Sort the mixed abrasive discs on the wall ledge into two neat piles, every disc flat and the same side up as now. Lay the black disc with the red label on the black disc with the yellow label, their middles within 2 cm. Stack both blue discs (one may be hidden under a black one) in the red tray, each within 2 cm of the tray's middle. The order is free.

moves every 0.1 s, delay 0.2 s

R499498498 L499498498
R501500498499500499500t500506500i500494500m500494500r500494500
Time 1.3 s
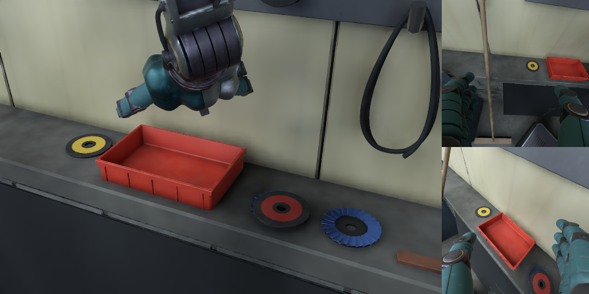C532 R482593461485554582593480530202t500381732i537616735m500616735r463616735e474445345 L333582466536566566591490460202t500620732i537383734m500383734r463383734e298449326

R505503498497499497500t500511500i500489500m500489500r500489500
R508505497496498496500t500511500i500489500m500489500r500489500
R510506496495498495500t500509499i500489499m500489499r500489499
R511507496494498494500t500507499i500489499m500489499r500489499
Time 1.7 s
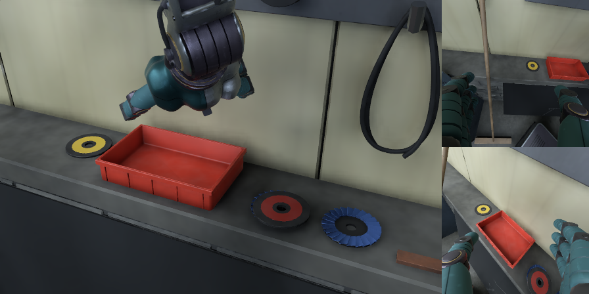C532 R484595460485558580592478533187t500391732i537606735m500606735r463606735e474445345 L333582466536566566591490460202t500620732i537383734m500383734r463383734e298449326

R511508496493497494500t500506500i500489500m500489500r500489500
R511508496493497494500t500507500i500488500m500488500r500488500
R511508496494498494500t500508500i500487500m500487500r500487500
R511508497494498494500t500508500i500488500m500488500r500488500
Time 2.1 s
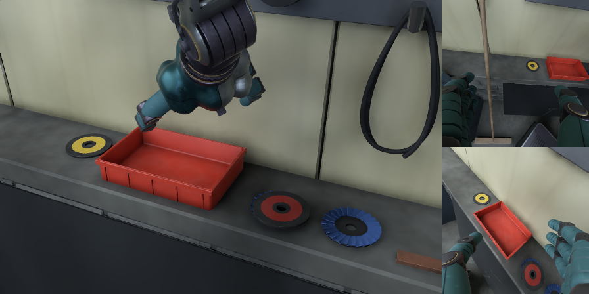C532 R489600459487566574588474539165t500399732i537592735m500592735r463592735e475445345 L333582466536567566591490460202t500620732i537383734m500383734r463383734e298449326

R511508496493497494500t500509499i500488500m500488500r500488500
R511508496493497495500t500509499i500487500m500487500r500488500
R511508496494497495500t500510500i500488500m500488500r500488500
R512509496494497494500t500510500i500488500m500488500r500488500
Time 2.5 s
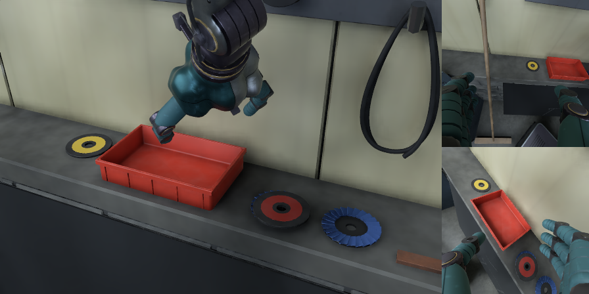C532 R494605458489574566584471546139t500409732i537577734m500577734r463577734e476446347 L333582466536567566591490460202t500620732i537383734m500383734r463383734e298449326

R511509496494497494500t500511500i500495500m500495500r500495500
R511509497494497494500t500512500i500495500m500495500r500495500
R512509497493497495500t500512500i500496500m500496500r500496500
R512509497493497495500t500512500
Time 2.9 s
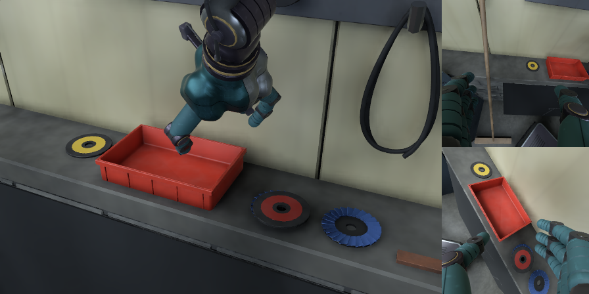C532 R500610456492581559579469553118t500421732i537567734m500567734r463567734e478448350 L333582466536567566591490460202t500620732i537383734m500383734r463383734e298449326

R512509496494496495500t500499500i500499500m500499500r500499500
R512509496494496495500t500504500i500496500m500496500r500496500
R512510496494496495500i500499500m500499500r500499500
R512511496494496495500t500505500
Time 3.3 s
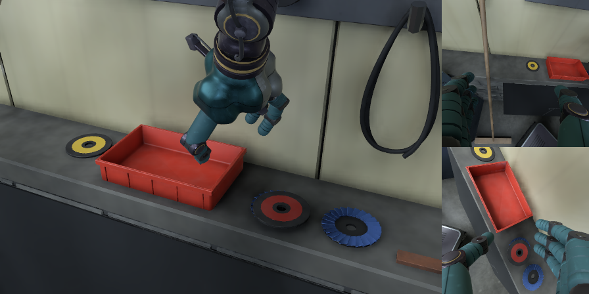C532 R506615455494586550573470561108t500427732i537563734m500563734r463564734e481450353 L333582466536567566591490460202t500620732i537383734m500383734r463383734e298449326

R513511496494496495500t500505500i500501500m500501500r500501500
R513510497494496495500t500506500i500498500m500498500r500498500
R512511496494496495500t500502500i500501500m500501500r500501500
R513511496494496495500t500501500
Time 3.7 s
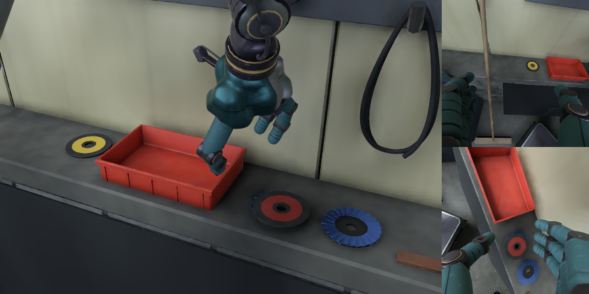C532 R512621454497591541565471570100t500434732i537562734m500562734r463562734e484452358 L333582466536567566591490460202t500620732i537383734m500383734r463383734e298449326

R513512495494495495500
R513512496494495495500
R513512495494495496500
R514512496494495496500
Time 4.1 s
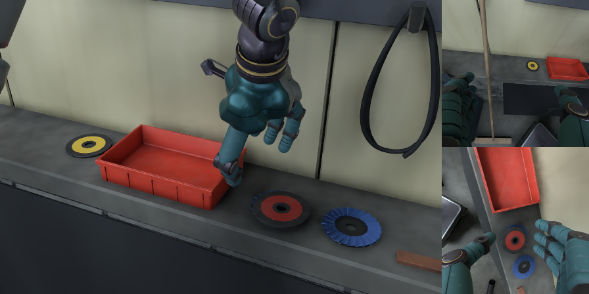C532 R517627452499594533558473577100t500434732i537563734m500563734r463563734e485455365 L333582466536567566591490460202t500620732i537383734m500383734r463383734e298449326

R513513496494495495500
R514513495494495495500
R514512496494495496500
R514512496494495496500
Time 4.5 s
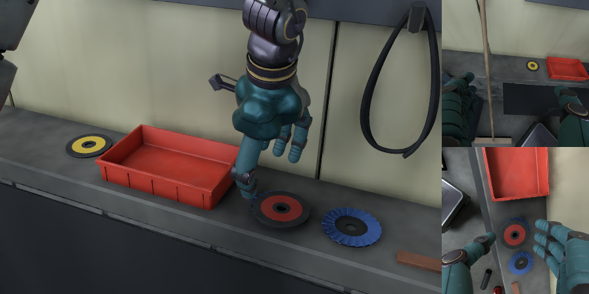C532 R524633451502597524550478584100t500434732i537563734m500563734r463563734e487459372 L333582466536567566591490460202t500620732i537383734m500383734r463383734e298449326

R514513495494495496500
R511511496495495497500
R509508497496496497500
R505504498
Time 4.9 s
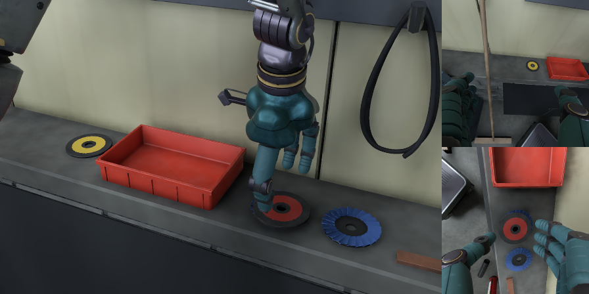C532 R530639449504599516542484589100t500434732i537563734m500563734r463563734e488464380 L333582466536567566591490460202t500620732i537383734m500383734r463383734e298449326

R501500499 L499499499
hold
R499498499
hold
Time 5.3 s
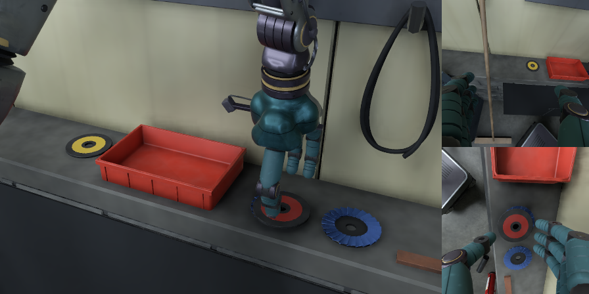C532 R532641449506599514541485590100t500434732i537563734m500563734r463563734e488465382 L333582466536567566591490460202t500620732i537383734m500383734r463383734e298449326

R499501501499500500500
R499506503497500501500
R500512505494500503500
R502517508492500504500
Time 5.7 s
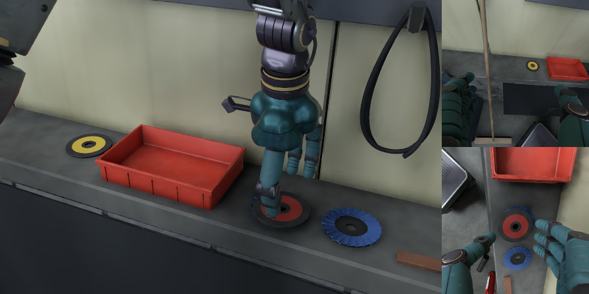C532 R532642449505599512541487590100t500434732i537563734m500563734r463563734e488467384 L333582466536566566591490460202t500620732i537383734m500383734r463383734e298449326

R502520508492500503500
R501521506494500502500
R500517503
R500512500
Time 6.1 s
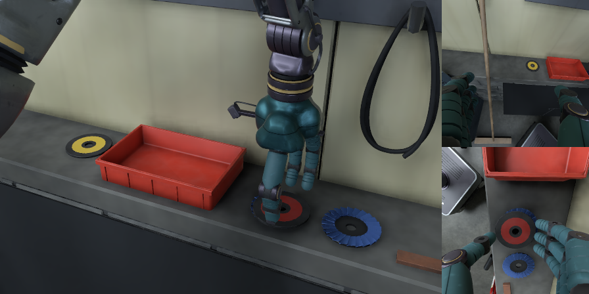C532 R533651452500600500541500591100t500434732i537563734m500563734r463563734e491477396 L334582466536567566591490460202t500620732i537383734m500383734r463383734e298449326

R499506499
hold
hold
Rm500502501
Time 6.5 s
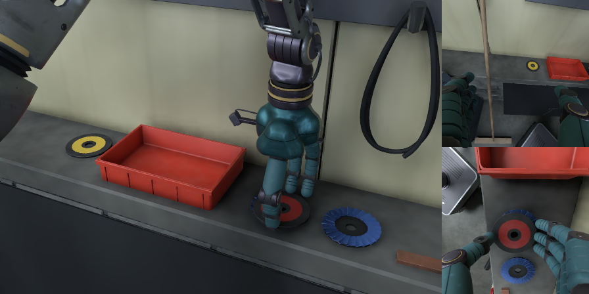C532 R533654453500600500541500591100t500434732i537563734m500562734r463563734e492479397 L333582466536566566591490460202t500620732i537383734m500383734r463383734e298449326

R499500499
R499497499t500503500i500497500m500498501r500497500
R499497499t500509500i500492500m500491501r500492500
Rt500512500i500488500m500488500r500488500
Rt500512500i500488500m500488500r500488500
R498499498t500505500i500500501m500499500r500500501
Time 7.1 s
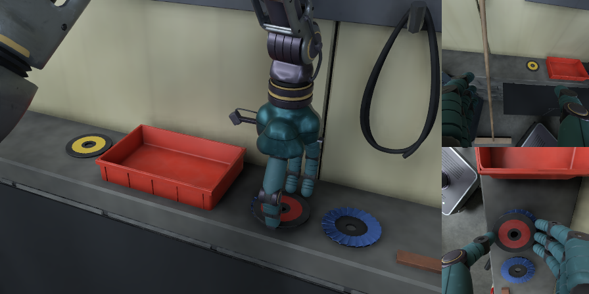C532 R533653453500600500541500591094t500437732i537558734m500559735r463559734e491479397 L333582466536567566591490460202t500620732i537383734m500383734r463383734e298449326

Rt500506499i500500499m500496499r500500499
Rt500514498i500497499m500491499r500498499
Rt500520496i500492498m500488498r500492498
hold
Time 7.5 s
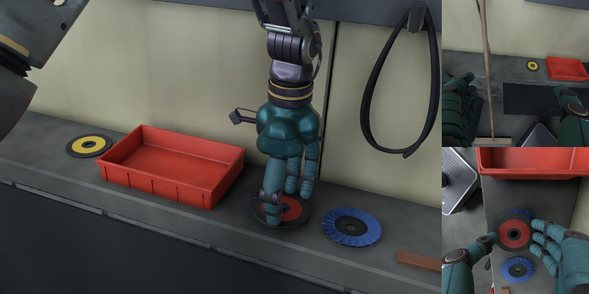C532 R533653452500600500541500591089t500442732i537553734m500559735r463552734e491478397 L333582466536566566591490460202t500620732i537383734m500383734r463383734e298449326

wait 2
R499493499501499500500
R498486498502497500500
R498478496504494498500
R497474495506490497500
R495470495507488496500
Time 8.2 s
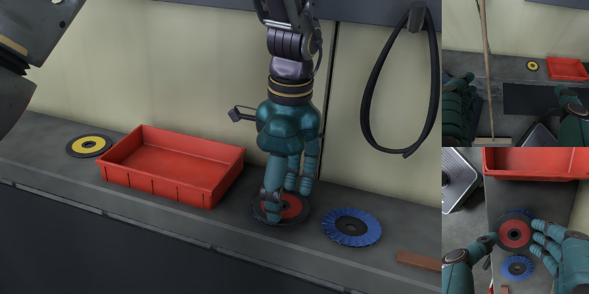C532 R533649452501600503536497593089t500442732i537553734m500559735r463552734e490474393 L334582466536566566591490460202t500620732i537383734m500383734r463383734e298449326

R493469495508486495500
R488470499507485495500
R482475503506484495500
R474481510504484495500
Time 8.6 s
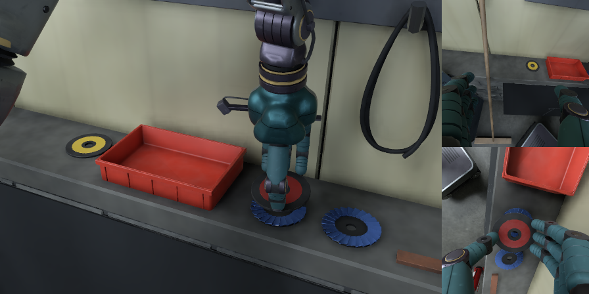C532 R530637451507598516515483597089t500442732i537553734m500559735r463552734e487463379 L333582466536566566591490460202t500620732i537383734m500383734r463383734e298449326

R468487515502483495500
R461492520501483495500
R456496524500483495500
R454498526500483495500
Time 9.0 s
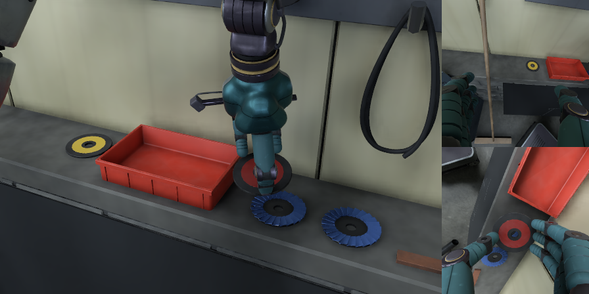C532 R517632458510597523489478597089t500442732i537553734m500559735r463552734e482458376 L333582466536566566591490460202t500620732i537383734m500383734r463383734e298449326

R453498526499483496500
R454497525499483496500
R455498525499483496500
R455498525499482496500
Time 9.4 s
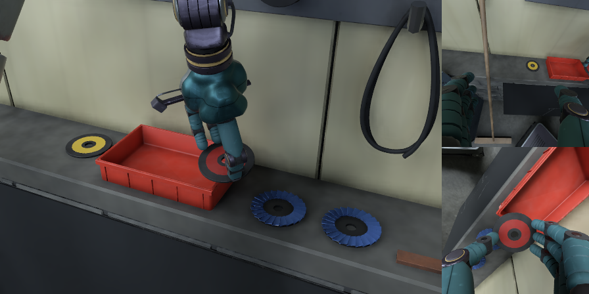C532 R497632469511596524462481591089t500442732i537553734m500559735r463552734e473458383 L333582466536567566591490460202t500620732i537383734m500383734r463383734e298449326

R454498526499482496500
R455497527498483496500
R455498526498483496500
R455498526498483497500
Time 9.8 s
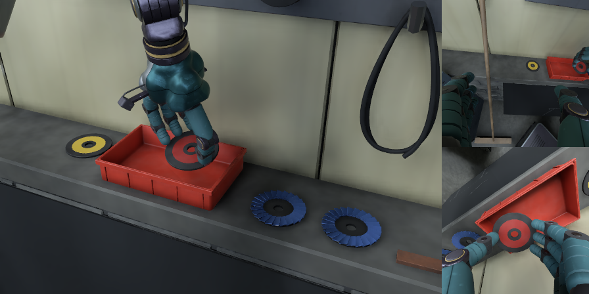C532 R477632481511596524438488578089t500442732i537553734m500559735r463552734e465460391 L333582466536567566591490461202t500620732i537383734m500383734r463383734e298449326

R456498525497483497500
R456498526497483498500
R458498525497484498500
R463498522498486499500
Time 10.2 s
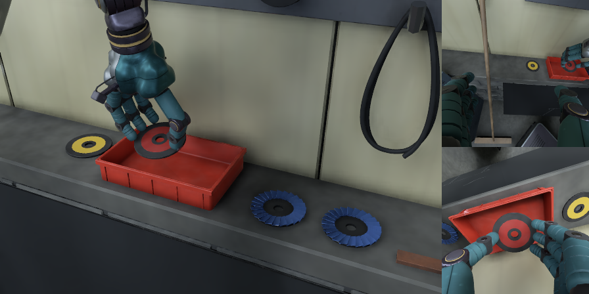C532 R458632493510597521419496559089t500442732i537553734m500559735r463552734e459465400 L333582466536567566591490460202t500620732i537383734m500383734r463383734e298449326

R469498518499488499500
R479498512500491500500
R487498507500494500500
R494498504
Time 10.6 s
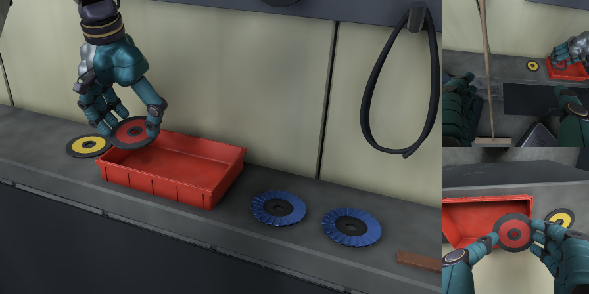C532 R444632501509598518410500543089t500442732i537553734m500559735r463552734e455469406 L333582466536567566591490460202t500620732i537383734m500383734r463383734e298449326

hold
hold
hold
R496499502
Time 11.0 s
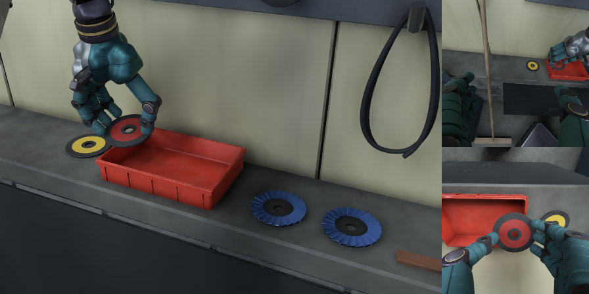C532 R442632502508598518409500541089t500442732i537553734m500559735r463552734e455470407 L333582466536566566591490460202t500620732i537383734m500383734r463383734e298449326

R488501507
R479503513499500500500e492513516
R471504518
R465506521499500501500
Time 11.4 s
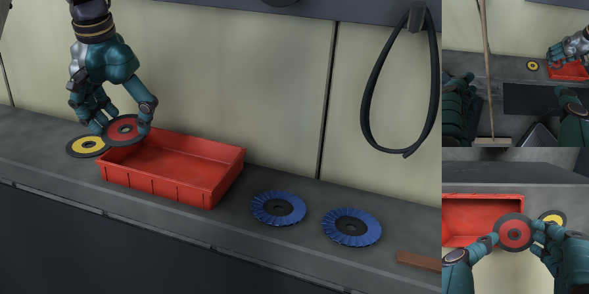C532 R437633505508598518409500541089t500442732i537553734m500559735r463552734e453472410 L333582466536566566591490460202t500620732i537383734m500383734r463383734e298449326

R459507525499500501500
R458510527498500501500
R460515527497500502500
R467523526496500503500
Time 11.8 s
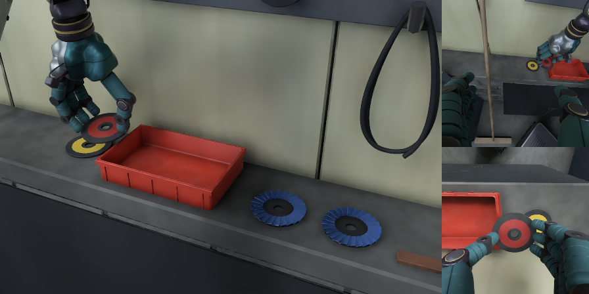C532 R421637516507599513409501541089t500442732i537553734m500559735r463552734e445482421 L333582466536567566591490460202t500620732i537383734m500383734r463383734e298449326

R475529524494500504500
R485531518495500505500
R493528511497500504500 L501499500
R499521505
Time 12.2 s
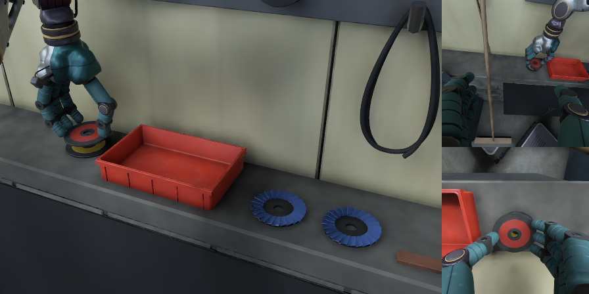C532 R408649525503600502409502541089t500442732i537553734m500559735r463552734e439503434 L333582466536566566591490461202t500620732i537383734m500383734r463383734e298449325

R500513501
R502506499
L500499499
R502505499
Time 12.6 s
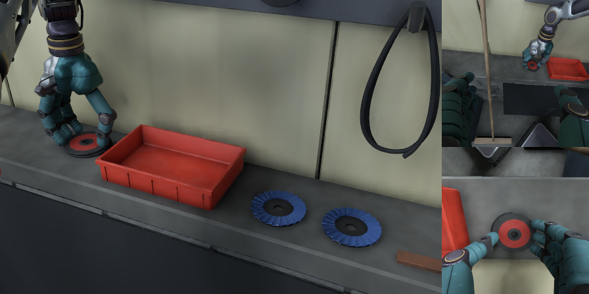C532 R407654527501600501409500541089t500442732i537553734m500559734r463552734e439508437 L333582466536566566591490460202t500620732i537383734m500383734r463383734e298448326

hold
R502505499500500500500t500518497r500494499
R502501499t500512498i500497500m500491499r500498500
R502498499t500501500i500505501m500499500r500505501
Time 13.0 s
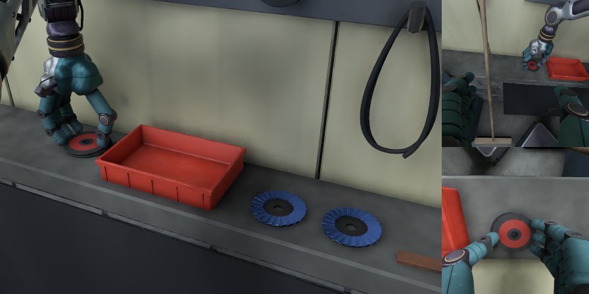C532 R407654527500600501409500541089t500442732i537552734m500559734r463552734e439508437 L333582466536566566591490460202t500620732i537383734m500383734r463383734e298449326

R502497499t500493500i500510500m500503500r500510500
Rt500491500i500511500m500504500r500511500
Rt500490500i500507500m500504500
R501497499t500496500
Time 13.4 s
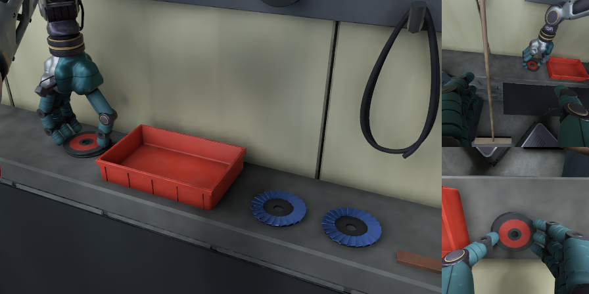C532 R407654527500600501409500541095t500438732i537560734m500561734r463560734e439507437 L333582466536566566591490460202t500620732i537383734m500383734r463383734e298449326

R501492498501500499500m500501500
R501485497503500499500
R502475494505500498500
R505468491506500497500
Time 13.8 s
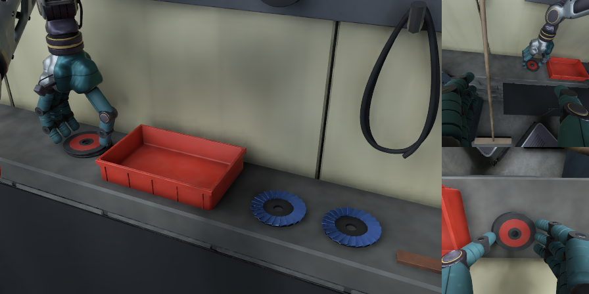C532 R408651527501600503409500541102t500434732i537563735m500563734r463563734e439504435 L333582466536566566591490460202t500620732i537383734m500383734r463383734e298449326

R516466484506500496500
R528470477506500497500
R539480472504500498500
R544490470502500498500
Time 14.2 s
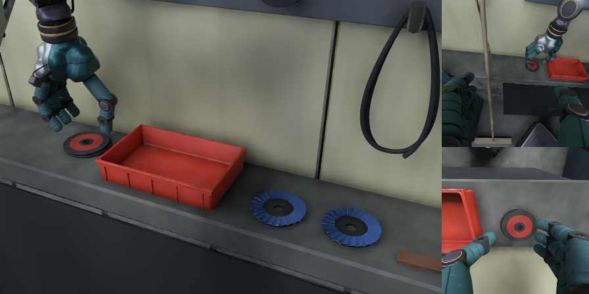C532 R414639521506599514409499541102t500434732i537563735m500563734r463563734e442486424 L333582466536566566591490460202t500620732i537383734m500383734r463383734e298449326

R546496471
R546497471500500499500
R547497471501500498500
R546497470
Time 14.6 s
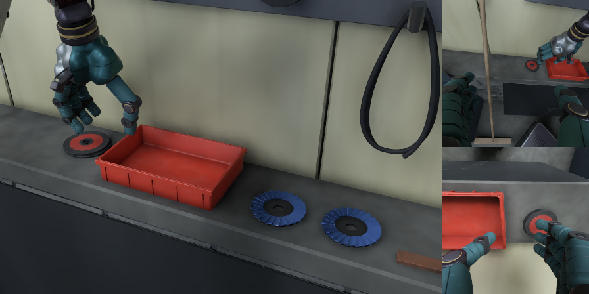C532 R433636509507598519409499541102t500434732i537563735m500563734r463563734e451475414 L333582466536566566591490460202t500620732i537383734m500383734r463383734e298449326

R546497470500500499500
R547497470501500499500
R547497470501501498500
R546497471
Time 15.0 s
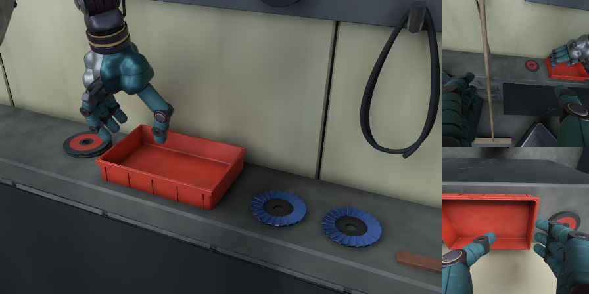C532 R453635496508597522408498540102t500434732i537563735m500563734r463563734e460468403 L333582466536566566591490460202t500620732i537383734m500383734r463383734e298449326

R546498471500501499500
R546499471500500499500
R547499472
R548499472
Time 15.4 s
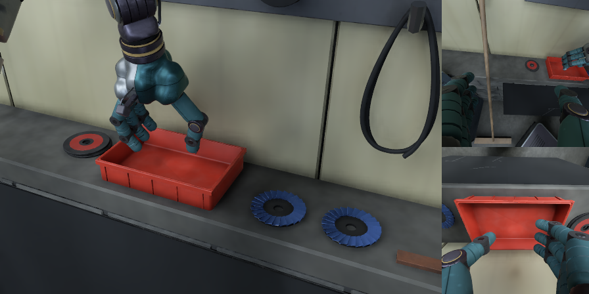C532 R473635484509597524408499540102t500434732i537563735m500563734r463563734e469463394 L333582466536566566591490460202t500620732i537383734m500383734r463383734e298449326

R548500472
R547501472
R547500474
R548501473
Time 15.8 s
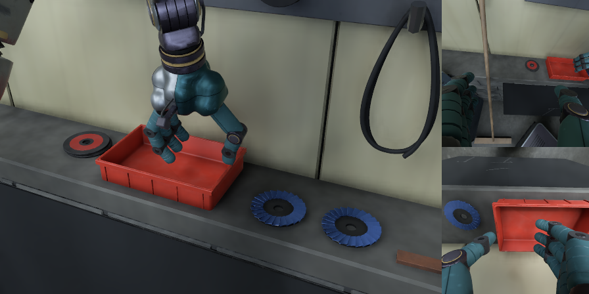C532 R494636473510597524408499540102t500434732i537563735m500563734r463563734e478462386 L334582466536566566591490460202t500620732i537383734m500383734r463383734e298449326

R548502473498501500500
R548502474
R548503475498501500500
R548503475498500501500
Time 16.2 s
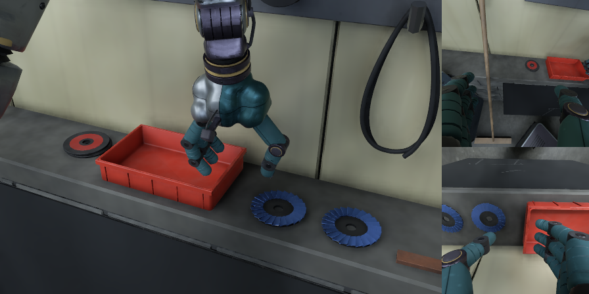C532 R515637462509597522409500540102t500434732i537563735m500563734r463563734e488463379 L334582466536566566591490460202t500620732i537383734m500383734r463383734e298449326

R548503475498500501500
R549503475498501500500
R548503474498501500500
R548503474498500500500
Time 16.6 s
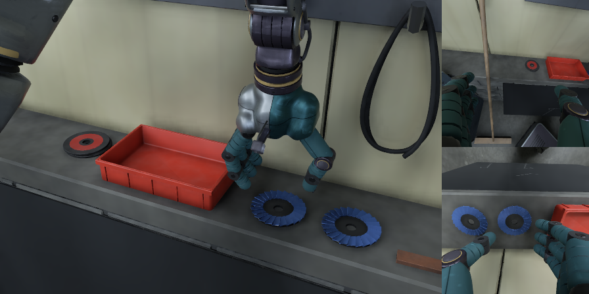C532 R536639452508598519409500540102t500434732i537563735m500563734r463563734e497467374 L334582466536566566591490460202t500620732i537383734m500383734r463383734e298449326

R548502475499500500500
R546503476499501500500
R540502479498501500500
R533502482
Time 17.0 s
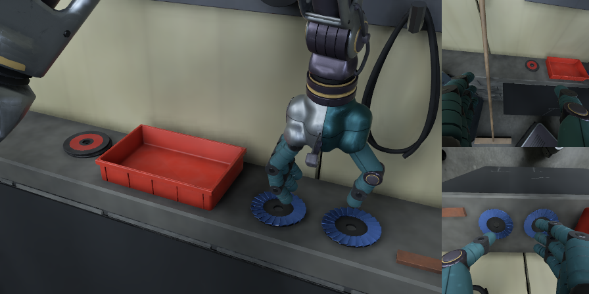C532 R556641442506599516409499540102t500434732i537563735m500563734r463563734e506471369 L334582466536566566591490460202t500620732i537383734m500383734r463383734e298449326

R523501487
R515500491500500499500
R507498495
R502498498
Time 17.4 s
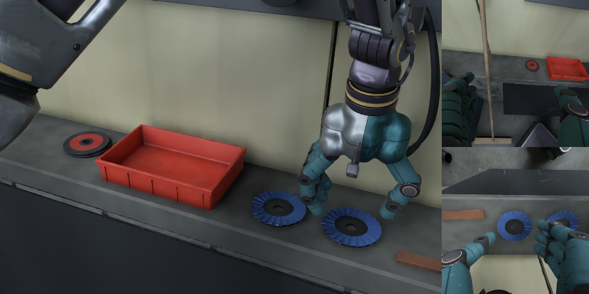C532 R567643436505599514408499540102t500434732i537563735m500563734r463563734e511475367 L334582466536566566591490460202t500620732i537383734m500383734r463383734e298449326

hold
hold
R499502500498500500500
R499507502495500502500
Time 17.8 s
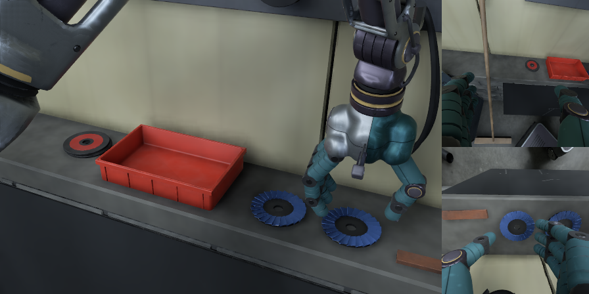C532 R568642436506599514409500540102t500434732i537563735m500563734r463563734e511475367 L333582466536567566591490460202t500620732i537383734m500383734r463383734e298449326

R499512506493501503500
R498515508492501503500
R498519506492500503500
R498519505495500502500
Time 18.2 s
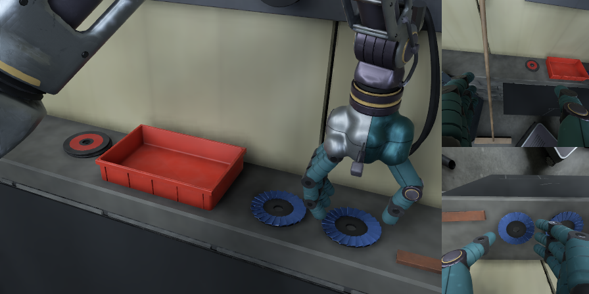C532 R567648438502600505409500541102t500434732i537563735m500563734r463563734e514482374 L334582466536567566591490460202t500620732i537383734m500383734r463383734e298449326

R499515502498500500500
R500510500
R499504499
hold
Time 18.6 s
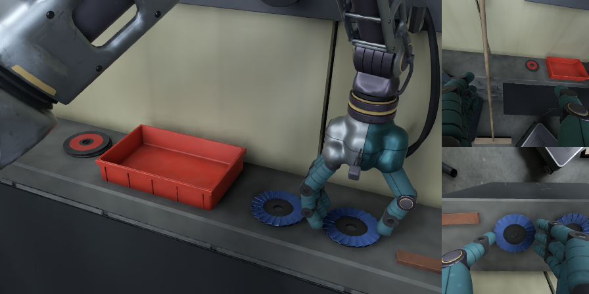C532 R567655439499600499409500541102t500434732i537563735m500563734r463563734e517489380 L333582466536567566591490460202t500620732i537383734m500383734r463383734e298449326

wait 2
R499501500
R499503500m500499500
Rt500501501
Rm500499501
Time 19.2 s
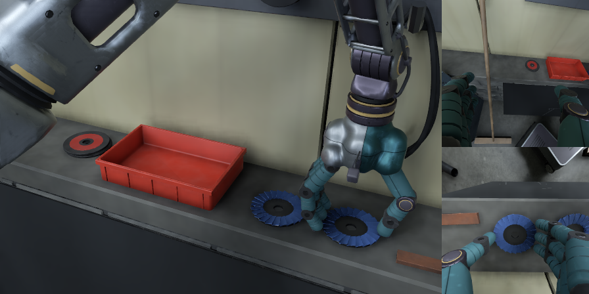C532 R567656439500600500409501541102t500434732i537563735m500564734r463563734e517489380 L333582466536566566591490460202t500620732i537383734m500383734r463383734e298449326

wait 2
R499500500
R499498499t500503500i500497500r500497500
R499498499t500508500i500492500m500499500r500492501
Rt500501500i500499500r500500501
Rt500504499i500500499m500497499r500500501
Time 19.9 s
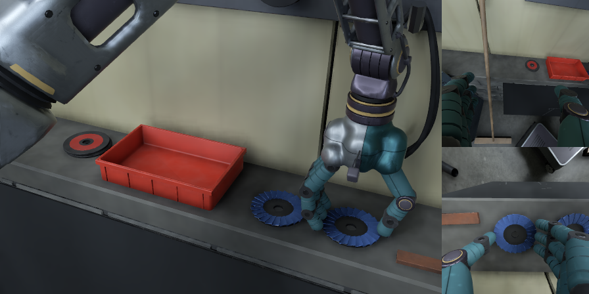C532 R567655439500600500409500541102t500434732i537562735m500564735r463562734e516488380 L334582466536567566591490460202t500620732i537383734m500383734r463383734e298449326

R498499500i500502500r500502500
Rt500506499i500498500m500495500r500497499
hold
Rt500506500i500497500m500495500r500497499
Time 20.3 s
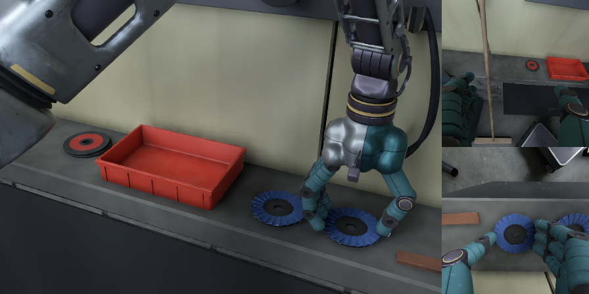C532 R567655439500600500409500541098t500437732i537560734m500563734r463561735e516488380 L333582466536566566591490460202t500620732i537383734m500383734r463383734e298449326

Rt500506500i500496500m500494500r500497500
R499499499t500507500i500496500m500493500r500496500
Rt500507500i500495500m500493500r500495500
R499498499t500508499i500495499m500492499r500495500
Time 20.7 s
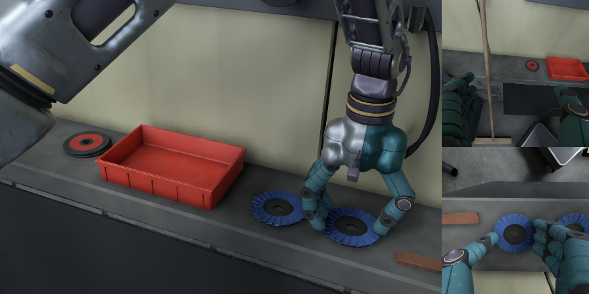C532 R567655439500600500409500541091t500442731i537557734m500561735r463557734e516488380 L333582466536566566591490460202t500620732i537383734m500383734r463383734e298449326

Rt500508499i500495499m500491499r500495500
Rt500508499
Rt500509498i500497500
Rt500510498m500491499r500496499
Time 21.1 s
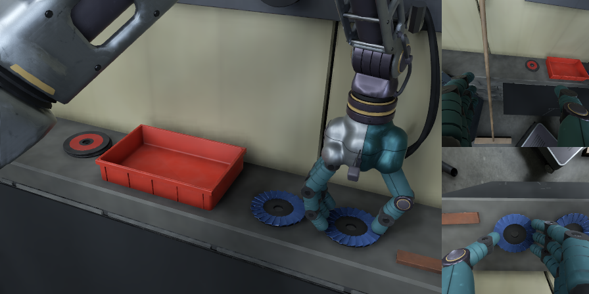C532 R567655440500600500409500541086t500445732i537551734m500558734r463553734e517488379 L333582466536566566591490460202t500620732i537383734m500383734r463383734e298449326

Rt500511498
R499499499i500497500r500495499
Rt500512498m500490499
Rt500513498
R499498499i500496499m500489499r500494499
R499492498
R498484497502500499500
R497472496506500497500i500497500
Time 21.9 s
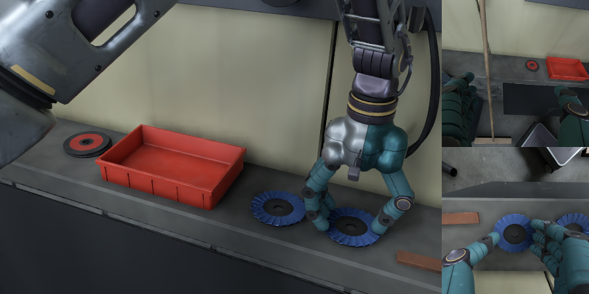C532 R567654439500600500409500541085t500445732i537550734m500558735r463553734e516488379 L334582466536567566591490460202t500620732i537383734m500383734r463383734e298449326

R494464495509500495500
R486458496511500495500
R476458502512500496500
R466468510510500497500
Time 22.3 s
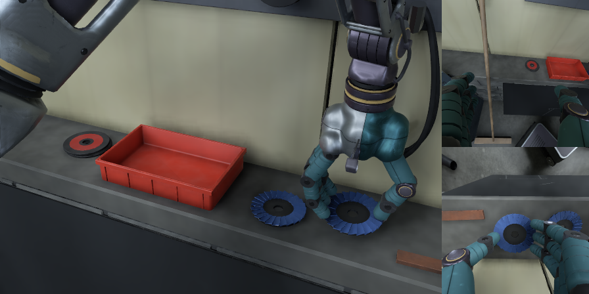C532 R564641439506599512409501541085t500445732i537550734m500558735r463553734e509474369 L333582466536566566591490460202t500620732i537383734m500383734r463383734e298449326

R457481518506499498500t500512498m500490499
R454492522503499499500r500495500
R454496524502500500500
R454498525t500511498r500495499 L499498499
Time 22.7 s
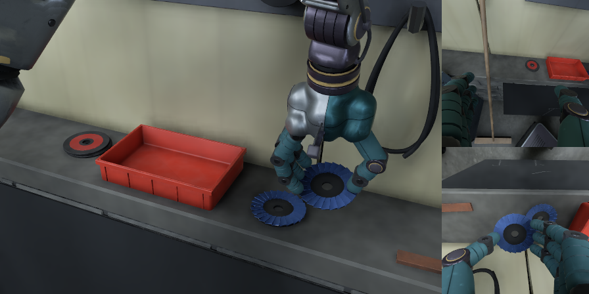C532 R545632447512596524409501541081t500447731i537549734m500556735r463553735e498463365 L333582466536566566591490460202t500620732i537383734m500383734r463383734e298449326

R454498525t500495501i500503500m500499500r500501500
R454499524i500503501
R463499519i500503501
R481499509 L500499499
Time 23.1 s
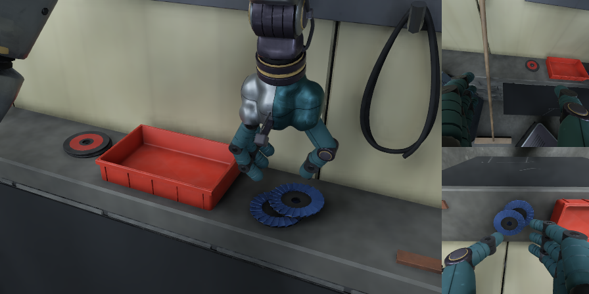C532 R528632457511596524409500541072t500450731i537550734m500550734r463550734e491461371 L333582466536567566591490460202t500620732i537383734m500383734r463383734e298449326

hold
hold
R500499498
R500498498501500500500
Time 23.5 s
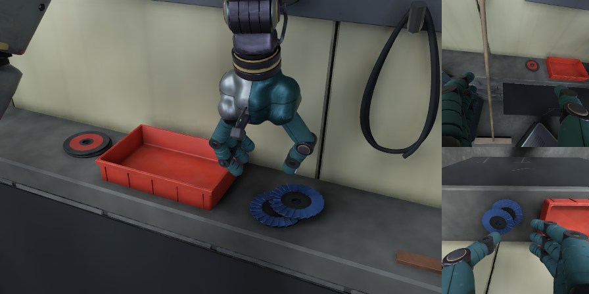C532 R523632459511597524409501541076t500446732i537551735m500551734r463551734e489461373 L334582466536567566591490460202t500620732i537383734m500383734r463383734e298449326

hold
hold
R505500497499500500500t500498500i500501500m500502500r500501500
R511503495498500501500t500493500i500507500m500507500r500507500
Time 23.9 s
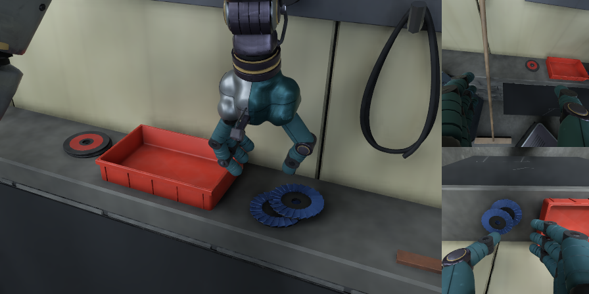C532 R523632459511596524409500541076t500446732i537551735m500551734r463551734e489461373 L333582466536566566591490460202t500620732i537383734m500383734r463383734e298449326

R520507493497500502500t500488500i500512499m500512500r500512500
R525509491496500502500i500511499
R527510491496500502500i500506500
R525509491496500502500
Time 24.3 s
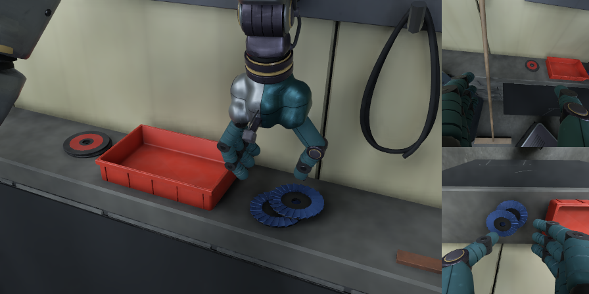C532 R531636457509598519409500541095t500437732i537561734m500561734r463561734e494465375 L334582466536567566591490460202t500620732i537383734m500383734r463383734e298449326

R519506492497500502500
R512503496
R505500498
R501499498500500499500
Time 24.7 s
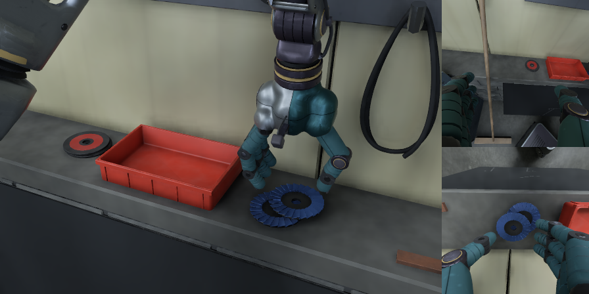C532 R539639454506599515409499541100t500435731i537563735m500563734r463563734e500470376 L334582466536567566591490460202t500620732i537383734m500383734r463383734e298449326

hold
hold
R500502501498500500500
R501507503496500502500
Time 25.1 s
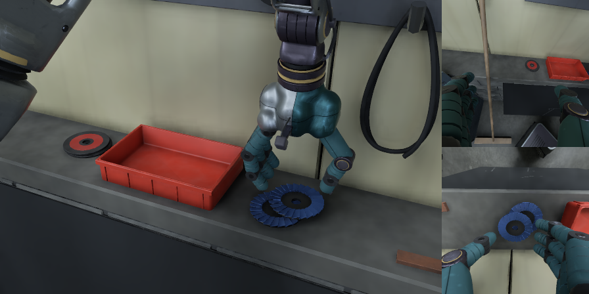C532 R540639454506599515409500541100t500435731i537563735m500563734r463563734e500470376 L334582466536566566591490460202t500620732i537383734m500383734r463383734e298449326

R502513506493500503500
R502518508492500503500
R501521508493500503500
R501520505495500502500
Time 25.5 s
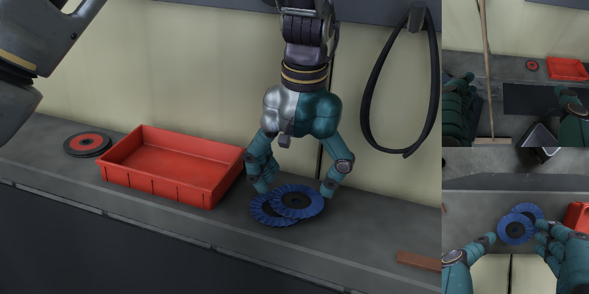C532 R540645456502600505409500540100t500435731i537563735m500563734r463563734e504478383 L334582466536566566591490460202t500620732i537383734m500383734r463383734e298449326

R501515502
R500510500500500499500
R499504499
Rm500501501
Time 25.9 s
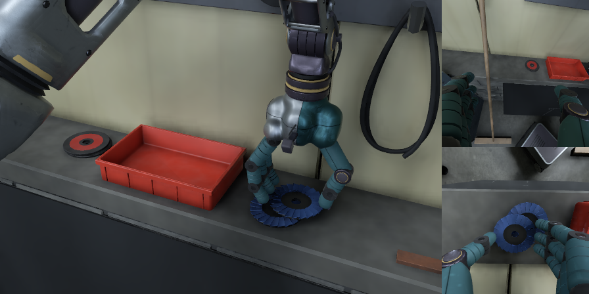C532 R541653458499600500408499540100t500435731i537563735m500563734r463563734e507485389 L334582466536567566591490460202t500620732i537383734m500383734r463383734e298449326

R499501499
Rt500500501
Rm500501501
R499499499
R499498499t500503500i500497500m500497501r500497500
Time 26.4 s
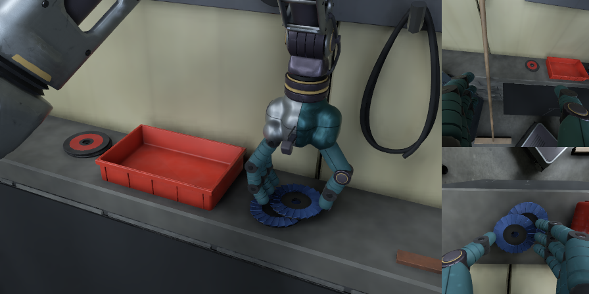C532 R541653458500600500409500540101t500434732i537563735m500563734r463563734e506485389 L333582466536566566591490460202t500620732i537383734m500383734r463383734e298449326

R499498499t500508500i500492500m500491500r500492500
Rt500501500i500499500m500499500r500499500
Rt500508499i500497500m500495500r500497500
R499499499t500516497i500493499m500491499r500493499
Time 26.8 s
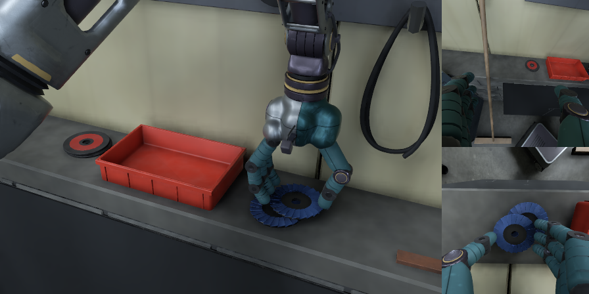C532 R541652458500600500409500540094t500438732i537558735m500560735r463558734e506484389 L334582466536566566591490460202t500620732i537383734m500383734r463383734e298449326

Rt500522497i500489499m500488499r500489499
Rt500520497i500489499m500487499r500489499
Ri500493499r500493499
hold
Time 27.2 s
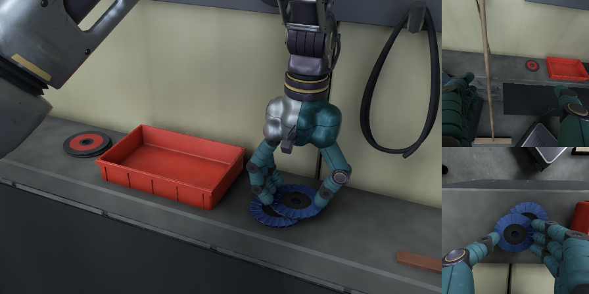C532 R541652458500600500409500540086t500445731i537551734m500559735r463553734e506484389 L334582466536566566591490460202t500620732i537383734m500383734r463383734e298449326

Rt500516497r500493499
hold
R498498499t500515497i500495499m500487498r500494499
R498493498501500499500t500514498i500496500m500488499
R498484498503500498500t500513498r500495500
R496472496507500497500m500489499
R493464494510500496500t500512498i500497499
R483460497512500495500
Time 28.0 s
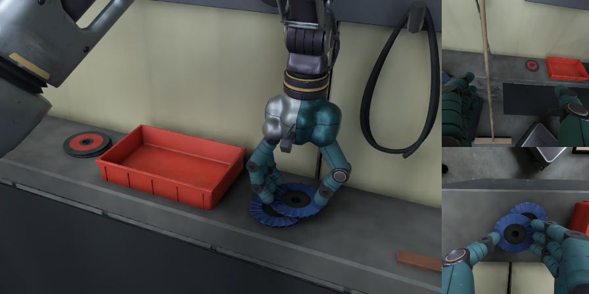C532 R541648458502600503409500541086t500445731i537551734m500559735r463553734e503478384 L334582466536566566591490460202t500620732i537383734m500383734r463383734e298449326

R472461502513500494500
R462473511509499496500
R455487518504499499500 L499499499
R452497522501500500500
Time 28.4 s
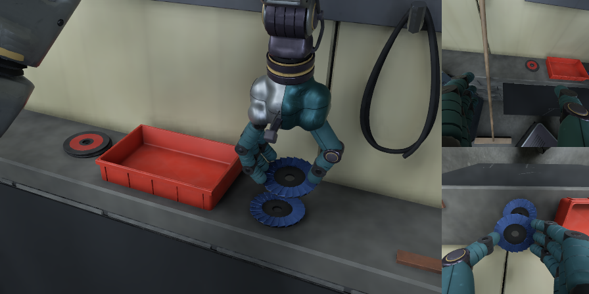C532 R532633458510597522409501541086t500445731i537551734m500559735r463553734e492463373 L333582466536566566591490460202t500620732i537383734m500383734r463383734e298449326

R452500522
R452500523
R452500522499499501500
R453500522498499502500 L499498499
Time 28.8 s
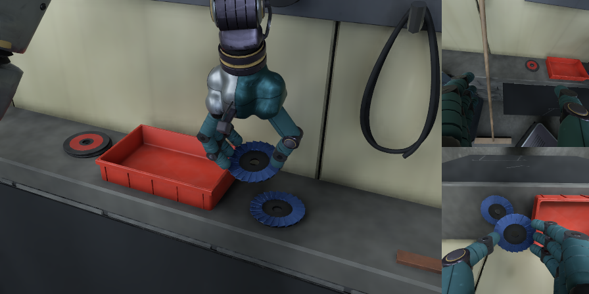C532 R512632468511596524409500541086t500445731i537551734m500559735r463553734e485462380 L334582466536567566591490460202t500620732i537383734m500383734r463383734e298449326

R453501523497500502500
R454502523497500502500
R456502522497499502500
R462501519497499502500
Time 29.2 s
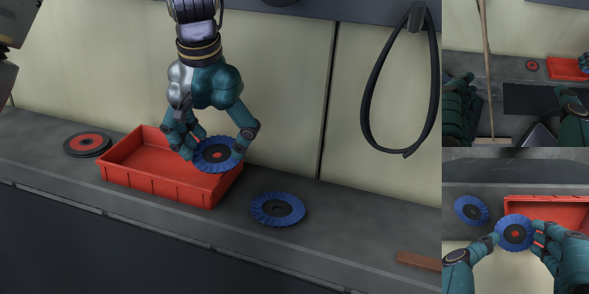C532 R491633478509598520409500541086t500445731i537552734m500559735r463553735e478464389 L334582466536567566591490460202t500620732i537383734m500383734r463383734e298449326

R468501515498500502500
R477500511499500502500
R486499507
R493499503500499501500
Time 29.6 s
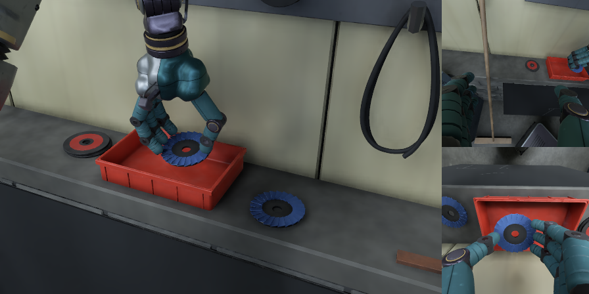C532 R476635486507599515409500541086t500445731i537552734m500559735r463553735e474468397 L334582466536567566591490460202t500620732i537383734m500383734r463383734e298449326

hold
hold
hold
R500504501499501501500
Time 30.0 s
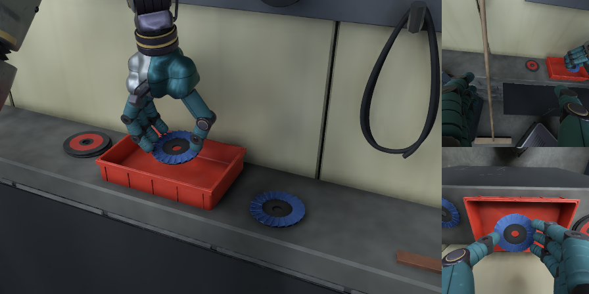C532 R473635488506599514408500540086t500445731i537552734m500559735r463553735e474469398 L334582466536567566591490460202t500620732i537383734m500383734r463383734e298449326

R498512503496501502500
R496521506493500503500
R495527509492500504500
R496529508493500503500 L499499499
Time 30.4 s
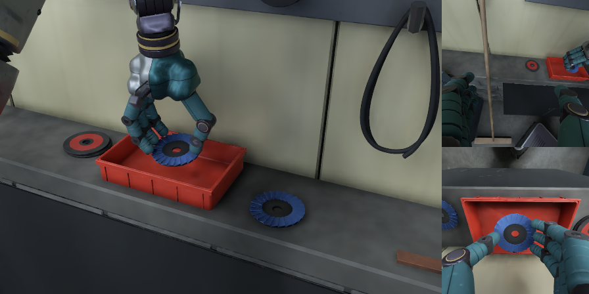C532 R472639489504599510409500541086t500445731i537552734m500559735r463553735e475474404 L334582466536566566591490460202t500620732i537383734m500383734r463383734e298449326

R497526506496500502500
R498519502
R499512500
R499504500
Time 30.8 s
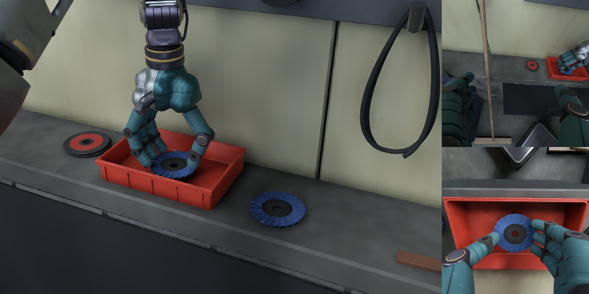C532 R471652492500600499409500541086t500445731i537552734m500559735r463553735e477486414 L334582466536567566591490460202t500620732i537383734m500383734r463383734e298449326

hold
L500499499
hold
R500501499500500500500t500511498r500496499
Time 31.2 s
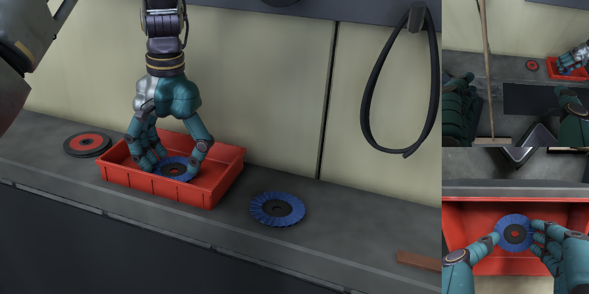C532 R470654492500600500409500541086t500445731i537551734m500559735r463552734e477486414 L333582466536566566591490460202t500620732i537383734m500383734r463383734e298449326

R500499499t500506499i500501500m500493499r500500499
R500497499t500497500i500507501m500499499r500506500
Rt500490501i500511501m500504500r500510501
Rt500489501i500510501r500510501
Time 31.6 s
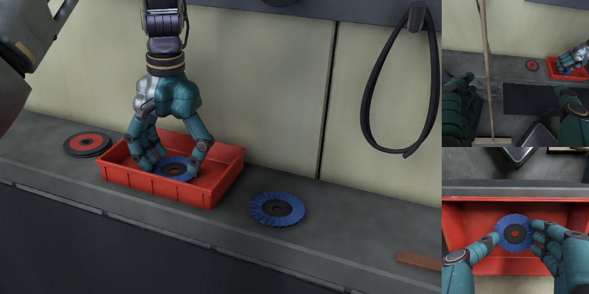C532 R471653492500600500409500541086t500445731i537553734m500559735r463553734e477487414 L334582466536566566591490460202t500620732i537383734m500383734r463383734e298449326

R499497499i500506500m500505500
R499496499t500496500m500502500
R499491498502500499500
R499486497503500498500
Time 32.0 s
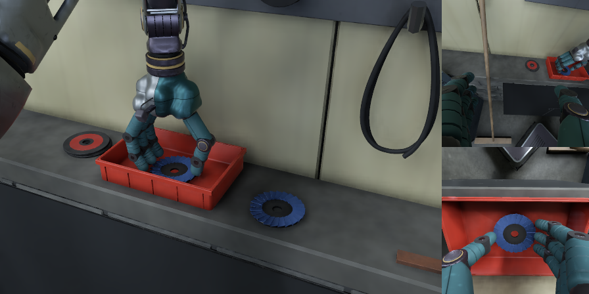C532 R470653492500600500409500541100t500435732i537563735m500563735r463563735e477486414 L334582466536566566591490460202t500620732i537383734m500383734r463383734e298449326

R499477495505500498500
R501471491507500497500
R509466484508500496500
R517468477509500496500
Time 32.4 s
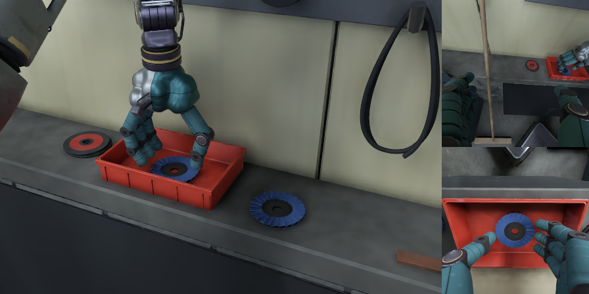C532 R471645490503600507409500541101t500434732i537563735m500563735r463563735e475477407 L334582466536566566591490460202t500620732i537383734m500383734r463383734e298449326

R528478471507499497500
R536490468504500498500
R540496467502500498500
R540498469501500499500
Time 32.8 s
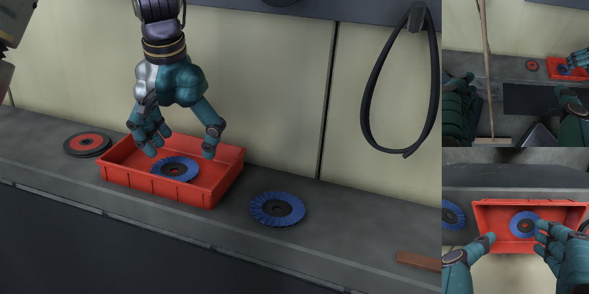C532 R482636479508598519409499541101t500434732i537563735m500563735r463563735e476465392 L333582466536566566591490460202t500620732i537383734m500383734r463383734e298449326

R541500470
R542502471
R542503472
R542504473498501500500
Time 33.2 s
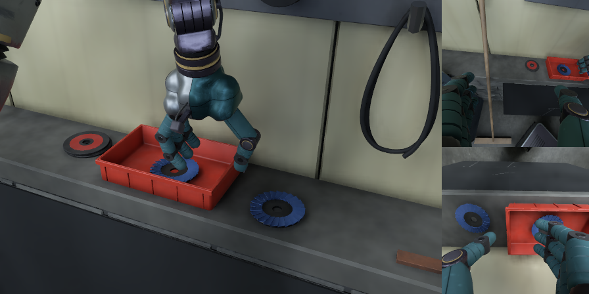C532 R500637467509597521408500540101t500434732i537563735m500563735r463563735e482463383 L334582466536566566591490460202t500620732i537383734m500383734r463383734e298449326

R542505474497501501500
R540506476497500501500
R536506480497500501500
R529505484
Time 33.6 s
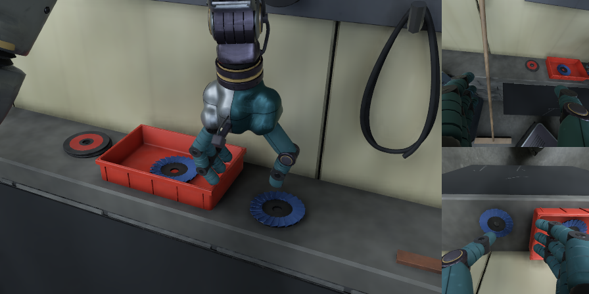C532 R518640456507598517409500540101t500434732i537563735m500563735r463563735e491465378 L334582466536566566591490460202t500620732i537383734m500383734r463383734e298449326

R520503488498501500500
R513501492
R506499496
hold
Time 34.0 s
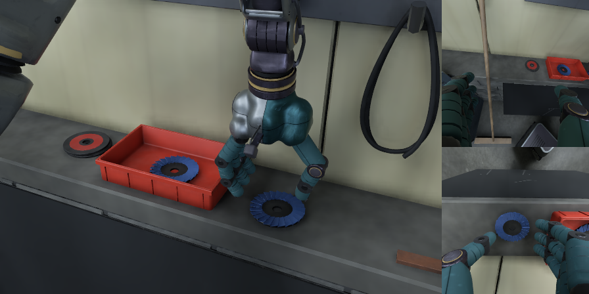C532 R528642451506599515409500541101t500434732i537563735m500563735r463563735e496467377 L334582466536566566591490460202t500620732i537383734m500383734r463383734e298449326

hold
hold
R501502501498500501500
R502507503496500502500
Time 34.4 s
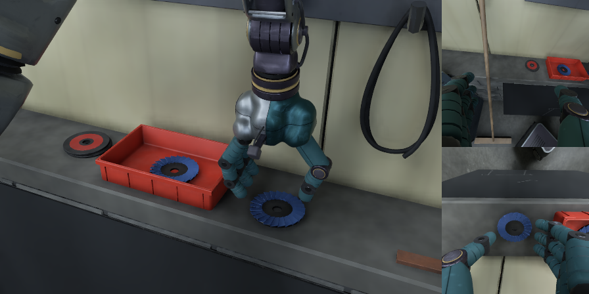C532 R528642451507599515409500541101t500434732i537563735m500563735r463563735e496467377 L334582466536567566591490460202t500620732i537383734m500383734r463383734e298449326

R503514506493500503500
R504518508492500503500
R503520507493500503500
R502519504495500502500
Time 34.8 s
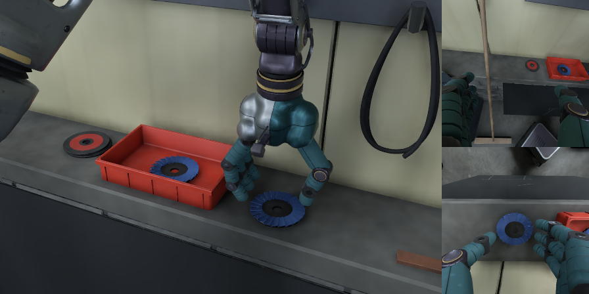C532 R530648453502600505409500541101t500434732i537563735m500563735r463563735e500475384 L334582466536567566591490460202t500620732i537383734m500383734r463383734e298449326

R501515501
R500510500
R499504499501500499500
hold
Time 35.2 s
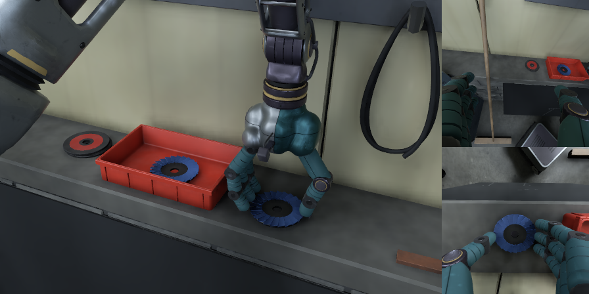C532 R530655455500600500409500541101t500434732i537563735m500563735r463563735e503482390 L334582466536567566591490460202t500620732i537383734m500383734r463383734e298449326

R499502499
hold
R499501499
R499499499
R499498499t500503500i500497500r500497500
R499498499t500509500i500492500r500492500
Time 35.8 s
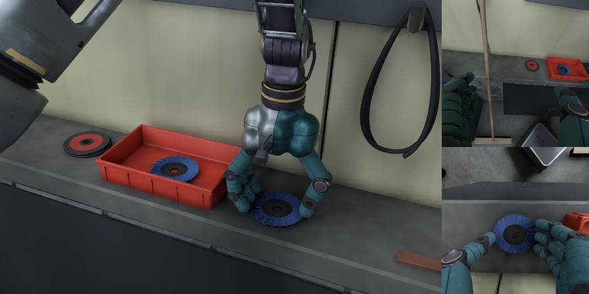C532 R530655455500600500409500541101t500434732i537563735m500563735r463563735e502481390 L334582466536566566591490460202t500620732i537383734m500383734r463383734e298449326

Rt500501500i500499500r500500499
R499498499t500506500i500498500m500496500r500498500
Rt500506500i500498500m500493500r500498500
Rt500507500
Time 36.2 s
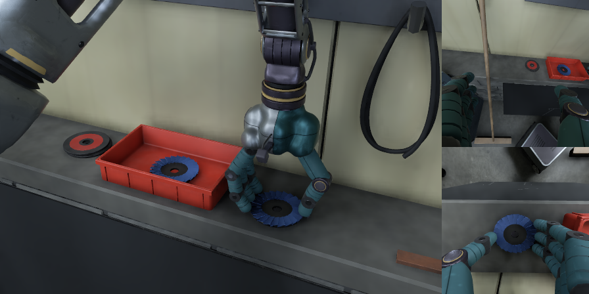C532 R530655455500600500409500541099t500436732i537559735m500564735r463560734e502481390 L334582466536567566591490460202t500620732i537383734m500383734r463383734e298449326

Rt500507499i500496499m500494499r500496499
Rt500508499i500496499m500493499r500496499
Rt500508499i500495500m500492500r500495500
R500498498t500508499i500495500m500493500r500495500
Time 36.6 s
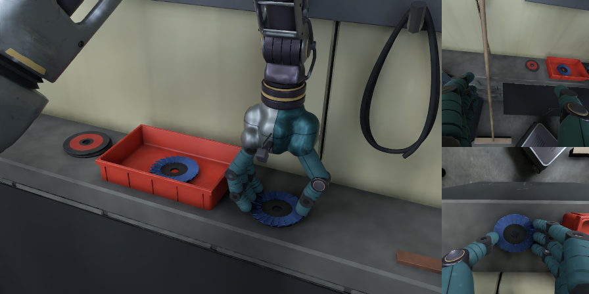C532 R530655455500600500409500541088t500443732i537556734m500559734r463556734e502481390 L334582466536566566591490460202t500620732i537383734m500383734r463383734e298449326

R499492498501500499500t500508499m500492500
R498483497503500498500t500509499i500497500r500497500
R497470495506500497500m500491499
R494460494510500496500t500510499r500496500
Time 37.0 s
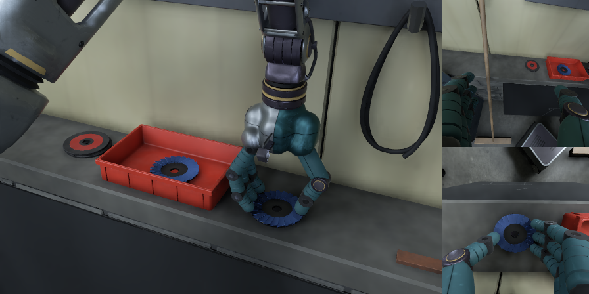C532 R530653455501600501409500541086t500444732i537551734m500559735r463553734e501478387 L334582466536566566591490460202t500620732i537383734m500383734r463383734e298449326

R485455497513500495500t500511498i500498499m500490498r500495499
R476456503513500495500i500497499
R464470514509500496500t500512498m500489499
R456487523504500498500
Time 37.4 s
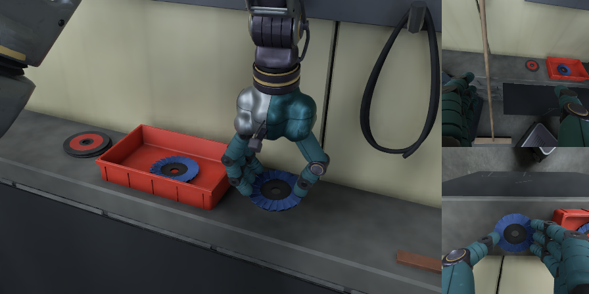C532 R526637454508598518409500541086t500444732i537551734m500559735r463553734e491462373 L334582466536566566591490460202t500620732i537383734m500383734r463383734e298449326

R453498529
R453500530 L500499499
R453500529498499501500 L499498499
R453501529498499501500m500489498
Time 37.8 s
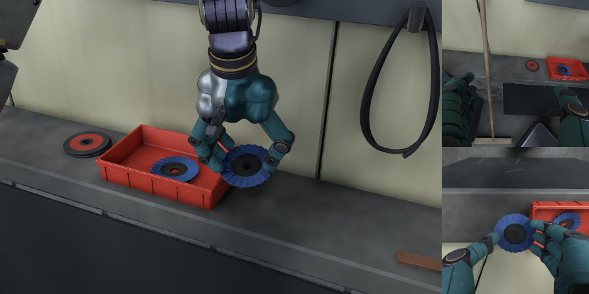C532 R508632465511597524409500541086t500445732i537548733m500559735r463553734e483460379 L334582466536567566591490460202t500620732i537383734m500383734r463383734e298449326

R453502529497499502500
R455502528497499502500t500511498
R461502525497500502500e494513524
R468501521497500502500
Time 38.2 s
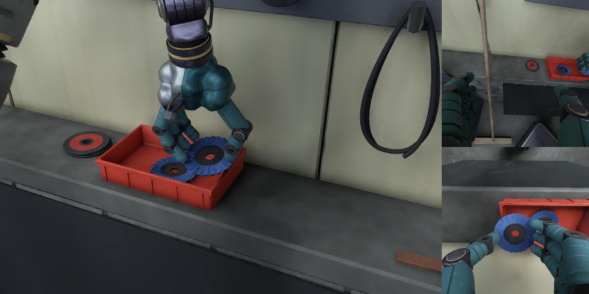C532 R488634478509598519409501541086t500445732i537548733m500559735r463553734e477464390 L333582466536567566591490461202t500620732i537383734m500383734r463383734e298449326

R477501515
R485500509500499502500
R493499503
hold
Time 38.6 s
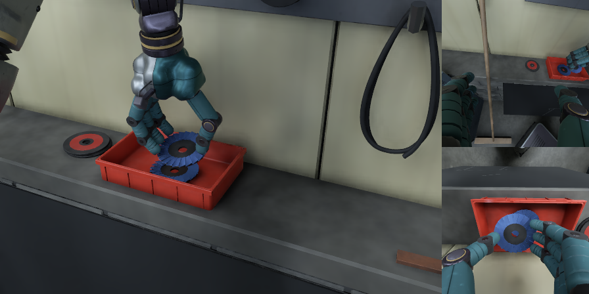C532 R475635486507599514409501541086t500445732i537548733m500559735r463553734e475468397 L334582466536567566591490460202t500620732i537383734m500383734r463383734e298449326

hold
hold
R500503501499500501500
R498509505496500502500
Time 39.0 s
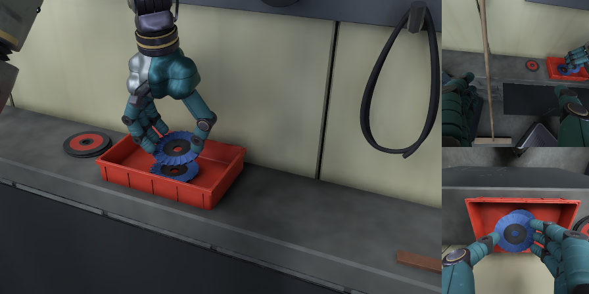C532 R473635487506599514408500540086t500445732i537548733m500559735r463553734e475468397 L333582466536566566591490460202t500620732i537383734m500383734r463383734e298449326

R494517509493500503500
R492521511492500504500
R494524509493500503500 L499499499
R496523506496500502500
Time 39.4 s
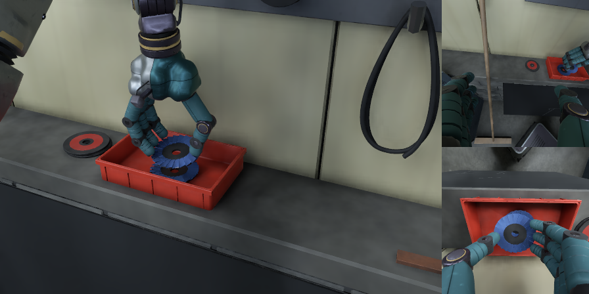C532 R471641489503600506408500540086t500445732i537548733m500559735r463553734e477478406 L334582466536566566591490460202t500620732i537383734m500383734r463383734e298449326

R497518503
R499511500
hold
R500502498 L500499499
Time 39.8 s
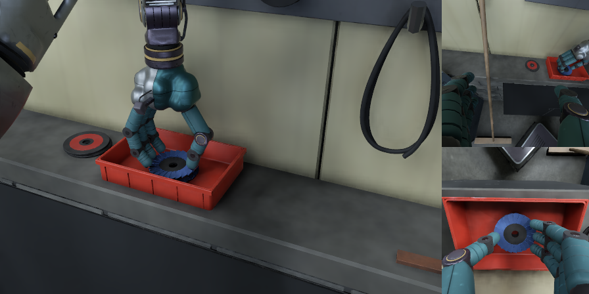C532 R470650492500600499408500540086t500445732i537548733m500559735r463553734e478485413 L334582466536567566591490460202t500620732i537383734m500383734r463383734e298449326

hold
hold
R500500499500501499500i500500501
R500497499t500505499i500505502m500494499r500499500
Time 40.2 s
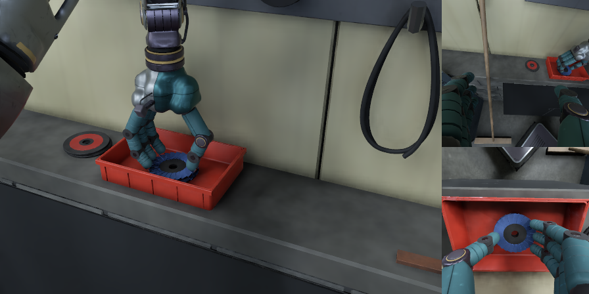C532 R470650492499600500408499540086t500444732i537548732m500559735r463553734e478485412 L334582466536566566591490461202t500620732i537383734m500383734r463383734e298449326

Rt500494500i500514502m500503499r500508500
Rt500485500i500519501m500509499r500514500
R499498499t500483500i500517501m500510500r500514500
R499496499t500488500
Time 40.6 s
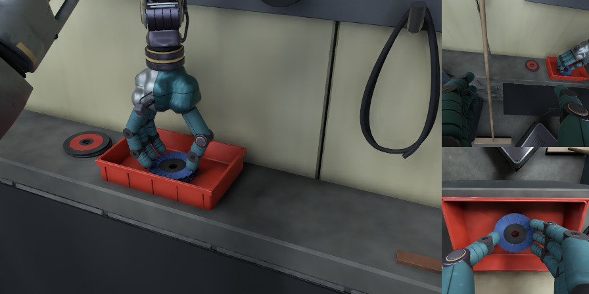C532 R470650492499600499409500541088t500443732i537556734m500559734r463556734e478485413 L334582466536566566591490460202t500620732i537383734m500383734r463383734e298449326

R499492497502500499500t500495500m500503500
R498487495504500498500
R496479491506500497500
R494471486508499496500t500497500i500503500m500502500r500503500
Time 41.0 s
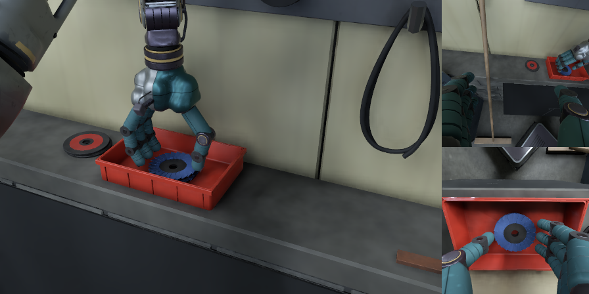C532 R470649491500600501409500541111t500429732i537568735m500568735r463567734e477482410 L334582466536566566591490460202t500620732i537383734m500383734r463383734e298449326

R490467478509499496500t500492500i500508500m500508500r500509500
R486466470509500496500t500486500i500513500m500513500r500514500
R483468463508500496500t500483500i500517500m500517500r500517500
R481472459506500497500t500486500m500513500r500513500
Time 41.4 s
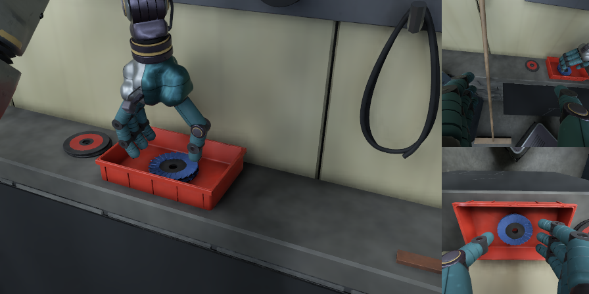C532 R467637485506599514409499541120t500425732i537573735m500573735r463573734e471466396 L334582466536566566591490460202t500620732i537383734m500383734r463383734e298449326

R480476458505500497500m500508500
R481478460504500497500
R484481465503500498500 L499498499
R487485470502500498500
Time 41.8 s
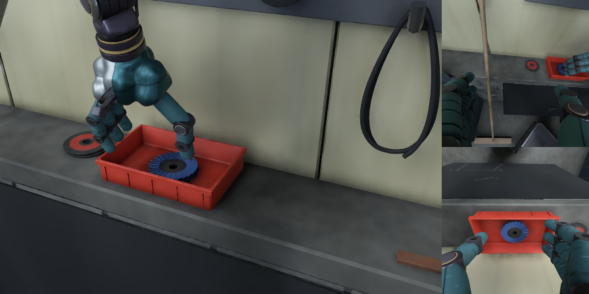C532 R459626468510596527409498541149t500410732i537587735m500588735r463588735e466452377 L334582466536567566591490460202t500620732i537383734m500383734r463383734e298449326

R491490478501500499500i500501500
R494494486500500499500
R497497493
hold
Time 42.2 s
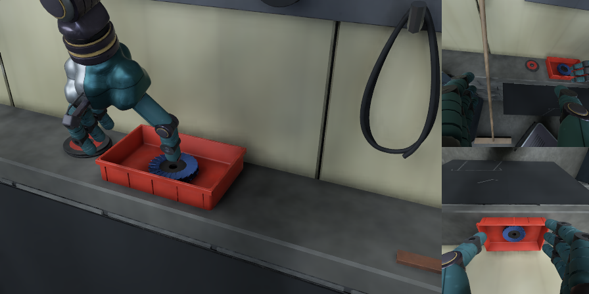C532 R455620458512594532409498541151t500409732i537588735m500588735r463588735e467448367 L333582466536567566591490460202t500620732i537383734m500383734r463383734e298449326

hold
hold
R500498498
hold
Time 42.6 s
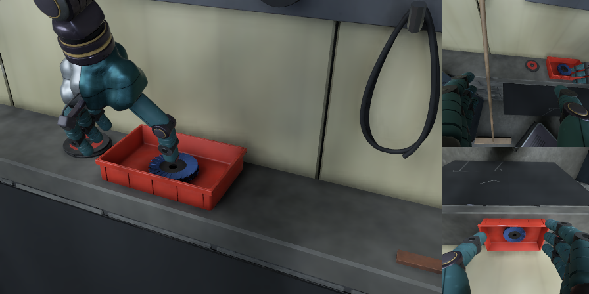C532 R454620457512594531409499540151t500409732i537588735m500588735r463588735e466448367 L333582466536566566591490460202t500620732i537383734m500383734r463383734e298449326

hold
hold
hold
hold
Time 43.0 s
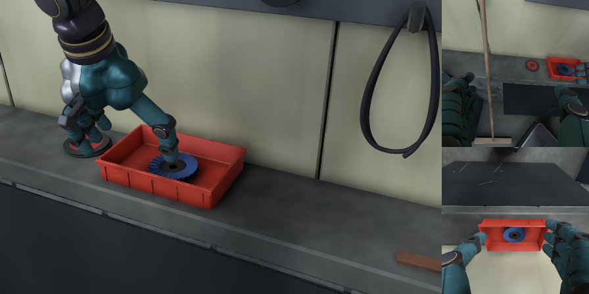C532 R454620456512594531409499540151t500409732i537588735m500588735r463588735e467448367 L333582466536566566591490460202t500620732i537383734m500383734r463383734e298449326

hold
hold
hold
hold
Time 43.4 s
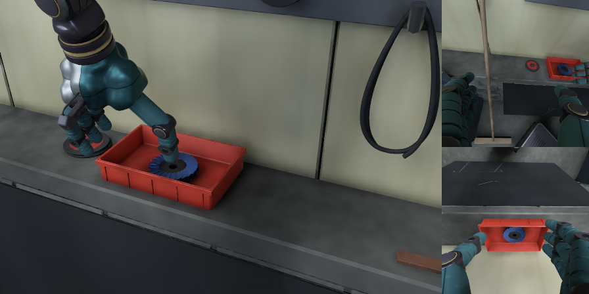C532 R454620456512594531409499540151t500409732i537588735m500588735r463588735e467448367 L333582466536566566591490460202t500620732i537383734m500383734r463383734e298449326

hold
hold
hold
hold
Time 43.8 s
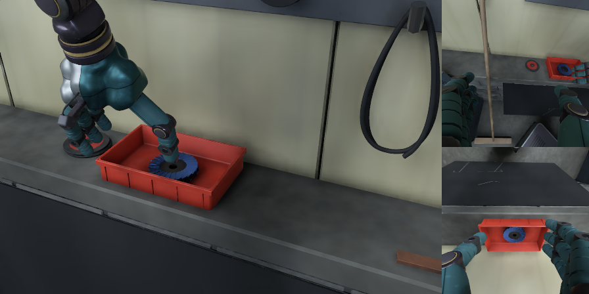C532 R454620456512594531409499540151t500409732i537588735m500588735r463588735e467448367 L333582466536566566591490460202t500620732i537383734m500383734r463383734e298449326

done
